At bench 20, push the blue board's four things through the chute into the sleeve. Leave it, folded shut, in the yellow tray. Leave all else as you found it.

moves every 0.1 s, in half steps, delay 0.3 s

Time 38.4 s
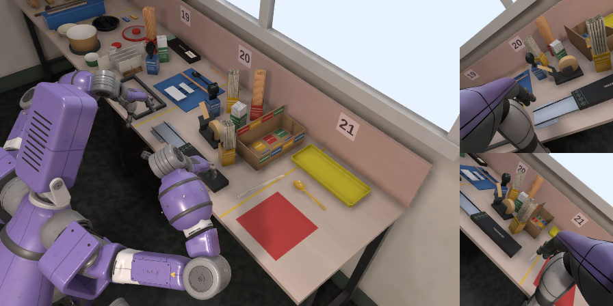C546 R482731440500600500562500579096t515488623i521606624m504606625r487607622e496716359 L429738522500600500438500421096t515512623i521394624m504394625r487393622e346721516

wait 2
Li501500500r500511501
Li502500500m501500500r500542494
Li502500500m502500500r502563467
Lr503550448
Lr502522457
Lr501502478
Lr500500492
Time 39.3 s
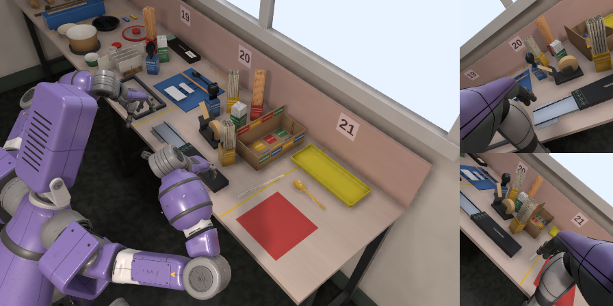C546 R482731440500600500562500579096t515488623i521606624m504606625r487607622e496716359 L429738522500600500438500421096t515512623i523395624m505394625r488451601e346721516

Li501502501r500499496
L494500505500498500500t500494501i500509501m500506500r500500498
L481498512500496500500t500489501i500514501m500512500
L460496523500492500500t500488501i500512500m500512500
L437496536500488500500t500487500i500510500m500512500
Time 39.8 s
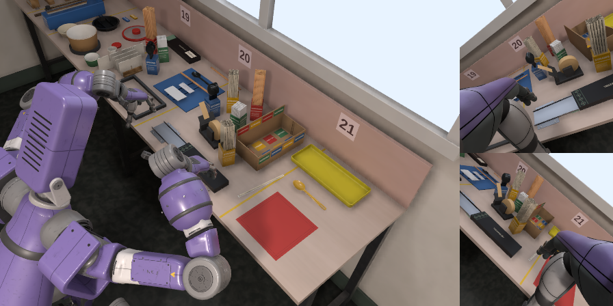C546 R482731440500600500562500579096t515488623i521606624m504606625r487607622e496716359 L429738522500600500438500421096t515512623i523395624m506394625r490460567e346721516

L421494545500484500500t500488500i500511500m500512500
L413494551500482500500t500487500i500511500m500512500
L408492555500480500500t500488500i500511500m500512500e426500486
L408494555498482501500t500489500i500512500m500512500
L408492555498482501500t500490500i500512500m500512500
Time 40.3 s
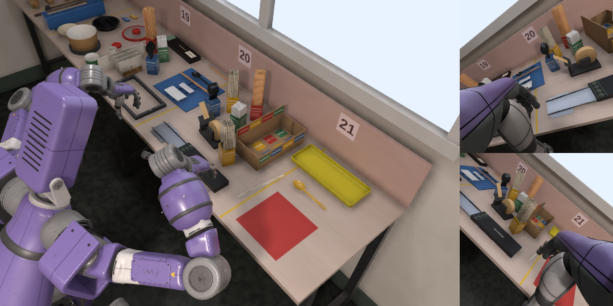C546 R482731440500600500562500579096t515488623i521606624m504606625r487607622e496716359 L415736530501600500447500416062t515492624i523417626m506414625r490460566e336723515

L412494552501482502500t500491500i500506500m500507500
L412492552501480502500t500496500i500504500m500505500
L410492554500480500500t500497500m500504500
L408494555500480500500t500499500m500501500
L412494552501482502500t500494499i500503499m500503499r500500498
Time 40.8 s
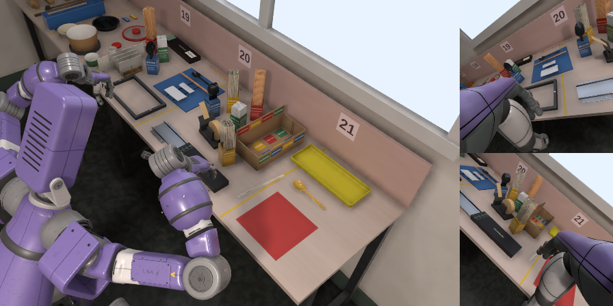C546 R482731440500600500562500579096t515488623i521606624m504606625r487607622e496716359 L391735544500600500461500408030t515476624i523432626m506430625r490460566e318724511

L410492554501482502500t500498500i500500499m501501500r500500501e463498481
L410492554500482500500t500499500i500499500r500500501e468498481
L412494552500482500500e474498482
L416494551500482500500e481500485
L435494540501486502500e487498490
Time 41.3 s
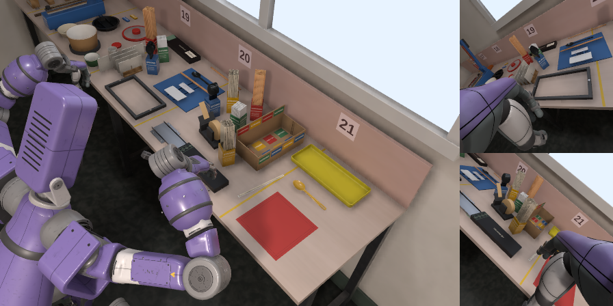C546 R482731440500600500562500579096t515488623i521606624m504606625r487607622e496716359 L367733558500600500478500402023t515472624i523435625m506434625r490460566e307725505

L457496526501490502500
L475498514501494502500
hold
L498500501
hold
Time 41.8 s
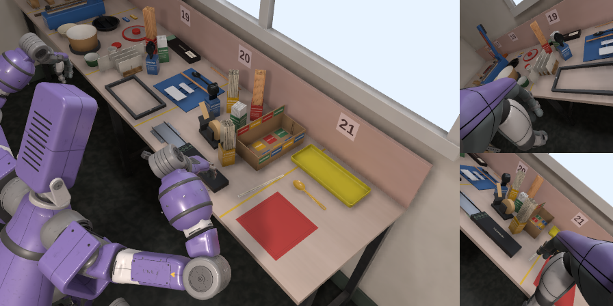C546 R482731440500600500562500579096t515488623i521606624m504606625r487607622e496716359 L350731569500600500490500400024t515473624i523433625m507434625r490460566e302725502

hold
B500501499
B501503496
B501507492
B502511487
B502515483
B503518479
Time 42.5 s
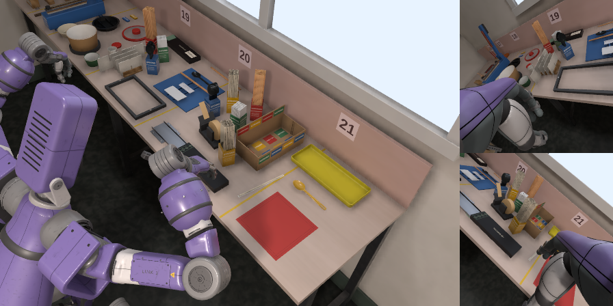C546 R482731440500600500562500578096t515488623i521606624m504606625r487607622e496716359 L350731569500600500490500400024t515473624i523433625m507434625r490460566e302725503

B503521476
B504524473
B505527469
B505530465
B506532463
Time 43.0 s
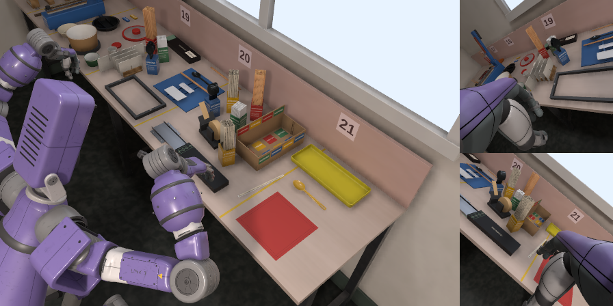C546 R480731439500600500567500574096t515488623i521606624m504606625r487607622e488716357 L356731576500600500484500401024t515473624i523433625m507434625r490460566e304725513

B506535460
B507536458
B507538457
B507539455
B507540454
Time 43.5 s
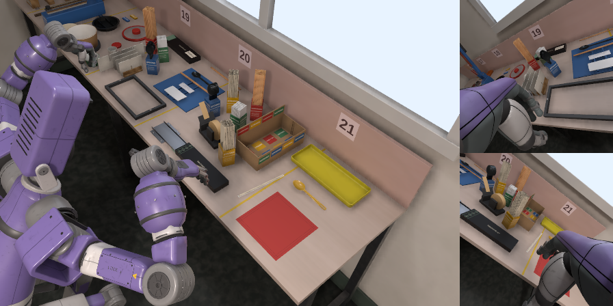C546 R475731436500600500576500565096t515488623i521606624m504606625r487607622e473716354 L370731589500600500472500404024t515473624i523433625m507434625r490460566e310725532

B508540454
B508540454
B508539454
B507539454
B507538456
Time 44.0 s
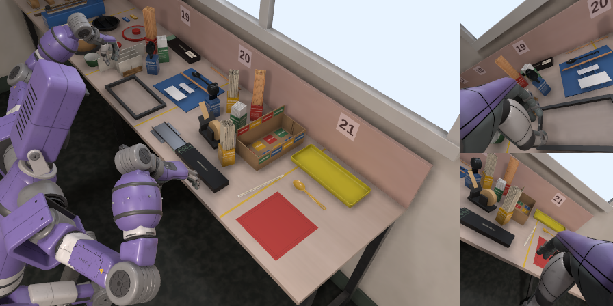C546 R468731435500600500586500552096t515488623i521606624m504606625r487607622e453716354 L389731602500600500456500410024t515473624i523433625m507434625r490460566e321725556

B507538456
B506536459
B506535460
B506531464
B506530465
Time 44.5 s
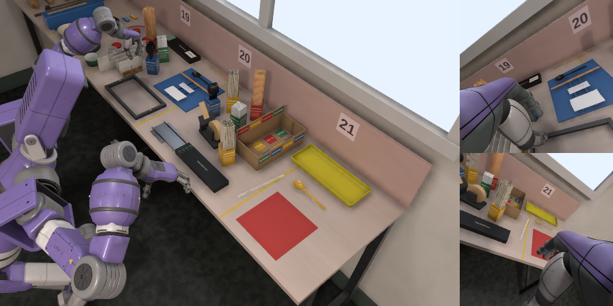C546 R461731434500600500593500537096t515488623i521606624m504606625r487607622e433716357 L411731612500600500442500418024t515473624i523433625m507434625r490460566e336725578

B505527469
B504525471
B503521475
B503518479
B502515483
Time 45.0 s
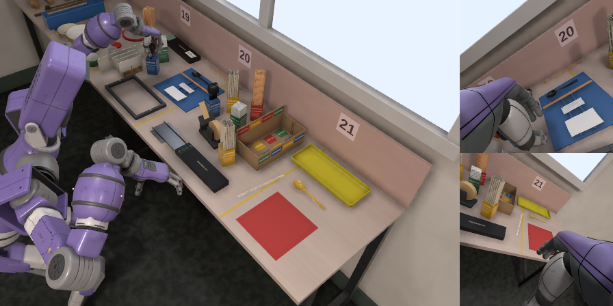C546 R456731434500600500597500524096t515488623i521606624m504606625r487607622e417716362 L430731618500600500432500427024t515473624i523433625m507434625r490460566e351725594

B502512487
B501508491
hold
hold
hold
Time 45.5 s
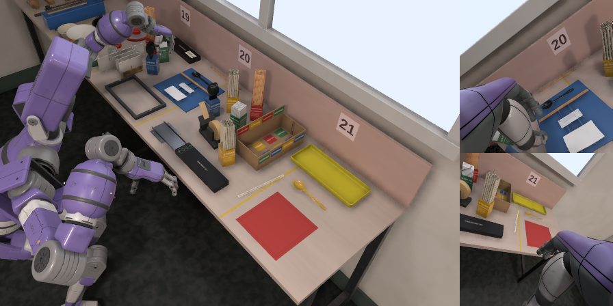C546 R453731435500600500599500517096t515488623i521606624m504606625r487607622e409716365 L440732620500600500427500432024t515473624i523433625m507434625r490460566e360725601

hold
hold
L508510504
L519524508
L536548518
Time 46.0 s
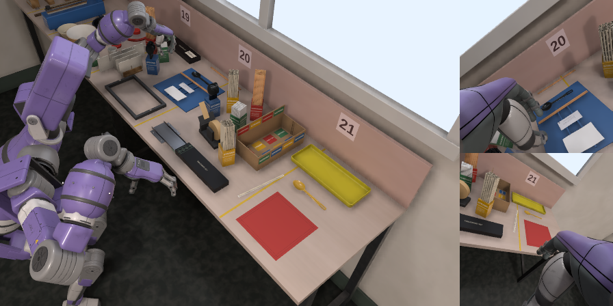C546 R452731435500600500599500516096t515488623i521606624m504606625r487607622e408716366 L441731619500600500426500433024t515473624i523433625m507434625r490460566e360725602

L548566526
L556578530
L560582530
L561584531
L561584531
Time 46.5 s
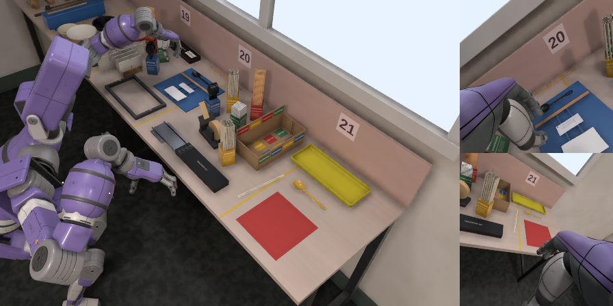C546 R452731435500600500599500516096t515488623i521606624m504606625r487607622e408716366 L448740623499600500426500433024t515473624i523433625m507434625r490460566e363727602

L559580531502498499500
L556574528e548516484
L541556521e537510486
L528536514
L512516506
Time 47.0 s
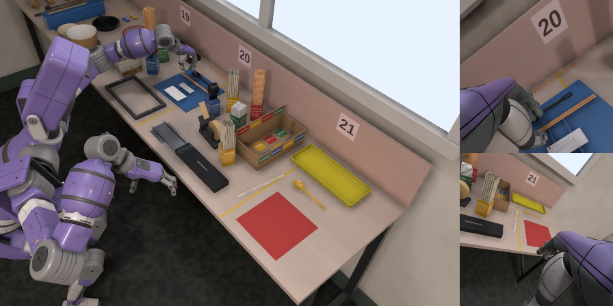C546 R452731435500600500599500516096t515488623i521606624m504606625r487607622e408716366 L463762631499600500426499432024t515473624i523433625m507434625r490460566e374732599

hold
hold
hold
L500516500
L500532500
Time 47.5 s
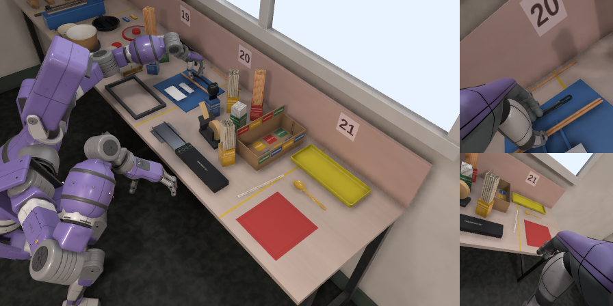C546 R452731435500600500599500516096t515488623i521606624m504606625r487607622e408716366 L470770634500600500427500432024t515473624i523433625m507434625r490460566e380734597

L498542501
L498538501
L500532500
L500520500
L500510500
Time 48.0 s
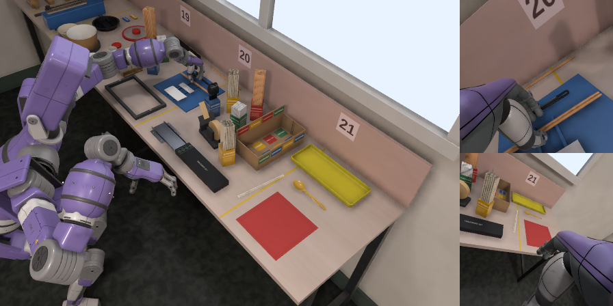C546 R452731435500600500599500516096t515488623i521606624m504606625r487607622e408716366 L469777634500600500427500432024t515473624i523433625m507434625r490460566e380736597

hold
hold
Lt500498500i500503500m500503500
Lt500495500i500505500m500505500
Li500505500m500505500
Lt500496500i500505500m500506500
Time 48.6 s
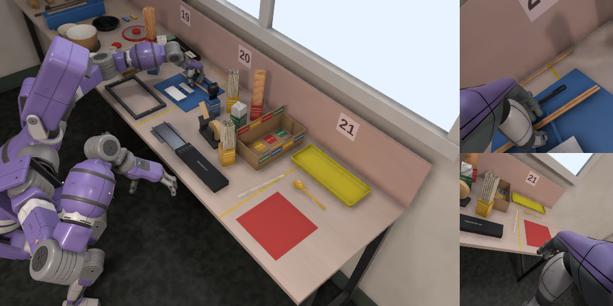C546 R452731435500600500599500516096t515488623i521606624m504606625r487607622e408716366 L469780634500600500427500432024t515473624i523433625m507434625r490460566e379738597

Lt500496500i500505500m500506500
Lt500496500i500505500
Lt500496500
Lt500498499m499502499
Lt500494498i499503499m499504498r500500498
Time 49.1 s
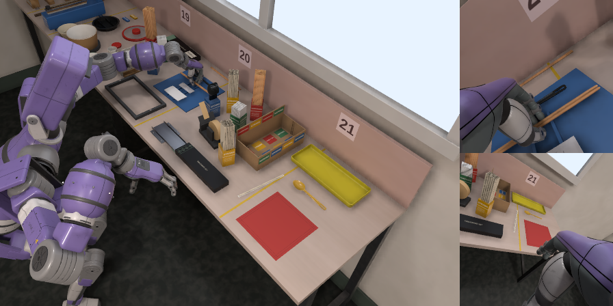C546 R452731435500600500599500516096t515488623i521606624m504606625r487607622e408716366 L469780634500600500427500432009t515466624i524441626m507443626r490460566e379738597

Lr500500497
Lt500493498i499504498m500505498r500500497
L500496500r500500497
L500488500m500504499r500500497
L500472500i500503499r500500497
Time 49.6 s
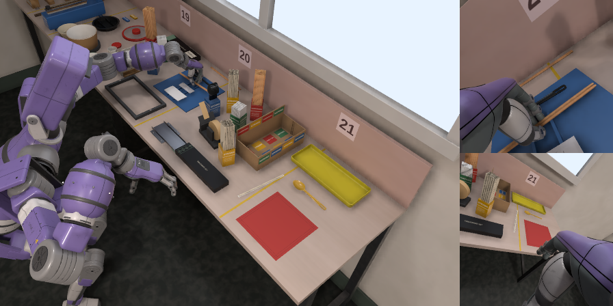C546 R452731435500600500599500516096t515488623i521606624m504606625r487607622e408716366 L469780634500600500427500432007t515465624i523443626m506444625r490460564e379738597

L500458500
L500458500r500499498
L500464500
L502480499
Lr500499498
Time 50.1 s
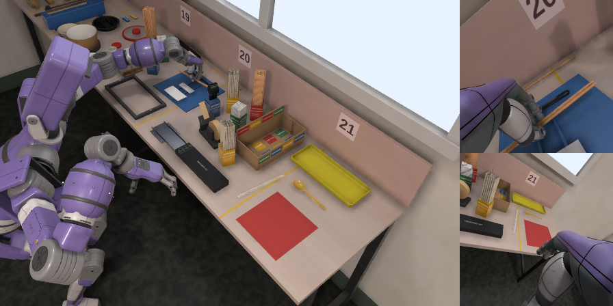C546 R452731435500600500599500516096t515488623i521606624m504606625r487607622e408716366 L469774634500600500427500432006t515465624i524444625m506445626r490460560e379736597

hold
hold
L489500486
L477498467
L462496441500502500500
L451494422501504502500
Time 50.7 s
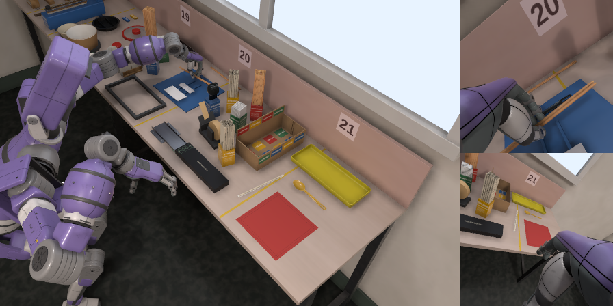C546 R452731435500600500599500516096t515488623i521606624m504606625r487607622e408716366 L469770634500600500427500432006t515465624i524444625m506445626r490458557e380735597

L442492408e431488518
L441494406500504503500
L440494405500504503500
L440494405500504503500
L444492407500504503500
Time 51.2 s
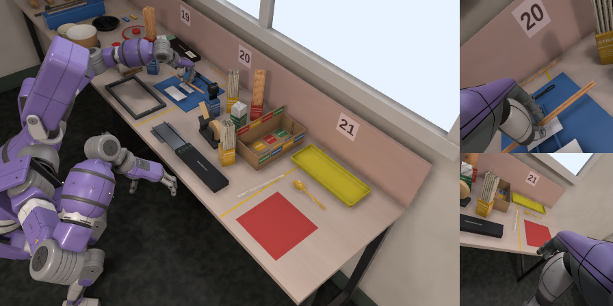C546 R452731435500600500599500516096t515488623i521606624m504606625r487607622e408716366 L459769618500600502425501433006t515465624i524444625m506445626r490458557e366734601

L447494404500504503500
L458498399501504504500
L473502395501504504500
L490510392500504503500
L500516392501504502500e566506490
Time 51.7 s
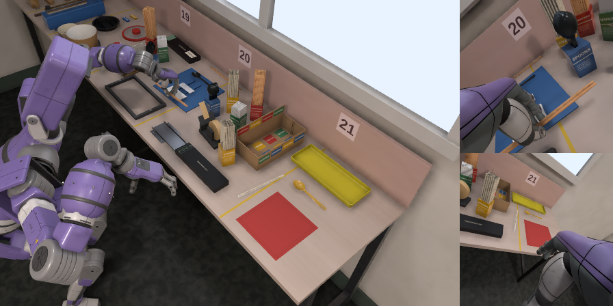C546 R452731435500600500599500516096t515488623i521606624m504606625r487607622e408716366 L444768593499600503423501436006t515465624i524444625m506445626r490458557e356732603

L507522394501504502500
L510526402501504502500
L508538431
L507542457500502503500
L514538469
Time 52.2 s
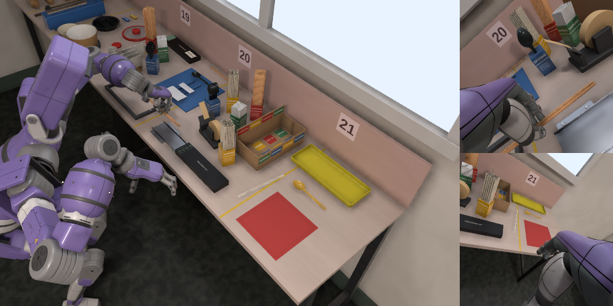C546 R452731435500600500599500516096t515488623i521606624m504606625r487607622e408716365 L441770566497600505421501439006t515465624i524444625m506445626r490458557e369734601

L523532467
L536518458
L544508446e569508465
L546502445499500498500e568504461
L544500449498500497500e558504464
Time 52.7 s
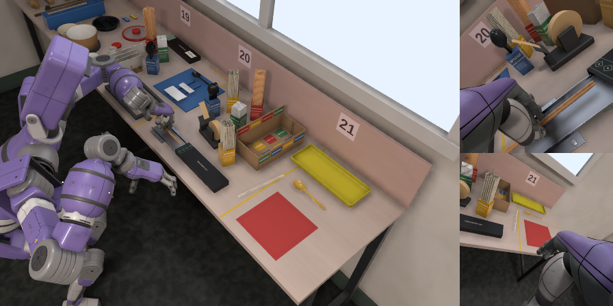C546 R452731435500600500599500516096t515488623i521606624m504606625r487607622e408716365 L445780553496600505420499440006t515465624i524444625m506445626r490458557e382740596

L535502461496500495500
L526504468495500494500
L515506481
L510506490498500497500t501493498m500505497
hold
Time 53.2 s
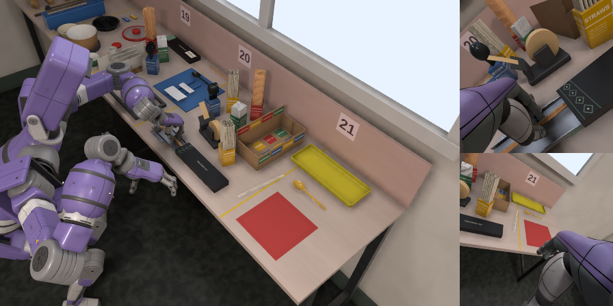C546 R452731435500600500599500516096t515488623i521606624m504606625r487607622e408716366 L456781540497600503420500440006t515465624i524444625m506445626r490458557e397742587

hold
hold
Lt501496499i500501500m499502499
Lt499500500i500499500m500500501
Lt500501500m500499500
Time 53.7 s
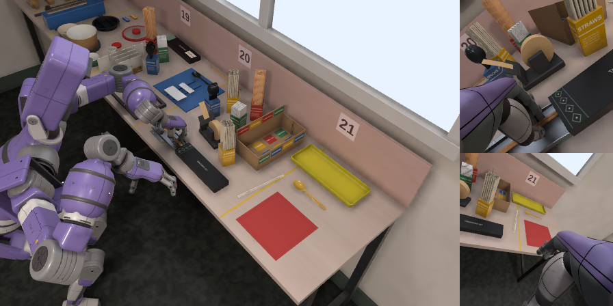C546 R452731435500600500599500516096t515488623i521606624m504606625r487607622e408716366 L458782537500600501420501440006t514465624i524444625m507445625r490458557e399743585

Lt500502500i500498500m500498500
Lt500503500i500498500m500497500
Lt500504500i500497500m500496500
L498506501t500507500i500493500m500489500r500501503
Lt501508501i500492500m500488501r500501505
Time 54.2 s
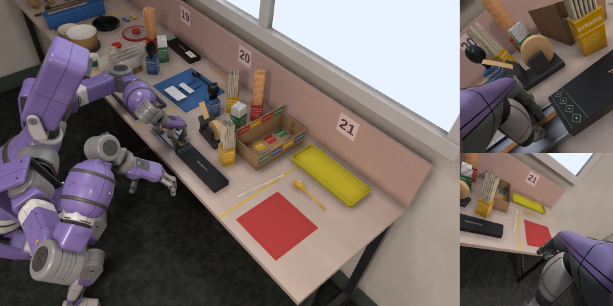C546 R452731435500600500599500516096t515488623i521606624m504606625r487607622e408716366 L458782537500600501420501440008t514466624i524442625m507444625r490458557e399743585

Lt501508501i500493500m500487502r500501506
Lt501506501i500494501m500488503r500501505
L501502504m500489503r500501504
L501494504t500498500m500494503
L497480510t500491499i500499500m500498502r500499500
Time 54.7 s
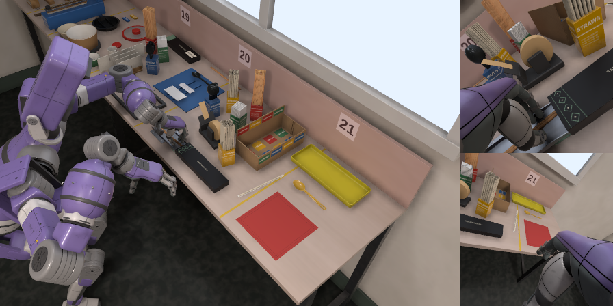C546 R452731435500600500599500516096t515488623i521606624m504606625r487607622e408716366 L458782536500600501420501440020t515472624i523436624m506439623r490459562e399743585

L490466520t501489498i500501500m500501500r500500497
L475464537m500503499r500500497
L460472556498498501500t500496499i500503499m500503499r500500497
L450482573498496501500t499506501i501500500m500499501r500500503e420480551
L451490585500496500500
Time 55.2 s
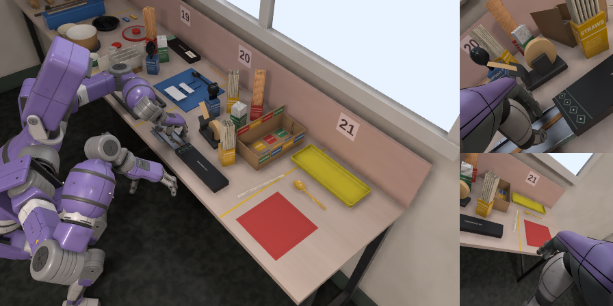C546 R452731435500600500599500516096t515488623i521606624m504606625r487607622e408716366 L457778538500600501420501440018t515468624i523434625m506435625r490460564e398741586

L463492594500496500500i500499501
L478494600t500502501
L492494604500496500500
L500494606500496500500
L504494605500496500500
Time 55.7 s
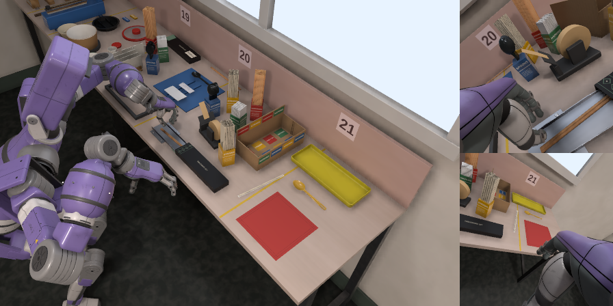C546 R452731435500600500599500516096t515488623i521606624m504606625r487607622e408716366 L447773555500600501422500438020t515470624i524436625m506436625r490460566e378737598

L507494608500496500500
L507494605500496500500
L507496605500496500500
L506496601499496498500
L506494596
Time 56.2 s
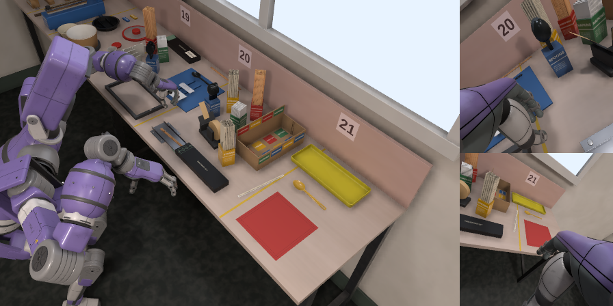C546 R452731435500600500599500516096t515488623i521606624m504606625r487607622e408716366 L446771585499600500424500435021t515471625i523435625m506435625r490460566e360734602

L505496579502498499500
L502498556502498499500
L503498530
L501498512
L501500502
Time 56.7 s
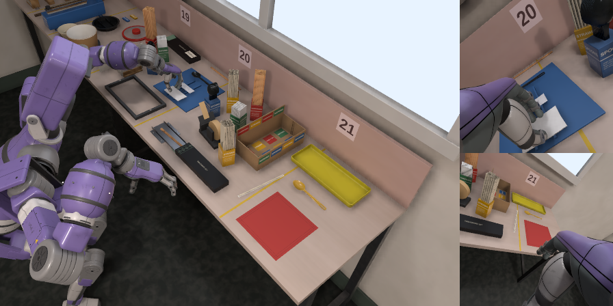C546 R452731435500600500599500516096t515488623i521606624m504606625r487607622e408716366 L448770610500600499426499433021t515471625i523435625m506435625r490460566e355733603

L500500500
hold
L500502500t500505500i500495500m500494500
L500508500t500511500i500489500m500489500
L500514500t500515500i500484500m500485500
L500518500t500516500i500484500m500484500
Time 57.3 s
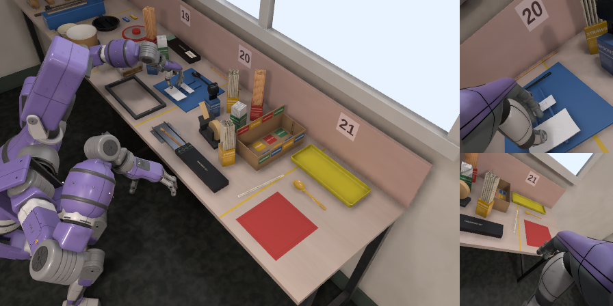C546 R452731435500600500599500516096t515488623i521606624m504606625r487607622e408716366 L448770614500600500426500433021t515472625i523435625m506435625r490460566e355733603

L500520500i500489500
L500520500
L500522500
L500524500
L499526498500498500500t500501500
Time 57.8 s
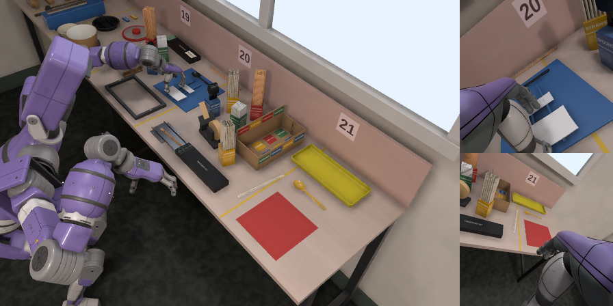C546 R452731435500600500599500516096t515488623i521606624m504606625r487607622e408716366 L448774614500600500426500433061t515491625i523415626m506415625r490460566e354734603

L500522500
L500516500
hold
hold
hold
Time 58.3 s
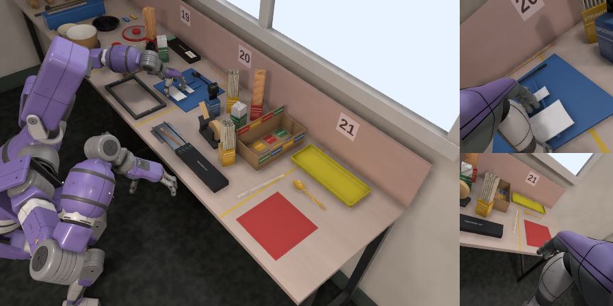C546 R452731435500600500599500516096t515488623i521606624m504606625r487607622e408716366 L448780614500600500427500432064t515493625i523414626m506414625r490460566e354735603

Lt500495500i500505500m500506500
Lt500490500i500511500m500511500
Lt500489500i500512500m500511500
Lt500491500i500505500m500505500
Lt500500499m500500499
Lt501496499i500502499m500502499r500500498
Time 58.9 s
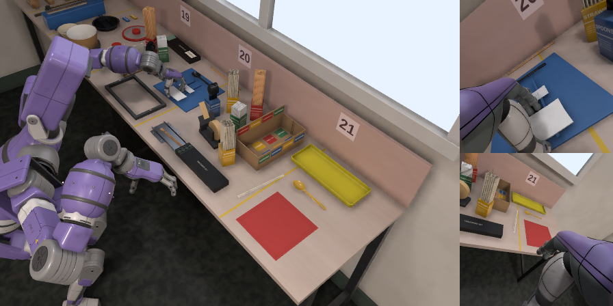C546 R452731435500600500599500516096t515488623i521606624m504606625r487607622e408716366 L448780614500600500427500432049t515486625i524422626m506422625r490460566e354735603

Lt501494499i500503499m500503499r500500497
Lt501492500i500504500m500504500r500500497
L500498500r500500497
L500492500r500500497
L500480500t500493499m500504499r500500497
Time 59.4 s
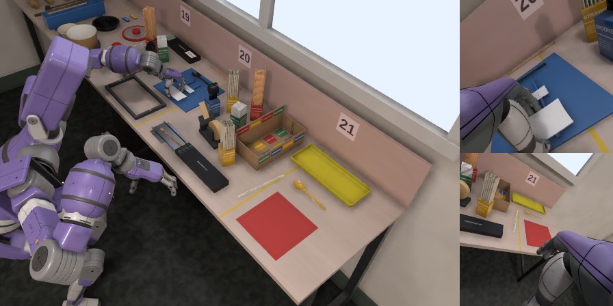C546 R452731435500600500599500516096t515488623i521606624m504606625r487607622e408716366 L448780614500600500427500432047t515485624i524423625m506423625r490460564e354735603

L500464500i499504499r500500497
L500458500e501488502
L500460500
L500472500r500499499
L500488500
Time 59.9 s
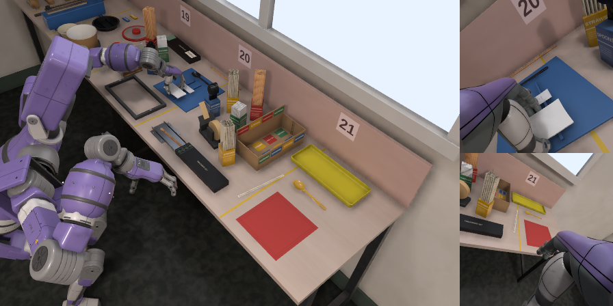C546 R452731435500600500599500516096t515488623i521606624m504606625r487607622e408716366 L448775614500600500427500432046t515485624i524424626m506424625r490460559e354734603

hold
Lr500498499
hold
L501498492
L500496477501502502500
L502490453
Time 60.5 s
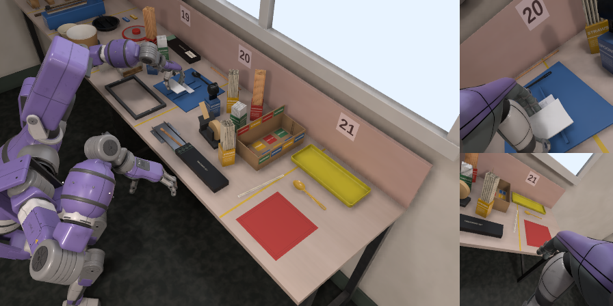C546 R452731435500600500599500516096t515488623i521606624m504606625r487607622e408716366 L448770614500600500427500432046t515485624i523424625m506424625r490458557e355733603

L503484428502502503500
L504482406504502505500
L502482398505502504500
L500488394505502504500e544498494
L497496397504502505500
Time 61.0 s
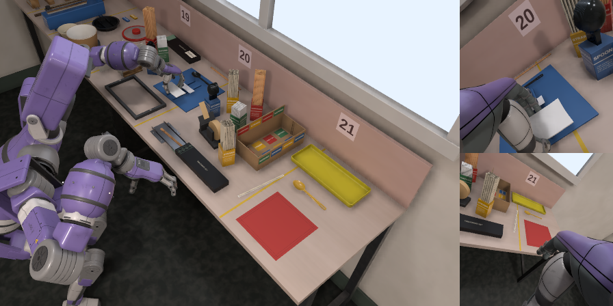C546 R452731435500600500599500516096t515488623i521606624m504606625r487607622e408716366 L448768603499600501426500433046t515485624i523424625m506424625r490457557e357733603

L495502398504504505500
L492510398504504505500
L492516398504502505500
L492522398504502505500
L492530410504502505500e567510472
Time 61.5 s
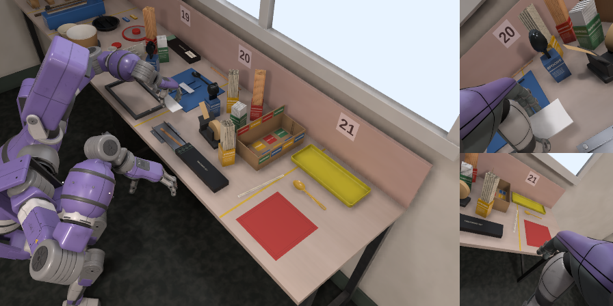C546 R452731435500600500599500516096t515488623i521606624m504606625r487607622e408716366 L447766576496600506424501435046t515485624i523424625m506424625r490457557e369733601

L493534428502502503500e552500476
L495536451e532498486
L499538476500502503500e514506495
L501532494
L500522500
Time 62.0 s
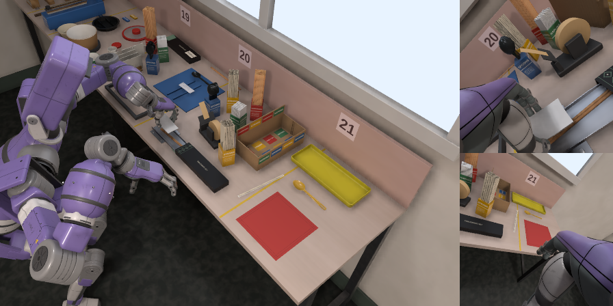C546 R452731435500600500599500516096t515488623i521606624m504606625r487607622e408716366 L445773553493599510423501436046t515485624i523424625m506424625r490457557e386736594

L498510501
hold
hold
hold
Lt500496500i500502500m500502500
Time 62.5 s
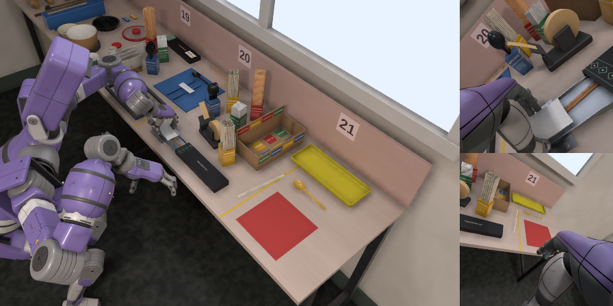C546 R452731435500600500599500516096t515488623i521606624m504606625r487607622e408716366 L445779551492599509423500437046t515485624i523424625m506424625r490457557e388738593

Lt499500500i500501500m500501500
Lt500501500i500499500m500499500
Lt500501500i500498500m500498500
Lt500502500i500497500m500497500
Lt500503500i500497500m500497500
Lt500505500i500494500m500494500r500501503
Lt501503500r500502506
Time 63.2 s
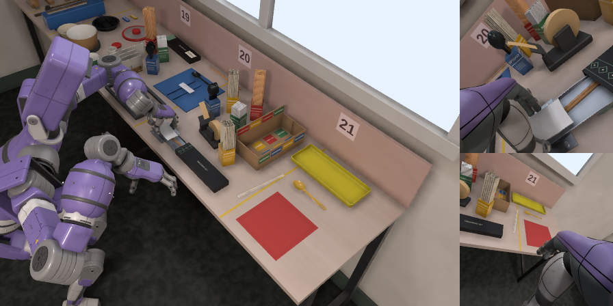C546 R452731435500600500599500516096t515488623i521606624m504606625r487607622e408716366 L445779551492599509422500437049t515487624i523423625m506423625r490457557e387738593

Li500496500m500496500r500502507
Lr500501505
L500496500
L500486500r500500502
L503474508
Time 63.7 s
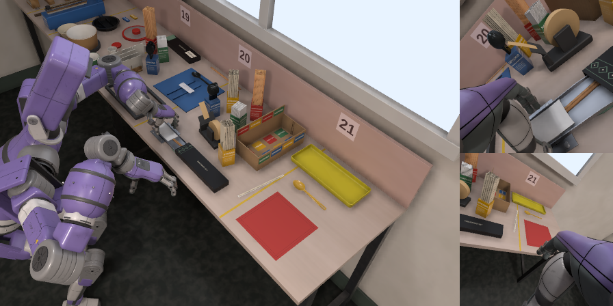C546 R452731435500600500599500516096t515488623i521606624m504606625r487607622e408716366 L445779551492599509422500437060t515491625i523416625m506416625r490459561e387738593

L505464524499498498500
L509464548
L513476576498498497500
L518488597496498495500
L518492607496498495500e431488525
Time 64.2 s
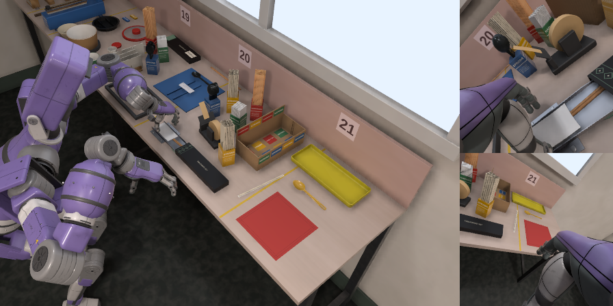C546 R452731435500600500599500516096t515488623i521606624m504606625r487607622e408716366 L445774553492599509423500436061t515491624i523415625m506415625r490459566e386736594

L519494611496498495500
L520494608496498495500
L519494611499496496500
L520494608499498496500
L521494610496498495500
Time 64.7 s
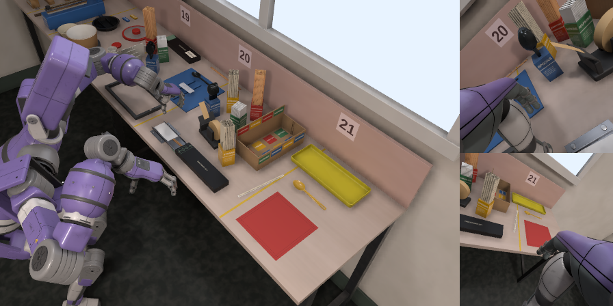C546 R452731435500600500599500516096t515488623i521606624m504606625r487607622e408716365 L450770577495600506424500435061t515491624i523415625m506415625r490459566e371733600

L520494608496498495500
L520494605498496494500
L519496601498496494500
L517496585
L510496560e512494499
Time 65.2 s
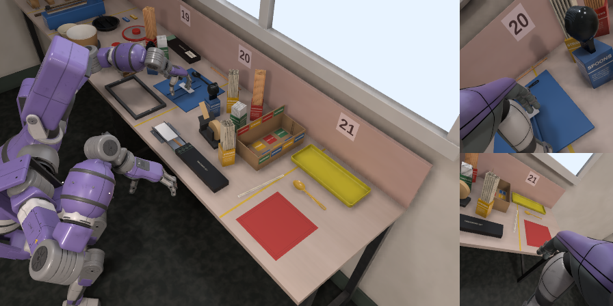C546 R452731435500600500599500516096t515488623i521606624m504606625r487607622e408716365 L455768606498600503425500433061t515491624i523415625m506415625r490459566e364733602

L507498532499500498500
hold
hold
hold
hold
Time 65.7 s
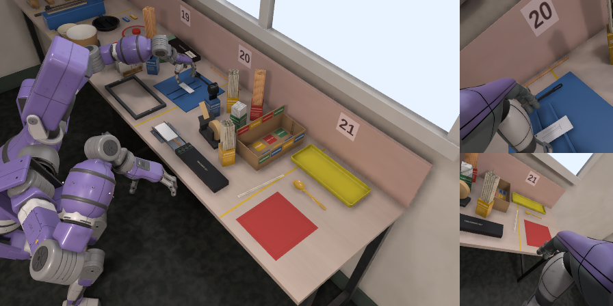C546 R452731435500600500599500516096t515488623i521606624m504606625r487607622e408716366 L459767625501600501427501432061t515491624i523415625m506415625r490459566e366732601

Li500499500m500501500
Lt499505501i498494501m499512496
Lt499512500i495486500m498530481
Lt500517499i494483499m499535463
Lt501515498i494487498m501526460
Li496493498m501511473
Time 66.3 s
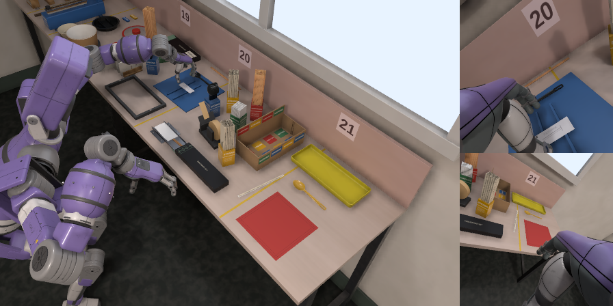C546 R452731435500600500599500516096t515488623i521606624m504606625r487607622e408716366 L459767625501600501427501432061t515492625i523415626m506416625r490459566e366732601

Lm501503489
Lm501501494
Lm500500496
L500502500t500496501i500505502m500500497
L500506500t500490501i500511502
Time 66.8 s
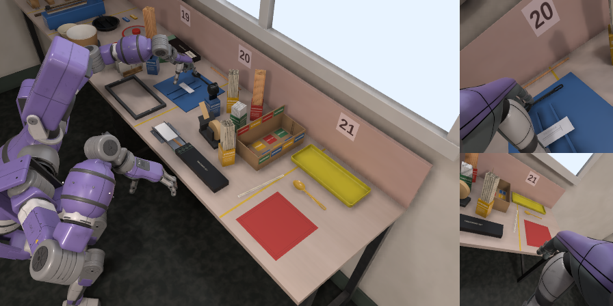C546 R452731435500600500599500516096t515488623i521606624m504606625r487607622e408716366 L459767625501600501427501432071t515512623i515395624m506456578r490459566e366732601

L501510502t500488501i500511501
L501514502t500489499i500512497
L500516500t500490494i500511491
L500516500t499490489i500506494
L500520500t499496493i500504492
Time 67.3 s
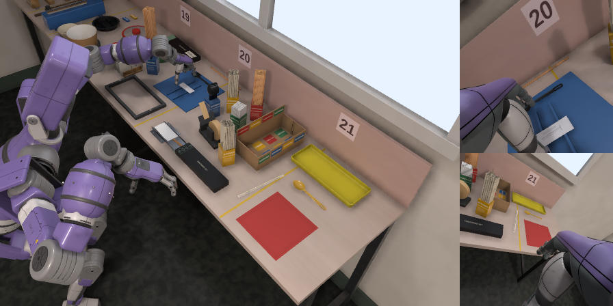C546 R452731435500600500599500516096t515488623i521606624m504606625r487607622e408716366 L459768625501600501427501432056t516502625i515405626m506457574r490459566e366733601

L500530500t500497494i500502495
L500538500t500497499i500503499m500500499r500500499
L500540500t500499498i500499500m500499500r500501500
L500538500t500500498i500500499m500500501
L500532500m500500501
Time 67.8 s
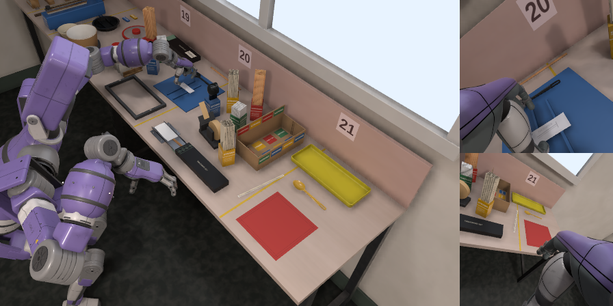C546 R452731435500600500599500516096t515488623i521606624m504606625r487607622e408716366 L459774625501600501426501432038t515490615i515418615m506457574r490459566e366734602

L500524500
L500518500
hold
L500504500
hold
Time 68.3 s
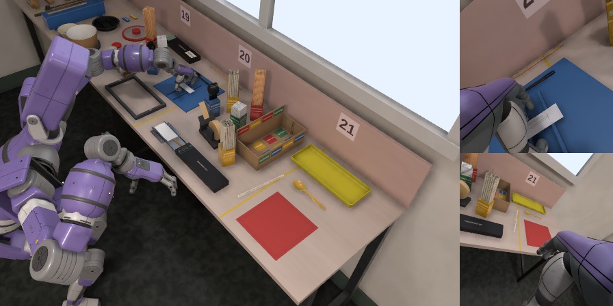C546 R452731435500600500599500516096t515488623i521606624m504606625r487607622e408716366 L459783625501600501427501432036t515488612i515418614m506456575r490460566e365736601

hold
Lt501494495i501505494
Lt502489494i502511494
Lt501489496i501511496
Lt501490498i501509499
Lt501492500i501511500
Lt501494500i502512500
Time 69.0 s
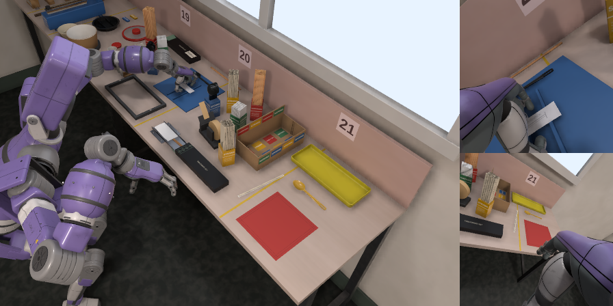C546 R452731435500600500599500516096t515488623i521606624m504606625r487607622e408716366 L459784625501600501427501432028t516483608i516424609m506456575r490460566e365737601

Lt500499500i500501499
Lt499505499i500501498m500500499r500499499
Lt499502498i500502497m500500497r500500497
hold
L500498500t501497499i501505499m500500497r500500497
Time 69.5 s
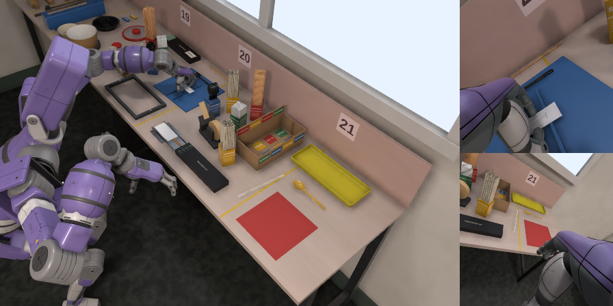C546 R452731435500600500599500516096t515488623i521606624m504606625r487607622e408716366 L459784625501600501427501432013t517474607i518435609m506456575r490460566e365737601

L500492500m500500497r500500497
L500482500m500500497r500500497
L500470500m500500497r500500497
L500460500t499498499m500500497
L500456500m500500497r500499498
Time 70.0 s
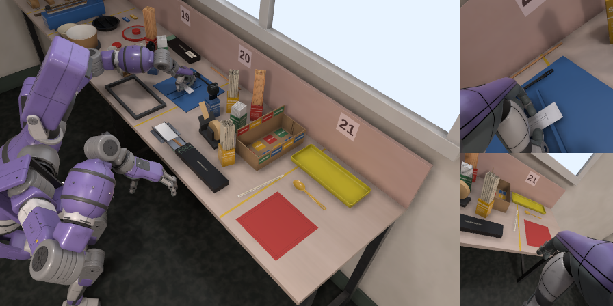C546 R452731435500600500599500516096t515488623i521606624m504606625r487607622e408716366 L459784625501600501427501432014t517476606i518437607m506456571r490460562e365736601

L500466500m500500497
hold
Lt500498499m500499499r500499499
hold
hold
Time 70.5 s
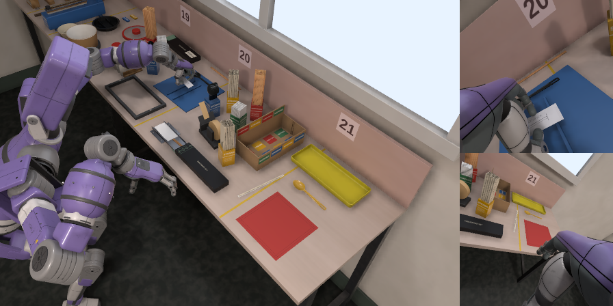C546 R452731435500600500599500516096t515488623i521606624m504606625r487607622e408716366 L459775625501600501427501432013t517475607i518437607m506456566r490459558e366735602

L498498481
L494494459
L487486430502502499500
L481484406500504500500e478488504
L480482392
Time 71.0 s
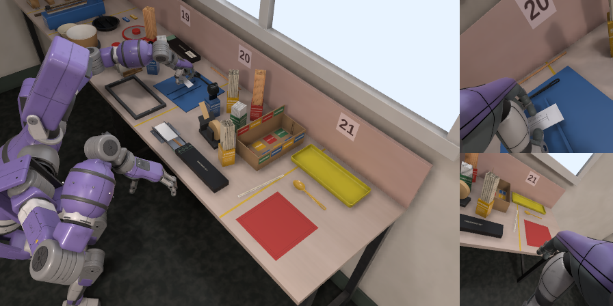C546 R452731435500600500599500516096t515488623i521606624m504606625r487607622e408716366 L459774624501600501427501432014t517475607i518437607m506455565r490458557e365735602

L481482389498502501500
L481488389499504498500
L481494389
L481502386498504501500
L484510387
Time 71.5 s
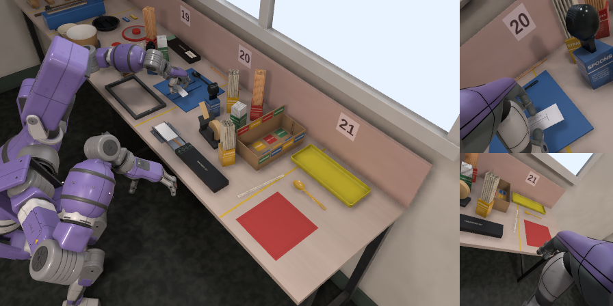C546 R452731435500600500599500516096t515488623i521606624m504606625r487607622e408716366 L455770603502600501425502434014t517475607i518437607m506455565r490458557e362733602

L487512387498502501500e547502489
L489512390499504498500e558502484
L498516391e570508477
L506522390498504501500e584516469
L515524401
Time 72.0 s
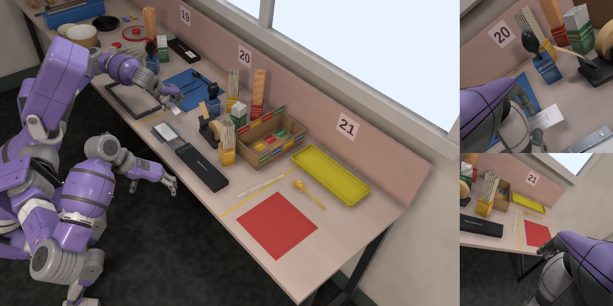C546 R452731435500600500599500516096t515488623i521606624m504606625r487607622e408716366 L450771571503600501423503436014t517475607i518437607m506455565r490458557e370734600

L517532419
L511538449500502500500
L506540478
L501532494
L502520499
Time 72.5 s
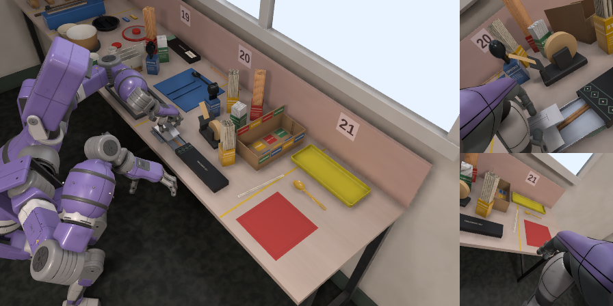C546 R452731435500600500599500516096t515488623i521606624m504606625r487607622e408716366 L452777545503600500422502438014t517475607i518437607m506455565r490458557e389738592

hold
hold
hold
Lt500499499i500502500
Lt501500500i500501500
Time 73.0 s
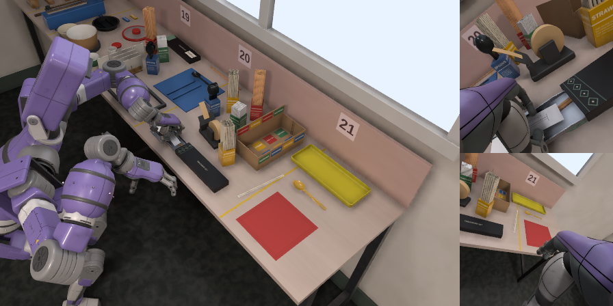C546 R452731435500600500599500516096t515488623i521606624m504606625r487607622e408716366 L452783542503600500421502438014t517475607i518437607m506455565r490458557e392742591

Lt500501500i500499500
Lt500502500i500498500
Lt499503500i500497500
Lt499504500i499495500m500500501r500500501
Lt499505500i499491500m500501505r500501504
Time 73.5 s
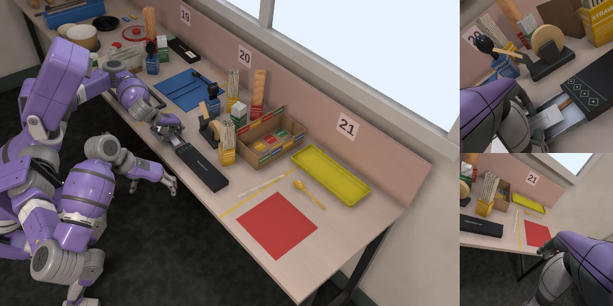C546 R452731435500600500599500516096t515488623i521606624m504606625r487607622e408716366 L452783542503600500421503438015t517476607i518437607m506455565r490458557e391741591

Lt500502499m500501507r500501505
Lm500501506r500501506
Lm500500504r500501505
L500494500m500500503
L498486501
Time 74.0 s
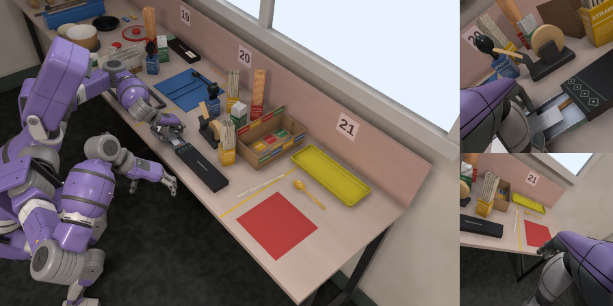C546 R452731435500600500599500516096t515488623i521606624m504606625r487607622e408716366 L452783542503600500421503438024t516481607i517427608m506456570r490459562e391741591

L497474510
L494464525
L489468548500498500500i499500500e456476528
L484482578e429478536
L490492598500498500500e415484540
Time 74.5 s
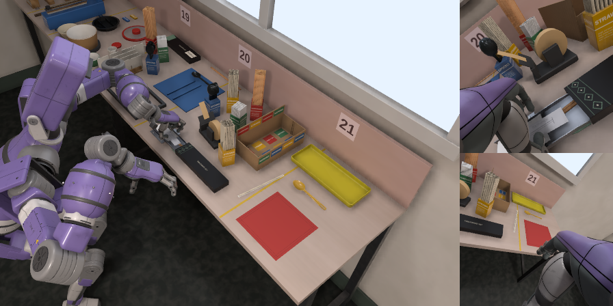C546 R452731435500600500599500516096t515488623i521606624m504606625r487607622e408716366 L452779544503600500421503438024t516481606i517426608m506457574r490460566e391740591

L504498608500498500500e423490528
L521500610
L530500608502498499500
L537502608503496500500
L546500603
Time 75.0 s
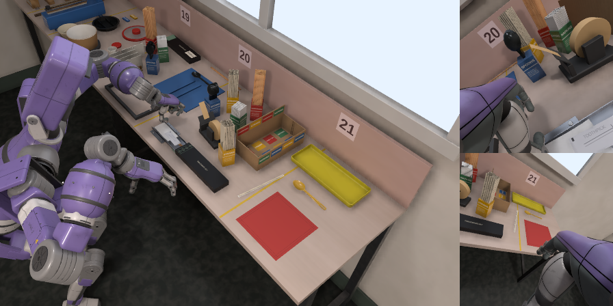C546 R452731435500600500599500516096t515488623i521606624m504606625r487607622e408716366 L450776563503600500422502437024t516481606i516426608m506457574r490460566e374736599

L552500604502498499500
L551500600502498499500
L551500600502496499500e524494495
L554500597e536496491
L554496597
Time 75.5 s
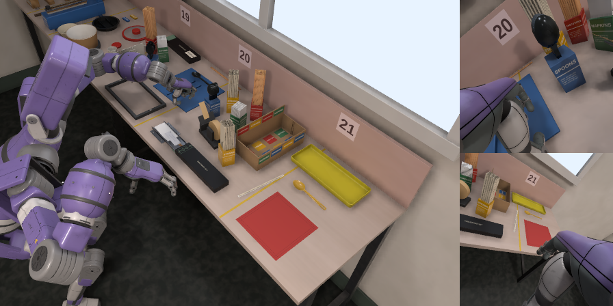C546 R452731435500600500599500516096t515488623i521606624m504606625r487607622e408716365 L462776594503600501424503435024t516481606i516426608m506456574r490460566e369735601

L555498599502498499500
L555500599
L553500593503498498500
L545500579
L531498554502498499500
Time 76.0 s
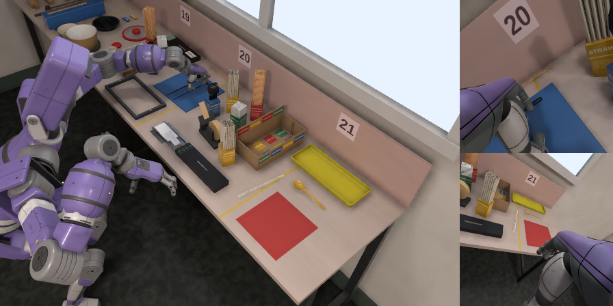C546 R452731435500600500599500516096t515488623i521606624m504606625r487607622e408716366 L476776620502600502425503434024t516481606i516426608m506456574r490460566e379735597

L519498528502498499500
L510500510
hold
hold
hold
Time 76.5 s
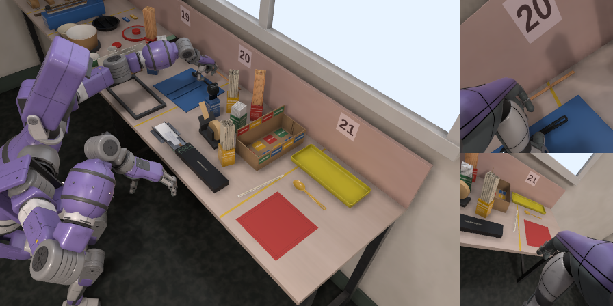C546 R452731435500600500599500516096t515488623i521606624m504606625r487607622e408716366 L484775636503600502426503433024t516481606i516426608m506456574r490460566e395734589

hold
L500516500t500498500i500503500
L500532500500498500500t501496500i501505500
L498542501i501505500
L500540500500498500500i500505500
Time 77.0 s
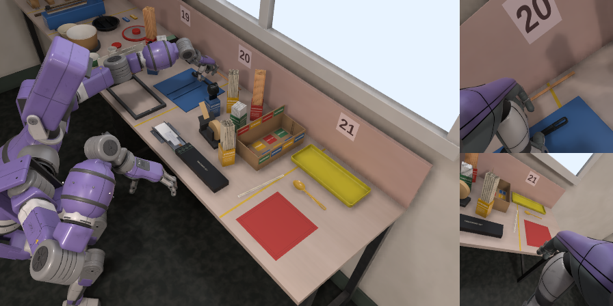C546 R452731435500600500599500516096t515488623i521606624m504606625r487607622e408716366 L484776636503600503426504433024t516481606i516426608m506456574r490460566e396734588

L498532501t500497500i500503500
L502520499t500497500
L500512500t500497500
Lt500501500i500501500
Lt500498500i500504499m500500498r500499498
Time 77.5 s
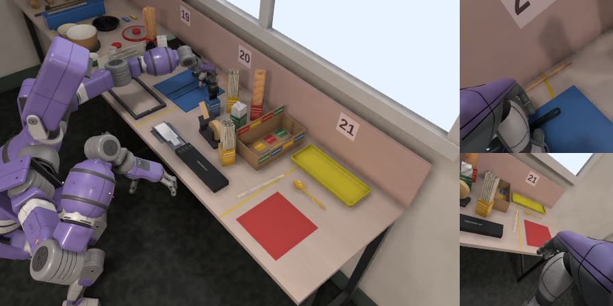C546 R452731435500600500599500516096t515488623i521606624m504606625r487607622e408716366 L484785636503600503427504432015t517475606i517433608m506457574r490460566e396738588

Li501504499m500500497r500500497
Lt500497500i500504499m500500497r500500497
Lt501497500i501504499m500500497r500500497
Lm500500497r500500497
Lt500497500i500503500m500500497r500500497
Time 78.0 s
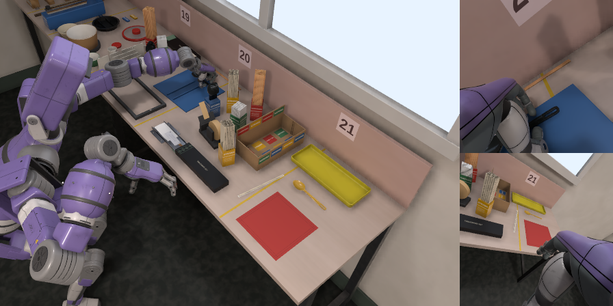C546 R452731435500600500599500516096t515488623i521606624m504606625r487607622e408716366 L484786636503600503427504432011t517473606i518437607m506457572r490460563e396739588

Lt500497500i500502500m500500497r500499497
Lt500497500i500503500m500500497
Lt500497500
Li500503500m500499498r500499499
Lt500498500i500503500
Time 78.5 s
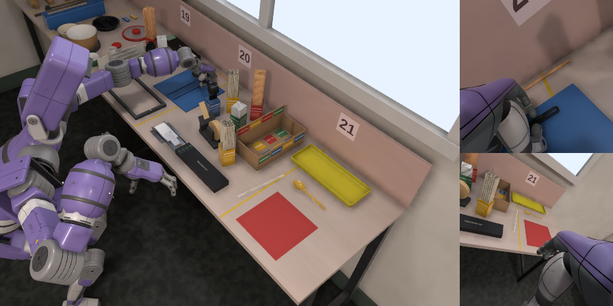C546 R452731435500600500599500516096t515488623i521606624m504606625r487607622e408716366 L484786636503600503427504432004t517468605i518441606m506457567r490459559e396739588

Lt500498500
L500500500t500497500i500503500
L500496500
L500488500t501497499i501504499
L500472500t501496499
L500460500
L500458500i500503499
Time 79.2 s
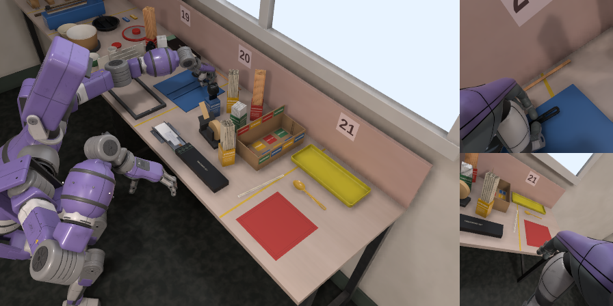C546 R452731435500600500599500516096t515488623i521606624m504606625r487607622e408716366 L484785636503600503427504432000t517465606i519445608m506456564r490458558e396739588

L500466500t500495498
L500482500i500503499e500484500
hold
L500498500
hold
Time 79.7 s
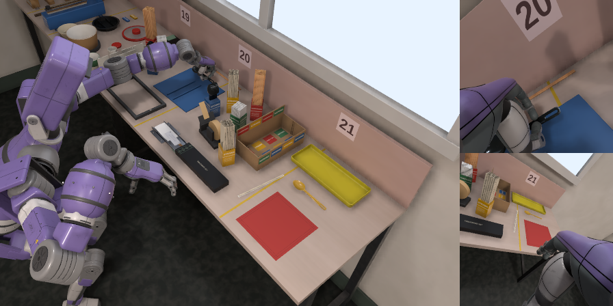C546 R452731435500600500599500516096t515488623i521606624m504606625r487607622e408716366 L484776636503600503427504432000t517465607i519446607m506456564r490458558e396735588

hold
hold
L492498486
L480494467
L462490441
L450486418
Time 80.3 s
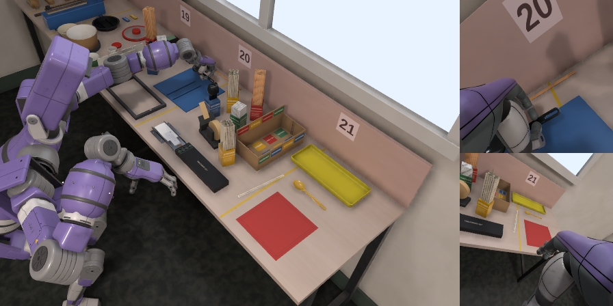C546 R452731435500600500599500516096t515488623i521606624m504606625r487607622e408716366 L484776636503600503427504432000t517465607i519446607m506456564r490458558e396734588

L443484405
L440484402
L442484404
L444484404
L444484404e467488510
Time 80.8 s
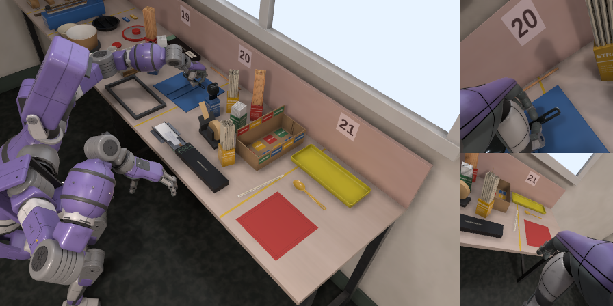C546 R452731435500600500599500516096t515488623i521606624m504606625r487607622e408716366 L473773617504600503427505432000t517465607i519446607m506456564r490458557e379735597

L446484403t501495497i500502500
L452486398
L460490395
L467494394
L473496392
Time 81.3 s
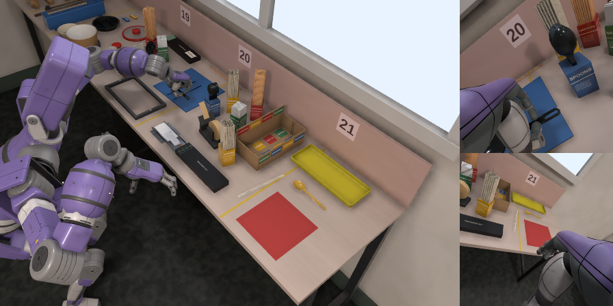C546 R452731435500600500599500516096t515488623i521606624m504606625r487607622e408716366 L458768592504600503427505432000t517465607i519446607m506456564r490458557e368733601

L483504389e558500481
L497516394e572502473
L510526392e585510466
L517532397e589518455
L518538405e580520454
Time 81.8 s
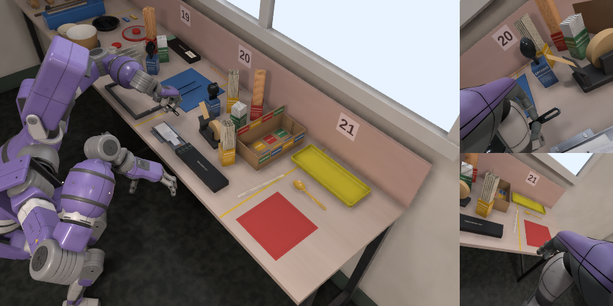C546 R452731435500600500599500516096t515488623i521606624m504606625r487607622e408716366 L451768567504600503427505432000t518465607i519446608m506456564r490458557e376733599

L515540423
L509544456
L504542479
L501532494
L500518500
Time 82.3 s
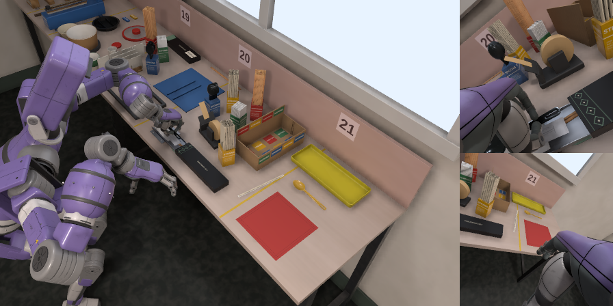C546 R452731435500600500599500516096t515488623i521606624m504606625r487607622e408716366 L454777540503600503427504432000t518465607i519446608m506456564r490458557e396737588

L500508500
hold
hold
hold
hold
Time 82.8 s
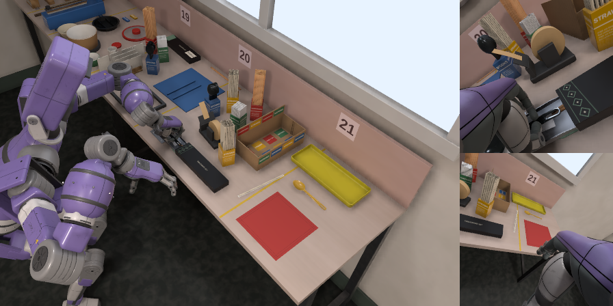C546 R452731435500600500599500516096t515488623i521606624m504606625r487607622e408716366 L455783539503600502427504432000t518465607i519446608m506456564r490458557e398741586

hold
Rt500505501i500495501m500495500r500495500 Lt500497498i500501500
Lt499500500i500501500
Rt500504501i500495501m500495500r500495500 Lt500501500i500499500
Rt500505500i500495500m500495500r500495500 Lt501502500i500498500
Rm500495500 Lt501503500i500497500
Rt500505501i500499500m500499500r500497500 Lt500504500i499494500m500500502r500500501
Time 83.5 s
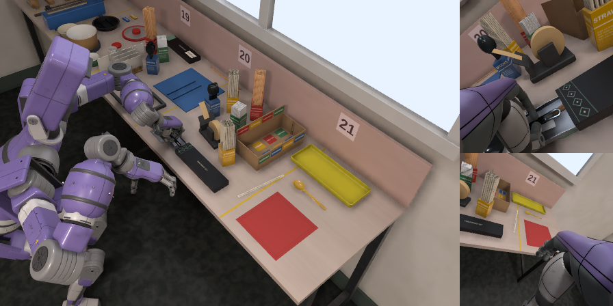C546 R452731435500600500599500516094t515493624i521601625m504602625r488602622e408716366 L455783539503600502427504432000t517465607i519446608m506456564r490458557e398741586

Rt500501500i500500499m500498500 Lt500507500i499491500m500501505r500501505
Ri500499500m500499500 Lt500504500m500501507r500501505
Ri500499500 Lm500500506r500501505
Lm500500504r500501504
R504502505500498500500 L500496500m500500503
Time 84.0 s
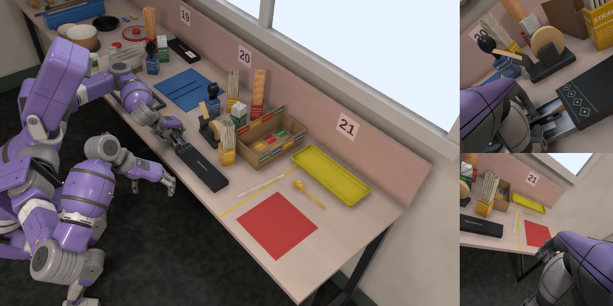C546 R452731435500600500599500516084t515498625i521596625m504597625r488597622e408716366 L455783539503600502427504432010t518471607i518437608m506456568r490459561e398741586

R509508516500496500500 L500488500
R520518533501492502500 L496476505r500500501
R530530553504488502500 L490464513500502500500
R538542569504484502500 L477460530
R542546578506482501500 L461464548498504501500
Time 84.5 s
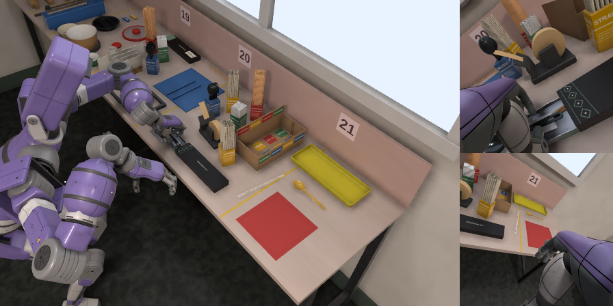C546 R454732437500600500598500518084t515497624i521596625m504597625r488597622e409716366 L455782539503600503427504432011t518472607i518435608m506457574r490460565e398741586

R543548583506480501500 L447472566498504504500e418476550
R543548583506480501500 L440478576498504504500e397474553
R543548583506480501500e547512552 L440482576498504504500
R543548583506480501500 L443484571497504502500
R543550583506480501500 L452486559497504502500
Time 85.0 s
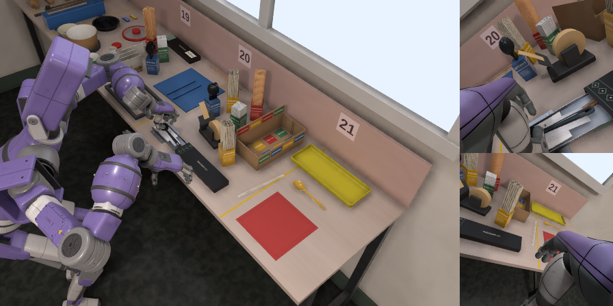C546 R463742454498600504595501532084t515497624i521596625m504597625r488597622e421719375 L447773549502600502425503433011t518472607i518435608m506457574r490460566e387736594

R543550583506480501500 L466490541
R545548582506480501500 L481494522
R546548580506480501500
R545546579506482501500
R544540574506482501500
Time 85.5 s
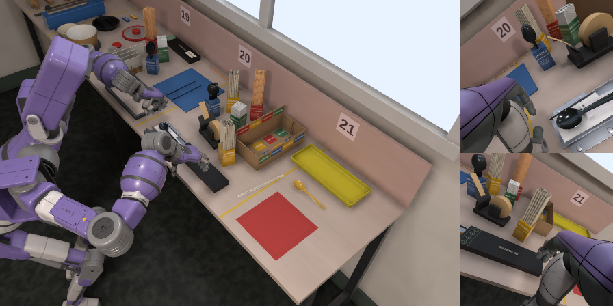C546 R475756478494600507587501550084t515497624i521596625m504597625r488597622e433724390 L433769565500600500423500436011t518472607i518435608m506457574r490460566e361732602

R537532562504486502500
R527522542503490500500
R514510522
R506504508502498499500
hold
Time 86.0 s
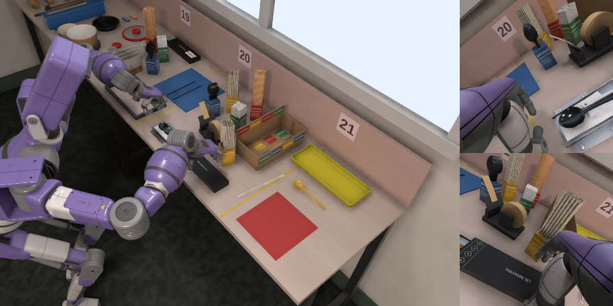C546 R485766497491599510578501563084t515497624i521596625m504597625r488597622e441730407 L433769566500600500423500436011t518472607i518435608m506457574r490460566e360732603

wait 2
Li499498502
Lt500506508i498491510
Lt501520516i497476516
Lt500530516i498469513
Lt499530508i500475505
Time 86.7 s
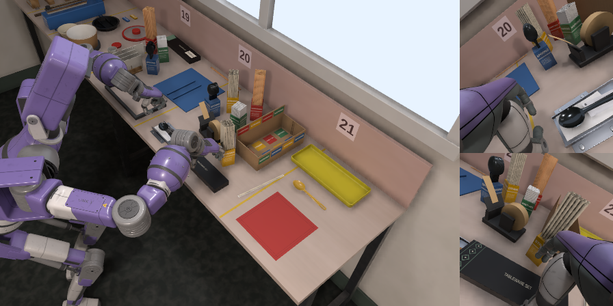C546 R487767498491599510577500564084t515497624i521596625m504597625r488597622e442731410 L433769566500600500423500436011t518472607i518434609m506457574r490460566e360732603

Lt498520501i501485499
Lt497510498
hold
hold
R508504494 L500502500t500495501i500505501
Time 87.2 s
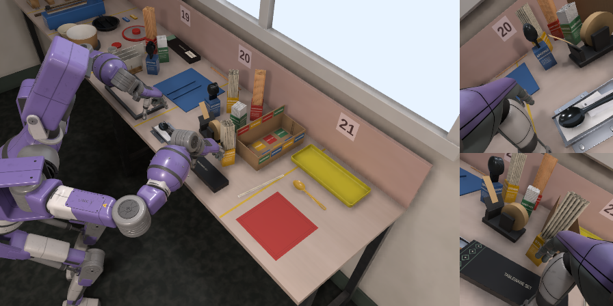C546 R487767498491599510577500564084t515497624i521596625m504597625r488597622e442731410 L433769566500600500423500436066t517508624i515397625m506457574r490460566e360732603

R516510488 L500506500t500489501i500511501
R519520485 L500510500t500485501i500512500
R517528487 L500512500t500487500
R511538492 L498512501t500488500i500508499
R505542496 L500512500t500487500i500512500
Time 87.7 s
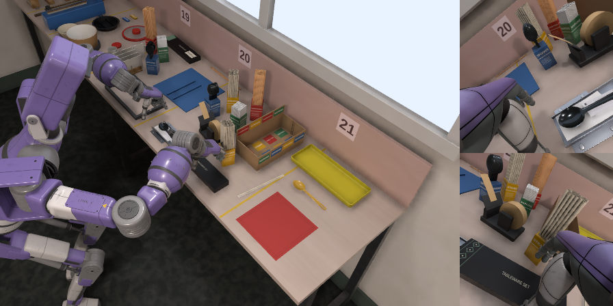C546 R488768497491599510577500564084t515497624i521596625m504597625r488597622e442732409 L433770566500600500423500436061t515506624i515403626m506457574r490460566e360732603

R500538500 L500512500t500487500i500513500
R500530500 L500512500t500490500i500513500
R500522500 L500512500t500491500i500512500
R498516501e500502500 L500512500t500492500i500511500
R500510500e500500500 L500512500t500491500i500511500
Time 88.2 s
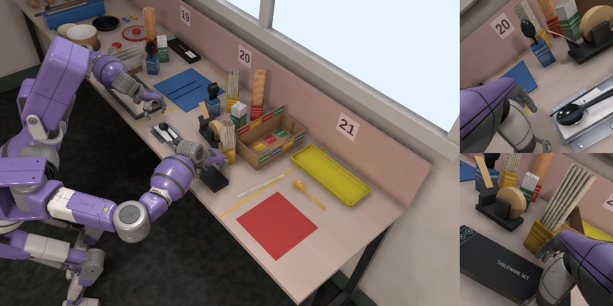C546 R491777495491599510577500564084t515497624i521596625m504597625r488597622e441737408 L433773566500600500423500436031t515485625i515421625m506457574r490460566e359733603

R500502500e500500500 L498512501t500490500i501511500
Re500500500 L500512500t500489500i500505500
L500514500t500496500i500504500
L502518499t500498500i500501500
L502520496t500496499i501506499m500500499r500500499
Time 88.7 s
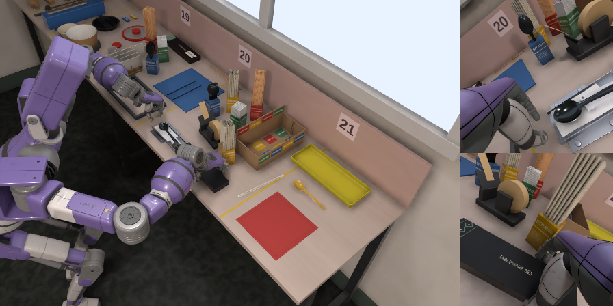C546 R491781495491599510577500564084t515497624i521596625m504597625r488597622e441738408 L433776566500600500423500436008t515471625i516439626m506457574r490460566e359733603

L504518495t500498500i500501500m499500500r499500500
L503516498t500496499i500503499r500500499
L502510499t499500500i500498500m500500501r500500501
hold
hold
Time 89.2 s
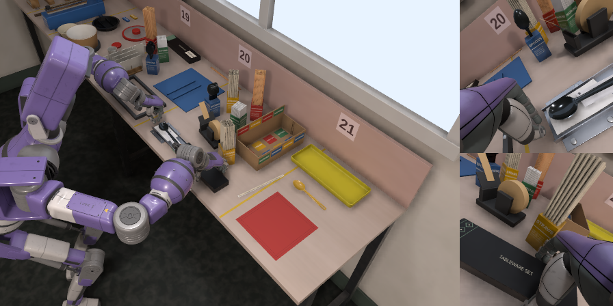C546 R491781495491599510577500564084t515497624i521596625m504597625r488597622e441738408 L433780565500600500423500436000t515464624i516445625m506457574r490460566e359734603

Lt500501500
Rt500503500i500497500m500497500r500497500 Lt501498500i500501500
Rt500509500i500491500m500492500r500492500 L503500498t500496500i500503500
Rt500512500i500488500m500488500r500488500 L507500492t500496500
Rt500501500i500499500m500499500r500494500 L512500486t500496500i500503500
Rt500505500i500498500m500499500r500494500 L515500483t500496500i500503500
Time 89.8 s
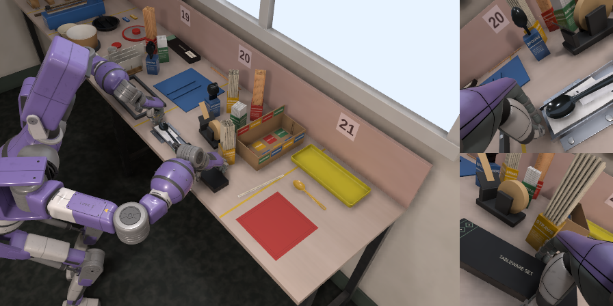C546 R491781495491599510577500564080t515499624i521594625m504595625r488595622e441738408 L433782565500600500423500436000t515462624i516443625m506457575r490460566e360735602

Rt500510500i500495500m500499500 L520500477t500497500i500504500
Rt500513500i500493500m500496500 L531500464t500496499i500503499m500500499r500500499
Rr500498500 L543500447t501494498i501505498m500500497r500500497
Rt500512500i500493500m500496500 L556500432t501490497i502509497
Ri500492500 L508502497501500502500t502488496i503514495m500500497r500500497 B500500500
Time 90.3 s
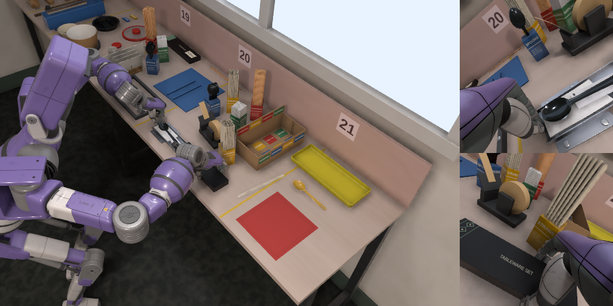C546 R490781496491599510577500564065t515507624i521586625m504588625r488586622e441738408 L435782564499600501424500434000t515459625i516446626m506457575r490460566e364736602

Rt501511499r500497500 L506500495m500500497r500500497
Lm500500497r500500497
Lm500500497r500500497
L507500492498502497500m500500497r500499497
L505500494498502497500m500500497r500499497
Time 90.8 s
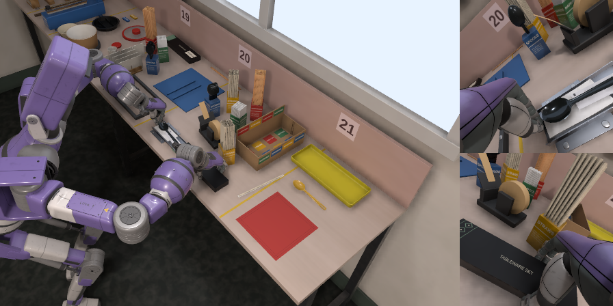C546 R490781496491599510577500564060t515510625i521584626m504585626r488585622e441738409 L435782564495600504427499432000t515456624i517446626m506456570r490460562e367737601

L502498493496506495500t501493497i501508497m500500497r500499497
L498496491494508492500t501497499i501504499r500499499
L499494488494508492500m500499500r500499501
L501494484494508495500t501498499m500500501r500500502
L505496481m500500502r500500502
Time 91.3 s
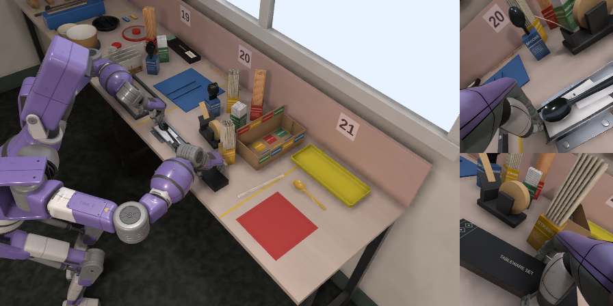C546 R490781496491599510577500564060t515510624i521584626m504585626r488585622e441738409 L434782564498600502425500434000t515456624i516446626m506456565r490459557e366736601

L512498476t501496498i502510497m500500502r500501502
L517500472t501492497i503515495m500500501r500500501
Rt503511500 L521500469t501491497i503517494m500500498r500499498
L525502466m500500497r500499497
L525502463t500501500i502509497
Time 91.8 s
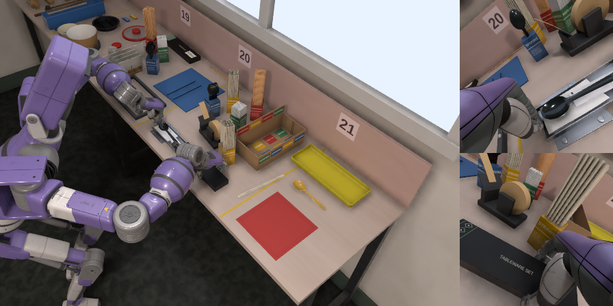C546 R490781496491599510577500564060t515510624i521584626m504585626r487585622e441738409 L434781563499600501424500435000t515454623i515442627m506456567r490459560e364736602

Lm500499500r500501500
L505500496500500500500t500501500m500500502r500501502 B500500500
hold
Lm500501502r500500502
hold
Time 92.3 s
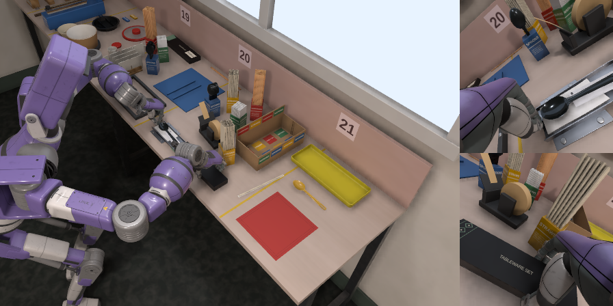C546 R490781497491599510576500565060t516509625i521584626m504585626r487585622e441738409 L434781563498600502426500433000t515453623i515441627m506455565r490458557e367737601

Lm500500501r500500501
Lt500499500i500505499m500500501r500500501
L498498501499504498500t500502500i500502499m500500502r500501503
Lt500507501i500498500m500500505r500501505
L495498504496506498500t500508501i500497500m500500503r500501505
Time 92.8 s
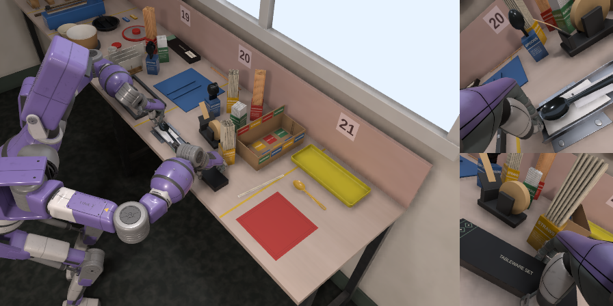C546 R490781496491599510576500565060t516509625i521584626m504585626r488585622e441738409 L435781562498600502426500433000t515456623i517445626m506456568r490458560e367737601

L497498502496506498500m500500502
L497500502m500500503
L500502500m500500502
Lt500499500m500500502
L500502500i500501500
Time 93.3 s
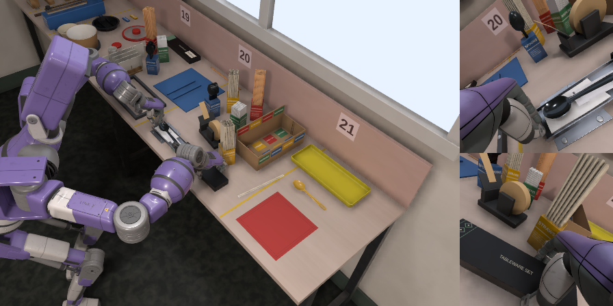C546 R490781496491599510576500565060t516509625i521584626m504585626r487585622e441738409 L434781563500600500423500436000t515464625i516443626m506456572r490460566e363736602

hold
hold
hold
R502500499 L502498499t500494500i501507499
hold
R502500496 L503498498499500498500t500494499
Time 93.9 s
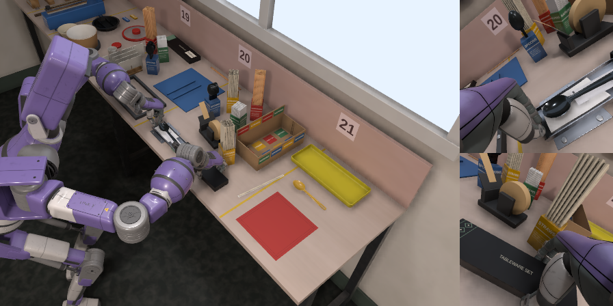C546 R490781496491599510576500565060t516509625i521584626m504585626r487585622e441738409 L434781563500600500423500436000t515464625i516443626m506456574r490460566e363736602

R502500496500502500500 L503498498t500495498i500505498m500500499
R502500496t500511499i499494499r500497500 L505498494i501506498m500500497r500500498
R502502496 L507500492t501495498r500500497
L508500491m500500497r500500497
L507502492m500500497r500500497
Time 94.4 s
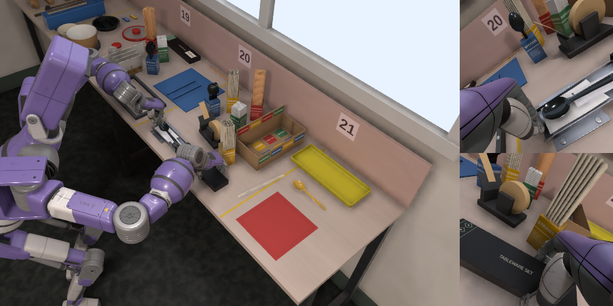C546 R490781496491599510577500564060t516509625i521584626m504585626r488585622e441738409 L434781562501600500423500436000t515459624i517448625m506456574r490460566e363736602

L507500492r500499498
L505500494m500500498r500499498
Lt500496499i500504499
hold
hold
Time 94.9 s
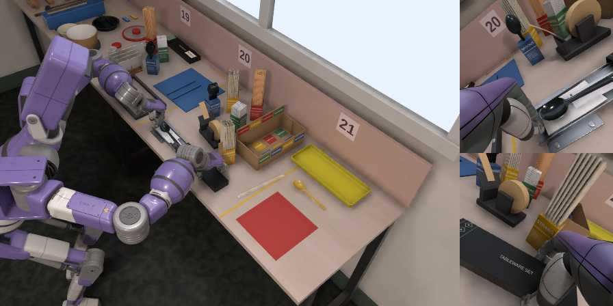C546 R491781495491599510577500564060t515509624i521584625m504585626r487584622e441738408 L436781560501600500423500436000t515459624i517448626m506456569r490459561e366737601

hold
L502502499
L503504498
L507504492t501495498
L510502487i501504499
L515500481
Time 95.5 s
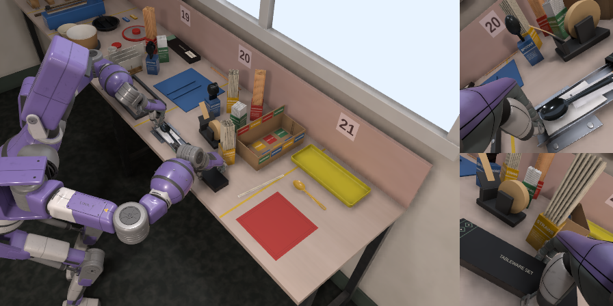C546 R491781495491599510577500564060t515509624i521584625m504585626r487584622e441738408 L436781559501600500423500436000t515460625i517449626m506456568r490459560e367737601

L520500477
L525500471i501503499
L531500464t500496499
L534500462
L535500461e555500476
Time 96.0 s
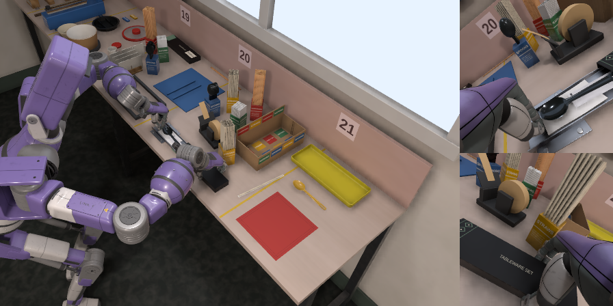C546 R491781495491599510577500564060t515509624i521584625m504585626r487584622e441738408 L439781556500600499423500436000t515460624i517449626m506456568r490459560e373739599

L534500462t500496499i499500500m500500501r500500501e554500472
L534500459m500500502r500501502
L532500460t500495498i500501499m500500503r500501503
L535500461t501494498i501503499m500500501r500500501
L534500462500500500500m500500499r500499499
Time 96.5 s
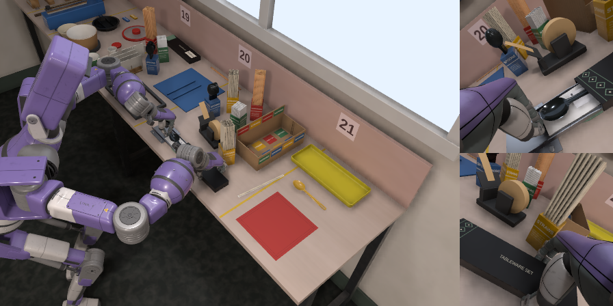C546 R491781495491599510577500564060t515509624i521584625m504585626r487584622e441738408 L448781546500600500423500436000t515461625i517450625m506456568r490459561e387740593

L532500463m500500498r500499498
L529500465t500496499
L527500469m500500499
L520500477
L512500486
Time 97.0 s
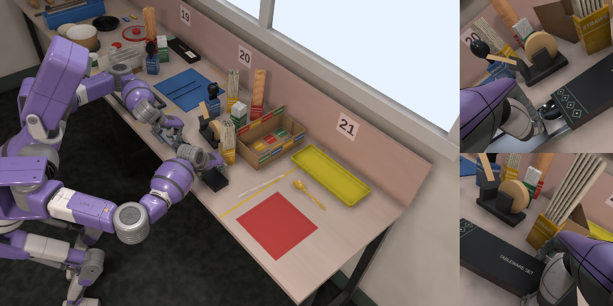C546 R491781495491599510577500564060t515509624i521584625m504585626r487584622e441738408 L457781536500600500423500436000t515459624i517448626m506456569r490459562e399742585

L507500492
hold
hold
hold
R505500494 L504502495
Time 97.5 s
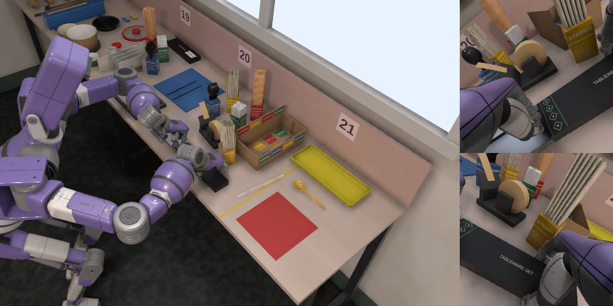C546 R491781495491599510577500564060t515509624i521584625m504585626r487584622e441738408 L461781530500600500423500436000t515459624i517448626m506456568r490459561e405743580

R512500486 L510502487e512494489
R522500476 L519502478
R526500468 L524500472
R527500459500504500500 L522498473496500498500
R523500455500508500500 L515494481491500492500i501503499
R520500444500514500500 L505488494485502487500t501497498
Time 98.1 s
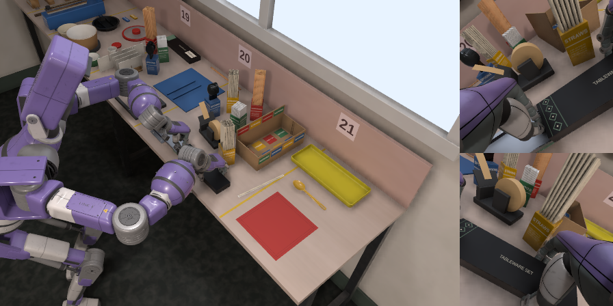C546 R493781493491599510577500564060t515509624i521584625m504585626r487584622e440738407 L463781528500600499423500436000t514459624i517448626m506456568r490459561e407742577

R519500435500518500500 L496482505478506481500
R516498445501516502500 L495480516474510479500
R514498459502510503500 L495482524473512481500i500503499
R511496474504504502500 L498484527471512482500t500496499
R509494483504502502500 L499484528471512482500
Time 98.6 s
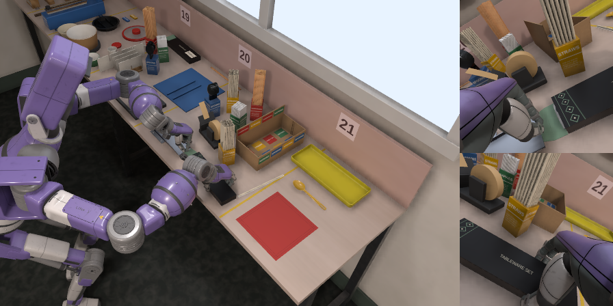C546 R498781481492599511581500558060t516510624i521584625m504585625r487584622e438738400 L467780524507599492422500437000t515459624i518448626m506456568r490459561e406744578

R506488491508502504500 L501486522473510481500e433500544
R504484495513500507500 L504488509473506481500
R502476496520500513500 L506492498470504480500
R502472499521500514500 L507492492471502482500
R500476500518500511500 L507496492476500485500
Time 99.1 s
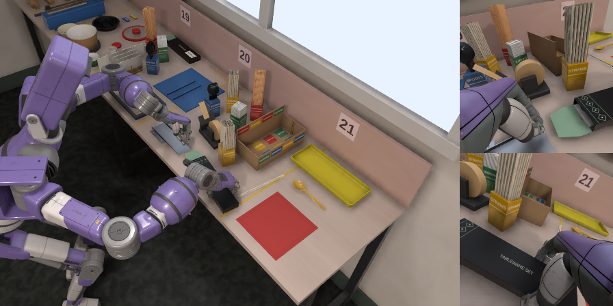C546 R501779473490598516585500553059t516510624i521584625m504585626r487584622e436738396 L467774529523590464416500446000t515459624i518448626m506456568r490459561e389745592

R500482500513500507500 L505496494484500489500
R500490500506500505500 L502498496491500494500
R500496500
hold
hold
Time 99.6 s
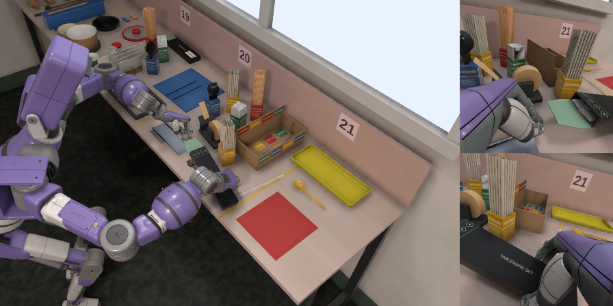C546 R501773473481593531585500553059t516510624i521584625m504585626r487584622e435739395 L469772527534576445415500448000t515459624i518448626m506456568r490459561e380748595

L507500487499500498500
R500502500t499510499i499494500m500498499r501497499 L516500475495500496500t500497499
R500508500495500496500 L524500462492500496500
R498514501490500493500 L526500458491500494500
R496522505483500488500 L521504464
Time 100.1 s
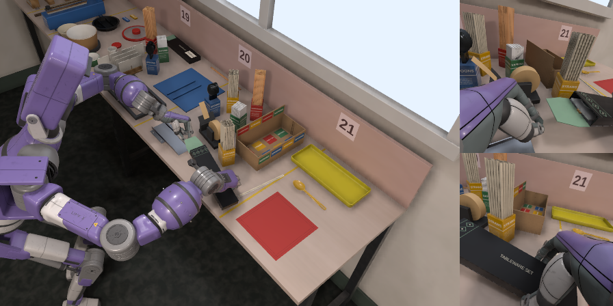C546 R501773473480593532585500553059t516510624i521584625m504585625r487584622e435739395 L470772525535574443415500448000t515459624i518448626m506456568r490459561e380749595

R495530506476500485500 L515508476e522508486
R496528505477500487500 L511510484e517504489
R498522504482500489500 L511510482e517506487
R500514503490500493500 L516508475e524512479
L522504466e533510475
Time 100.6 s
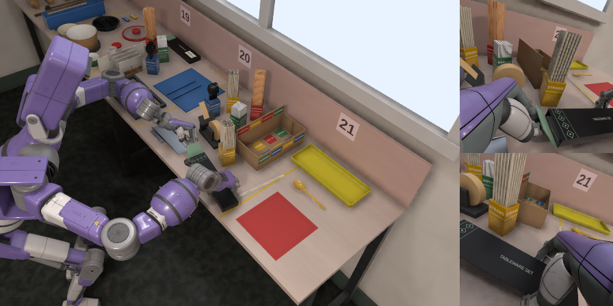C546 R501778473489598518585500553059t515510624i520584625m504584625r488584621e436738396 L475772517537570439415500448000t515460624i518448626m506456568r490459561e388753590

L524504462e535510471
L524506462e532508473
L518510471
L511516479
R498500504 L505520486t501494498i501504498
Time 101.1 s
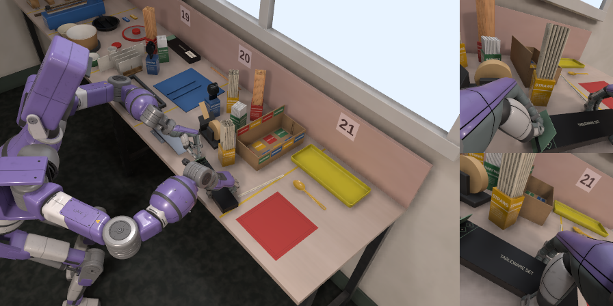C546 R501781473493599512585500553059t515510624i520584625m504584625r488584621e436738397 L480774509537570439415500448000t515460624i518448626m506456568r490459561e395755584

Rt505510500i501495500 L503524490t501490497i501509497m500500499r500500499
Lt501488497i501511496m500500497r500499497
L504524492
Lt501488496m500500497r500499497
Rt506510500i501494500 Li501512495m500499498r500499498
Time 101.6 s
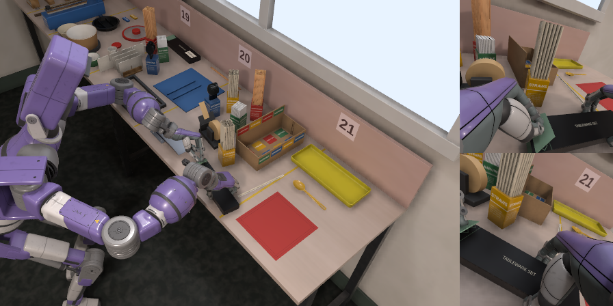C546 R501781473493599512585500552059t512510624i519584625m504585625r488584621e436738397 L482774506538570439415501447000t515459623i518449626m506456568r490459560e398756581

Lt501488496m500499498r500499498
Lm500499498
Rt507510500r500497500 L502522493i501513495
L500514497
L494496505
L482476519
L464460542
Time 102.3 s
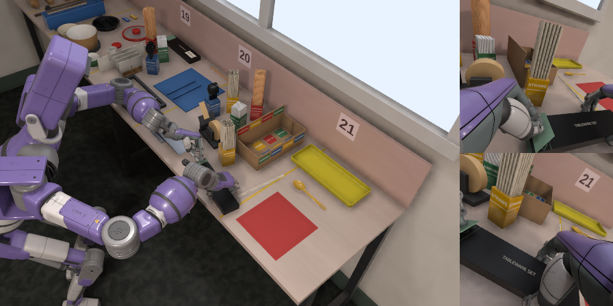C546 R501781473493599512585500552059t513510624i520584625m504585625r488584621e436738397 L482774506538570439415501448000t515458624i518448626m507455563r490457556e398756582

L452458559
Rt499511499 L454474555e441470548
L463488544500500500500
L480496523
Rt498510499 L493500508
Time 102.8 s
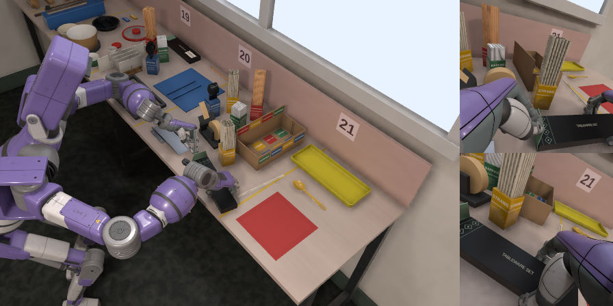C546 R501781473493599512585500553059t519510625i520584625m504584625r488582621e436738397 L475768514537570439415500448000t513458624i517449626m507455563r490457556e391752588

hold
Lt502495499i501505498
Lt502496499m500500502r500501501
Li501504499m500501503r500501503
Lm500501504r500501503
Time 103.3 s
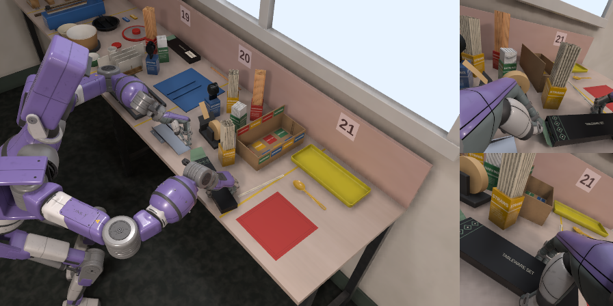C546 R501781473493599512585500553059t517510624i520584625m504584625r488582621e436738397 L470766520537570439415500448000t513458624i517449626m507455563r490457556e384749593

Lr500501503
Rt498510499 Lt501496498m500500502
Lt501499499i500499500m500500502
Lt500514502i500487502m499503514
Lt499529503i502461502m498486542r500501502
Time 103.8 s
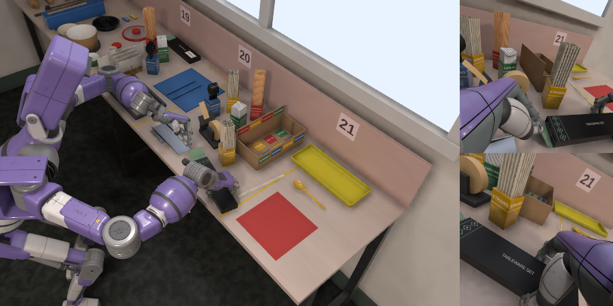C546 R501781473493599512585500553059t517510624i520584625m504584625r488583621e436738397 L470766520537570439415500448000t514458624i517448626m506456567r490458559e384749593

Lt501546500i504451499m499454553r500501504
Lt501539497i505463497m501444539r500501505
Li505482497m502458514
Lt500511497i503487496m501480501r500500502
Lm500488500
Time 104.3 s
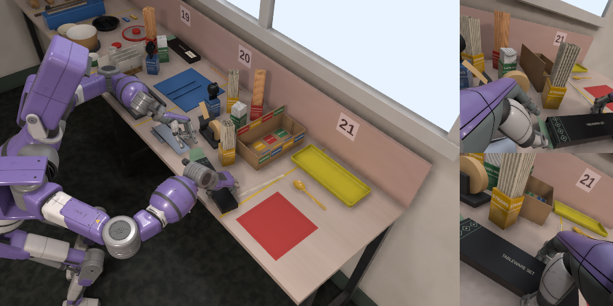C546 R501781473493599512585500553059t516510624i520584625m504584625r488583621e436738397 L470766520537570439415500448042t514487627i519417629m505443611r490459562e384749593

hold
Lt501500500i500496499
Rt498510499i501494500
hold
hold
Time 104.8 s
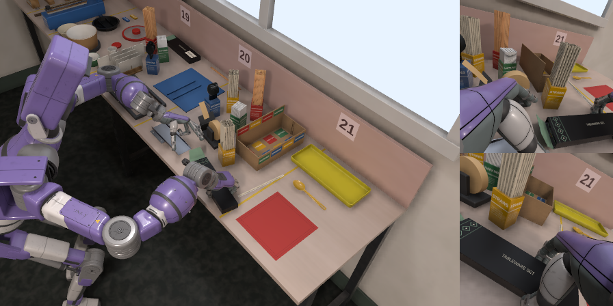C546 R501781473493599512585500553059t516510624i520584625m504584625r488583621e436738397 L470766520537570439415500448096t514512623i523398625m506395626r490460566e384749593

hold
hold
R500492500505500504500 L496496508499500498500t500494501i500504501m500501500
R500482500510500507500t499509500i501495500m500499500r499498500 L489490516495498496500t500492501i500508501m500505500
R500470500518498514500t500509500 L482482529491498494500
R498462501525498519500 L475474537488498491500i500504500m500504500
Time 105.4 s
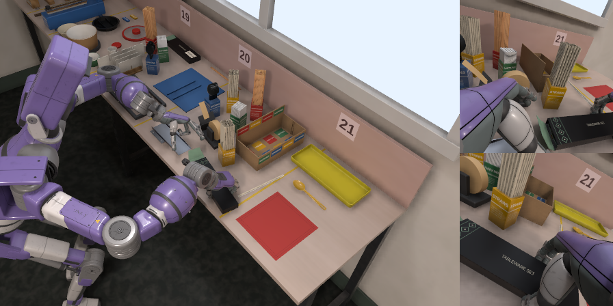C546 R501781473493599512585500553059t515510624i521584625m504584625r488583621e436738397 L470766520537570439415500448096t515512623i523394624m506394626r490460566e384749593

R496458505529498521500t500510500 L475472539488498491500m500504500
R494458512531498521500 L477472535487498490500m500504500
R491462517530498523500t501511499i500494500 L481474527486496491500
R487464523530498523500 L484472522486496491500
R485466524531498521500 L486470521487498490500
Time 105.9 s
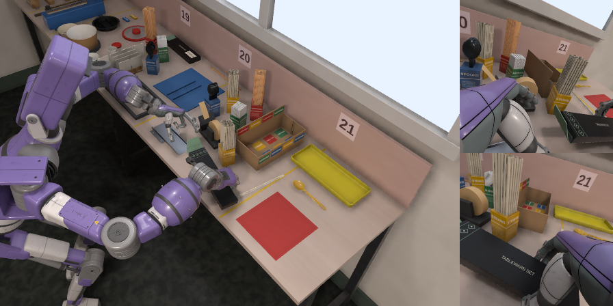C546 R500773475480594529584502554060t514510624i521584625m504584625r487583621e436738396 L465761527542563435416501446087t515504624i523403625m506400625r490460566e373746598

R485468524530498520500 L487472520488498491500
R484466525530496523500 L487472520486496491500
R485470527530496523500 L489474516486496491500
R483474531530498523500e500514507 L494472509487498490500
R478476534529498521500 L498472501488498491500
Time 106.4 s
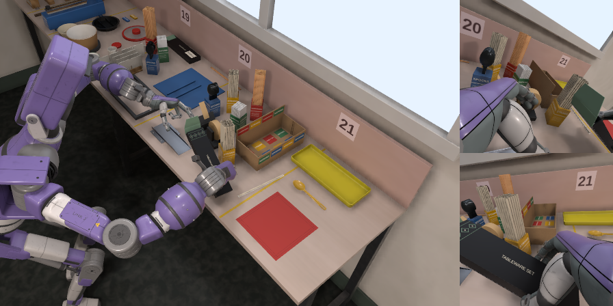C546 R496763481462577552583502556059t515510624i521584625m504585625r487583621e436741398 L461753533549551429417502444086t515504624i523403625m506402625r490460566e361742602

R476478538529498521500 L501472494487498490500
R476480538531498521500 L502472493487496490500
R475480539531498521500 L504474492486496491500
R474480542531498521500 L504472492486496491500
R474480542530498523500 L504472492487498490500e507498500
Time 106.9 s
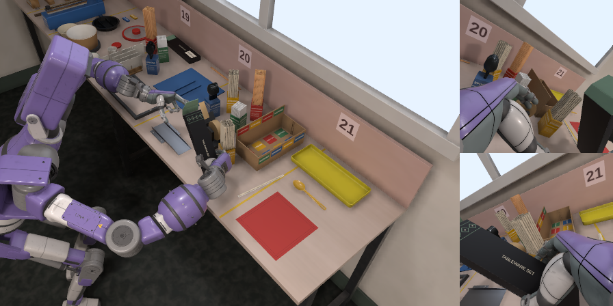C546 R491754490448552568581503559059t515510624i521584625m504585625r487583621e437746401 L460745534555538425419502441086t515504624i523403625m506402625r490460566e357740603

R474482542530498523500 L506472491487498490500e509504498
R475484539530498523500 L506472488487496490500e515510496
R476486538531498521500 L506474485486496491500e519516495
R478494534530498523500 L509472483486498491500
R480494533530498523500 L511472482488498491500
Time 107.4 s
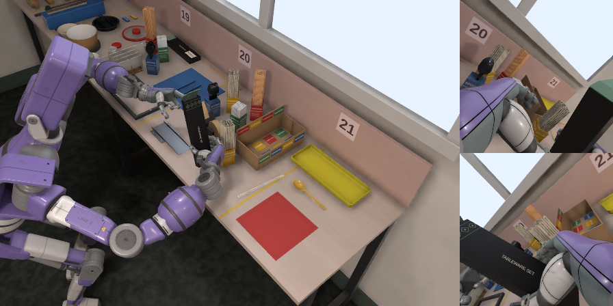C546 R484748501439520577579503561059t515510624i521584625m504585625r487583621e436755405 L462737532559524423421501439086t515504624i523403625m506402625r490460566e358741602

R480494530527498519500 L515476476488496491500
R482496526523498517500 L520480470490498493500
R491498514514498509500 L531490461
R498500507506500505500 L538498454498500497500
R500500503 L539504452
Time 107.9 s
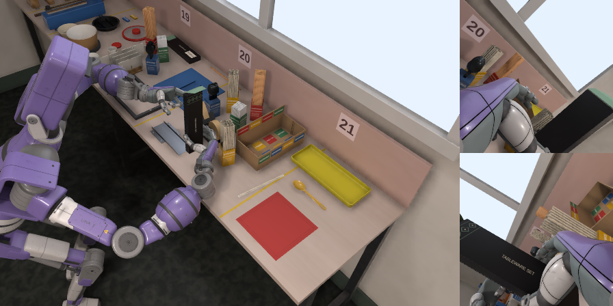C546 R478744510437487577577501563059t515510624i521584625m504585625r487583621e433767411 L464730527563510423423500437086t515504624i523403625m506402625r490460566e366746600

R498500501500500500500 L534504459
L524502472
L514502482e523502487
hold
hold
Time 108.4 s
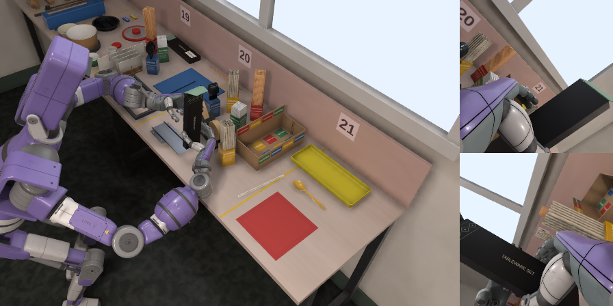C546 R477744512438479575577500564059t515510624i521584625m504585625r487583621e432770414 L473729517563506423423500437086t515504624i523403625m506402625r490460566e382755592

hold
L498500497t500495500i500503500m500502500
L495500496t500490500i500508500m500508500
L495500496t500486500i500512500m500512500
Lt500494500i500511500m500512500
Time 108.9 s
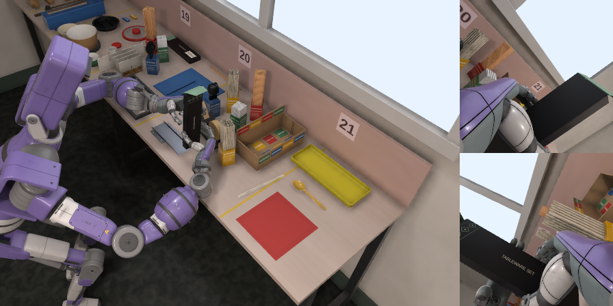C546 R476744512438479575577500564059t515510624i521584625m504585625r487583621e432770414 L475729514563506423423500436086t515504624i523403625m506403625r490460566e385755591

Lt500494500i500499500m500505500
Lt500498500i501500500m500500499
Rt503511500i499495500r501498500 Lt500493500i500502500m500501499r500500498
Rt502508500i499496500m500499500 Lt500490500i500506500m500504499r500500497
Rt500503500i500499500m500499500r500499500 Lm500505500r500500497
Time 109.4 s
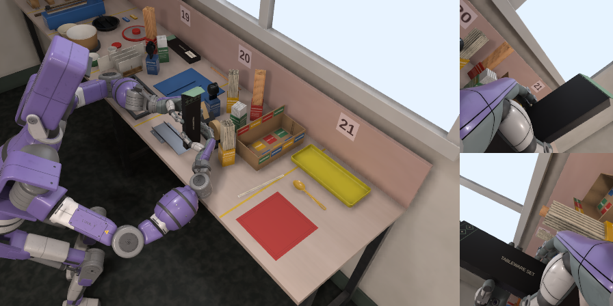C546 R476744512437479575577500564060t514509624i521583626m504584625r487583621e432770414 L474729514563506423423500436062t516490624i523412625m506414626r490460566e385755591

Rt499500500i501500500m500501500r499500500 Lt500490499i499508500m500508499r500500497
Rt500499500i501501500m500502500r499502500 Lt500490499r500500497
Rt500499500i500502500m500503500r500503500 Lr500500497
Rt500498500i500503500m500503500r500503500 Lt501489499m500506500r500499497
Rt500494500i500506500m500505500r500506500 Li500506500r500499497
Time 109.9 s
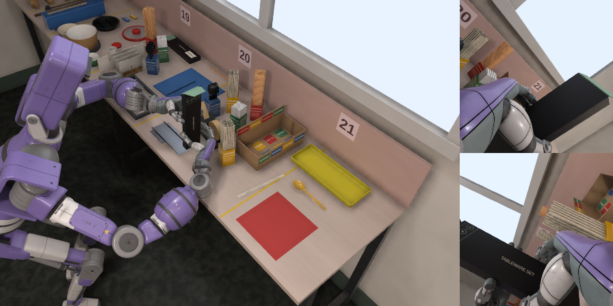C546 R476744512437479575577500564062t514508624i521584626m504585625r487584621e432770414 L474729514563506423423500437059t515488624i524414625m506414625r490460562e385756591

Rt501489500i500510500m500510500r500511500
Rt501492500m500508500
Rt501496500 Lr500499498
R502500499
R505502494
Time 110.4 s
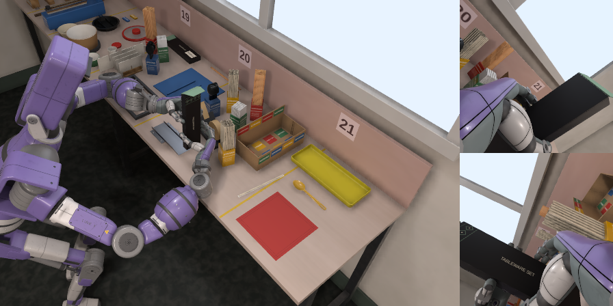C546 R476744512438479575577500564080t514499624i521593626m504594625r487594622e432770414 L474729514563506423423500437059t515488624i524414625m506414625r490459557e385756591

R510502487 L500500503501500502500
R519504473496502498500 L494496512502500503500
R527504457494506495500 L488492527508500507500
R531502441487512493500 L480488543514500512500
R529500435483516491500 L477484553519500515500
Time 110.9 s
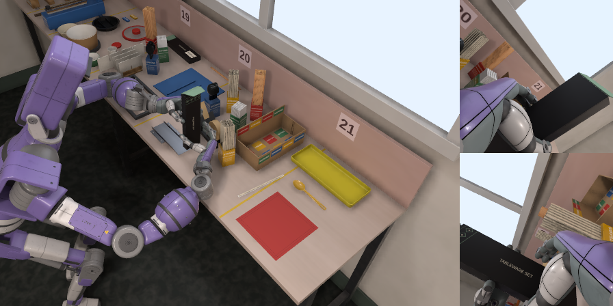C546 R478744510438479575577500564084t515497624i521596626m504596625r487597621e432770413 L474729514563507423423500437058t515488624i524414625m506414625r490458556e385755591

R523496435479520489500e491462429 L477482555526500521500
R516494442477520487500 L479482551530500523500
R513492445476520485500 L479482549531500524500
R511492449477520487500 L481486547529500525500
R513490447477522487500 L485486549529500525500
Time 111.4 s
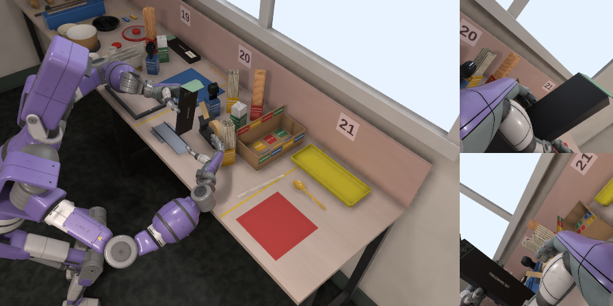C546 R485745495447496585585502553084t515497624i521596626m504596625r487597621e431764402 L469726526561528426423500436058t515488624i524414625m506414625r490458556e376744598

R510492454480518487500 L492488552529500525500
R509494466484514489500 L505490556529500525500
R506496478488510494500 L515494559529502525500
R502500489 L520496560531502524500e526472491
L523496563531500524500
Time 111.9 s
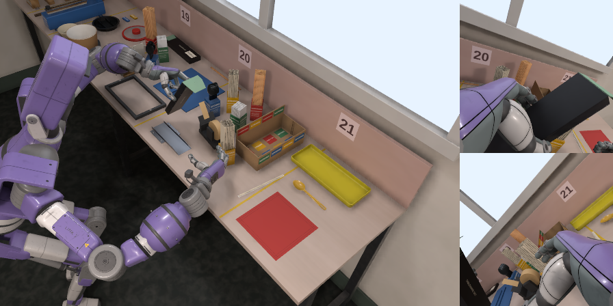C546 R489744483464518591593500537084t515497624i521596626m504596625r487597621e427754386 L465724540552559438423500436058t515488624i524414625m506414625r490458556e372733600

L523496563531500524500
L523500563531500524500
L525498562531500524500
L523498560531500524500
L523498560531500524500
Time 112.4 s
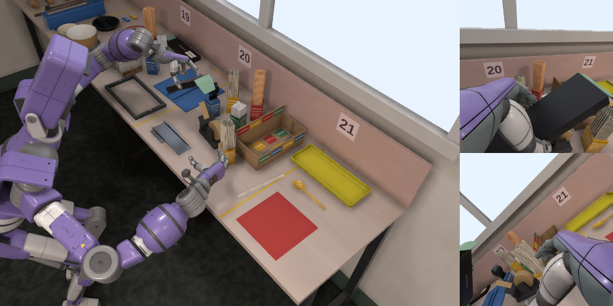C546 R489744481467523592594500534084t515497624i521596626m504596625r487597621e425751383 L470724557535583457422500437058t515488624i524414625m506414625r490458556e379726597

L525498562531498524500
L525498562530500523500
L522500559530500523500
L517500545523500517500
L513500530516500511500
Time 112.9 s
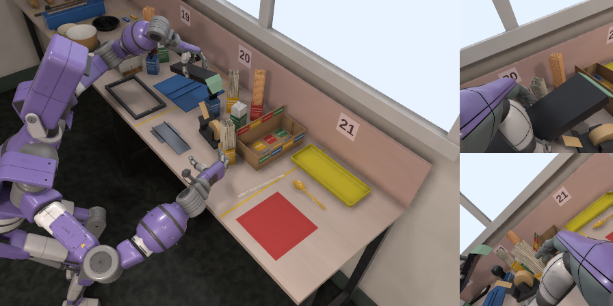C546 R489743481467522592594500534084t515497624i521596626m504596625r487597621e425751383 L475724574514597482422499437058t515488624i524414625m506414625r490458556e390720591

L507500515508500504500
hold
hold
hold
B501499500
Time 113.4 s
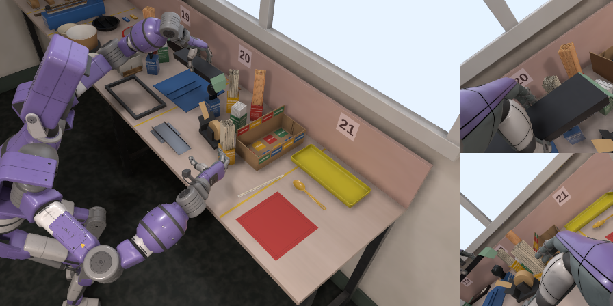C546 R489743481467522592594500534084t515497624i521596626m504596625r487597621e425751383 L478724584502600496422500437058t515488624i524414625m506414625r490458556e396716587

B502497500
B504494500
B507491500
R502500499 B509488500
B511485501
B513482501
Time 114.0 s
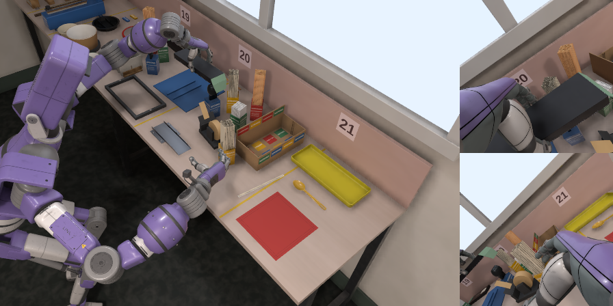C546 R490743480467523592594500534084t515497624i521596626m504596625r487597621e426751382 L479724583503600497422500437058t515488624i524414625m506414625r490458556e397716586

Lt502489499r500499500 B516479500
B518476500
L503500498501500502500 B520474501
B521472501
L500500500 B523470500
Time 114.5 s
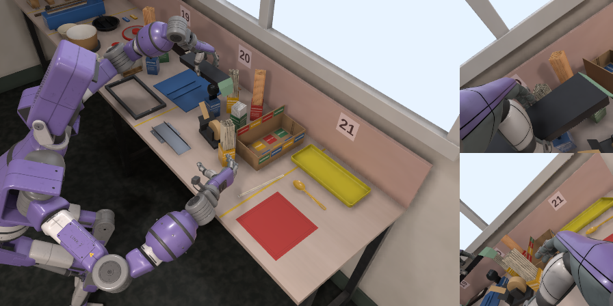C546 R498743473467523592594500534084t515497624i521596626m504596625r487597621e434751375 L486724576503600496422500437058t516488624i524414625m506414625r490457556e404716579

B525467500
B526465501
B527464501
B528463501
Lt499489499 B529461501
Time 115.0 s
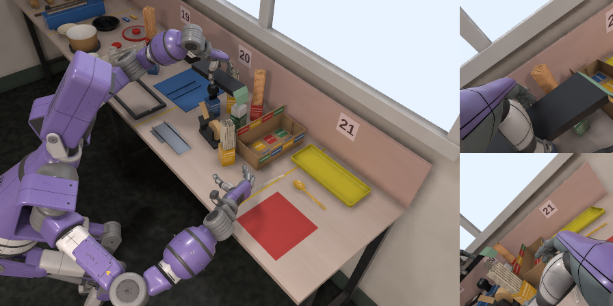C546 R512743460467523592594500534084t515497624i521596626m504596625r487597621e448751362 L500724563502600497422500437058t517488624i524414625m506415625r490457556e418716566

B530460501
B530460501
B530460501
B531459501
B531459500
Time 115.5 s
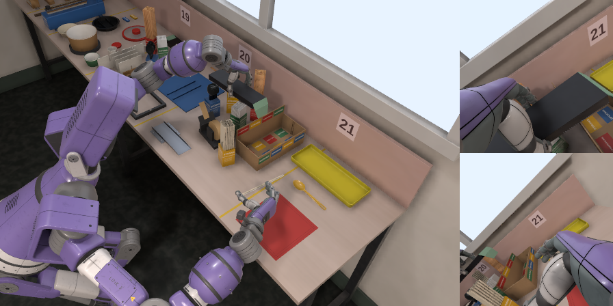C546 R530743443466522591594500534084t515497624i521596626m504596625r487597621e466751346 L518724546502600497423500437058t516488624i524414625m506415625r490457556e436716549

B530459500
B530460501
B530461501
B528463501
B528463501
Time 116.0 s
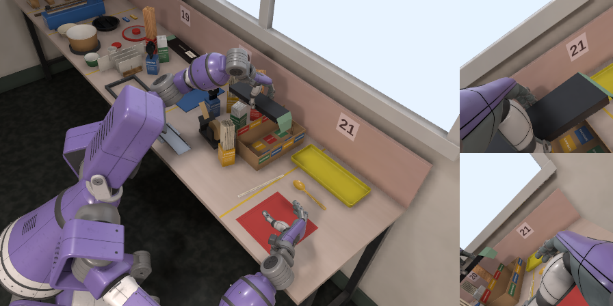C546 R550744425466522591594501534084t515497624i521596626m504596625r487597621e486751328 L538724528502600497423500437058t516488624i524414625m506415625r490457556e455716530

B527464501
B526465501
B524468500
B522470500
B521472501
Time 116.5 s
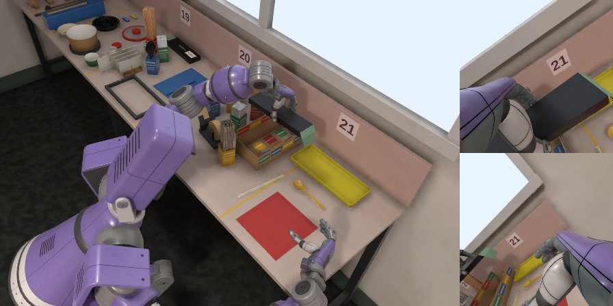C546 R568743409466522591594500535084t515497624i521596626m504596625r487597621e505751311 L555724512502600497423500436058t516488624i524414625m506415625r490457556e473716514

B519474501
B518477500
B515480500
B513483501
B511485501
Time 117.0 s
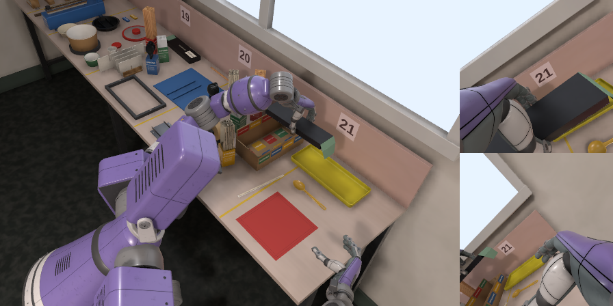C546 R582743396466522591594500535084t515497624i521596626m504596625r487597621e519751298 L569724499502600497423500436058t516488624i524414625m506415625r490457556e487716501

B509488500
B506492500
B504495500
hold
hold
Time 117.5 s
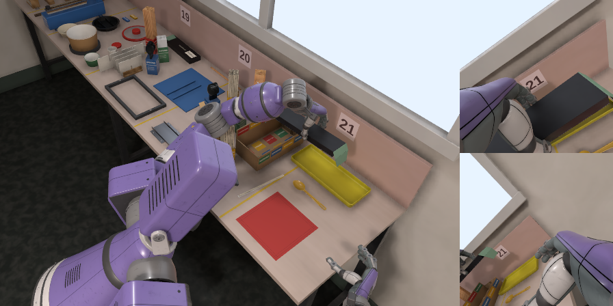C546 R590743389466522591594500535084t515497624i521596626m504596625r487597621e528751291 L577724492502600497423500436058t516488624i524414625m506415625r490457556e495716493

hold
hold
L510516507501500502500
L524536515504500502500
L539562525505500504500
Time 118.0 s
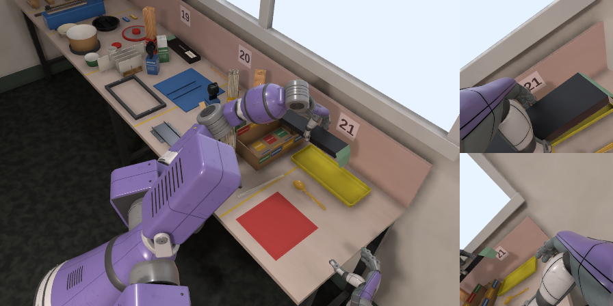C546 R592743388466522591594500535084t515497624i521596626m504596625r487597621e529751290 L579724491502600497423500436058t516488624i524414625m506415625r490457556e496716492

L549580531505502504500
L554590534506502505500
L554590534508502504500
L550590532508500504500
L543592530509500506500e529526475
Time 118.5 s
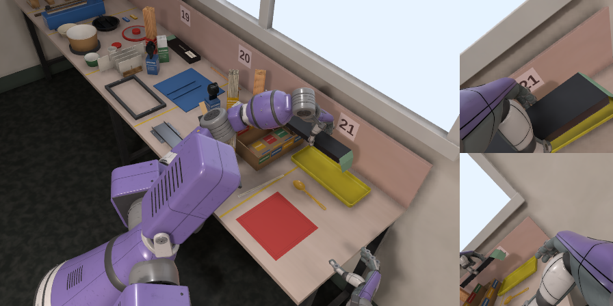C546 R592743388466522591594500535084t515497624i521596626m504596625r487597621e529751290 L586735496500600500423500436058t516488624i524414625m506415625r490457556e499720491

L530588523514502509500e521524479
L518578514518502511500
L516562501517500512500
L519544485514500509500
L522532473
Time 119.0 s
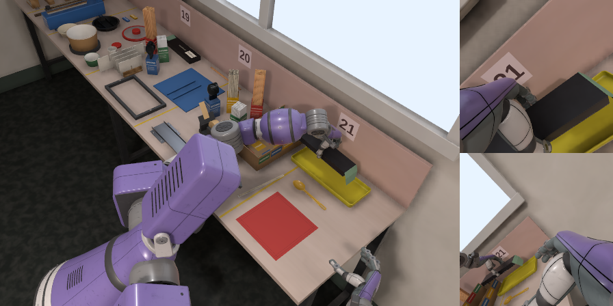C546 R592743388466522591594500535084t515497624i521596626m504596625r487597621e529751290 L597759504494599508422500437058t516488624i524414625m506415625r490457556e507727485

L524526469
L525524471496500498500t502489499m499506498
L524526472494500495500
L517526479490500490500
L512528486487500490500
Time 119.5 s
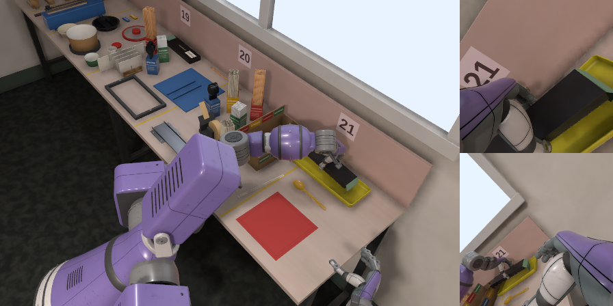C546 R592743388466522591594500535084t515497624i521596626m504596625r487597621e529751290 L602771500487598518422501438058t515488624i524414625m506414626r490457556e514731477

L508528491486500488500
L505524494486500488500t499489499m500505500
L502518496488500491500
L502512496492500493500
hold
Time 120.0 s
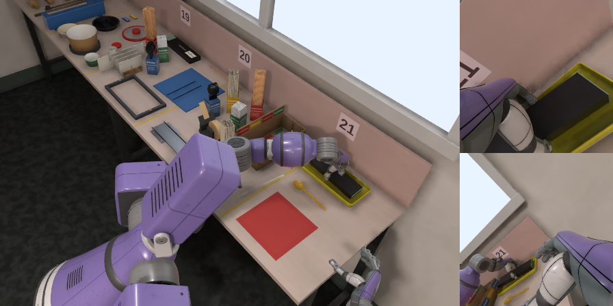C546 R592743388466522591594500535084t515497624i521596626m504596625r487597621e529751290 L607778495495600508422501437058t517488624i524414625m505415625r490457556e514736476

L501502502499500498500
hold
hold
Lt500492499i500505500m500504499
Lt500497500i500502500m500501500
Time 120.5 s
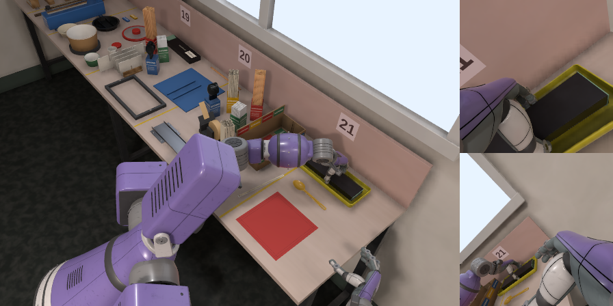C546 R592743388466522591594500535084t515497624i521596626m504596625r487597621e529751290 L607781494500600502422501437058t516488624i524414625m506415625r490457556e513738478

Lt500501500i500499500m500499500
Lt500501500i500498500m500499500
Lt500501500i500498500m500498500
Lt500502500i500498500m500498500
Lt500507500i500495500m500494500r500501502
Lt500508500m500495500r500501505
Lt500505500i500498500m500498500r500501505
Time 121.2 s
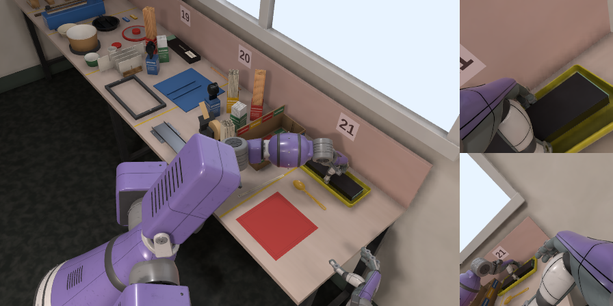C546 R592743388466522591594500535084t515497624i521596626m504596625r487597621e529751290 L607781494500600502422501437063t516490624i524412625m506412625r490457556e513738478

Li500501500m500501500r500501505
Lr500501505
L500492500t499500500r500501504
L499482498m501501500r500501503
L499468498
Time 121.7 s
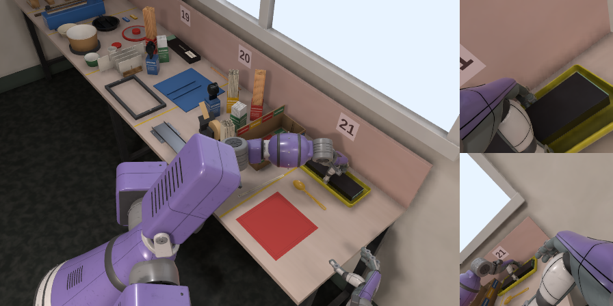C546 R592743388466522591594500535084t515497624i521596626m504596625r487597621e529751290 L607781494500600502422501437074t516497624i524408625m506408625r490458562e513738478

L496458498
L488452491
L478446481e484474522
L469444473
L461442469
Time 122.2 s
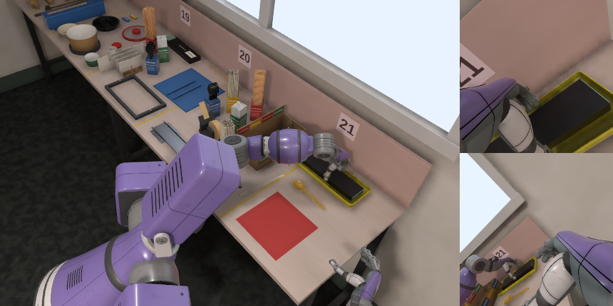C546 R592743388466522591594500535084t515497624i521596626m504596625r487597621e529751290 L607774494500600502422501437073t515497624i524409625m507409625r490460566e512735478

L459444466
L459444466
L468456471
L478470481
L490486493
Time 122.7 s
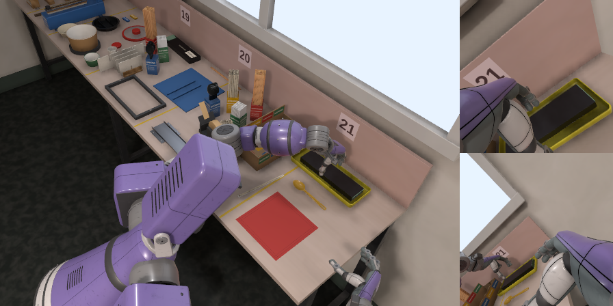C546 R592743388466522591594500535084t515497624i521596626m504596625r487597621e529751290 L598759486500600503422502437073t515497624i524409625m507409625r490460566e507730485

L497496500
L500500500
hold
hold
hold
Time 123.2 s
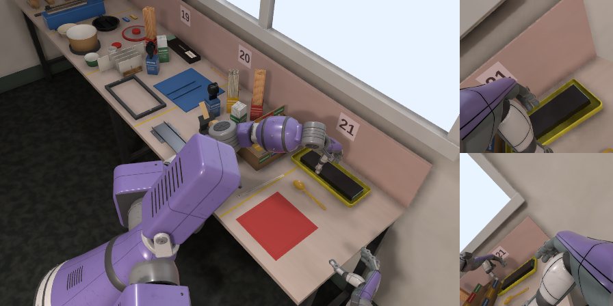C546 R592743388466522591594500535084t515497624i521596626m504596625r487597621e529751290 L594753483500600502422501437073t515497624i524409625m507409625r490460566e505728487

hold
hold
hold
hold
hold
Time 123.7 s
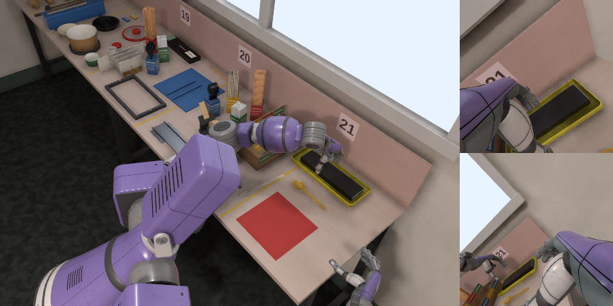C546 R592743388466522591594500535084t515497624i521596626m504596625r487597621e529751290 L594753483500600502422501437073t515497624i524409625m507409625r490460566e505728487

hold
hold
hold
hold
hold
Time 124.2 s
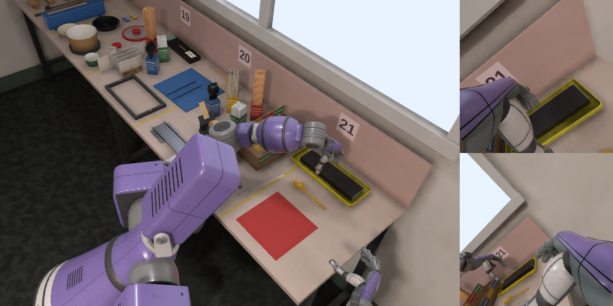C546 R592743388466522591594500535084t515497624i521596626m504596625r487597621e529751290 L594753483500600502422501437073t515497624i524409625m507409625r490460566e505728487

done
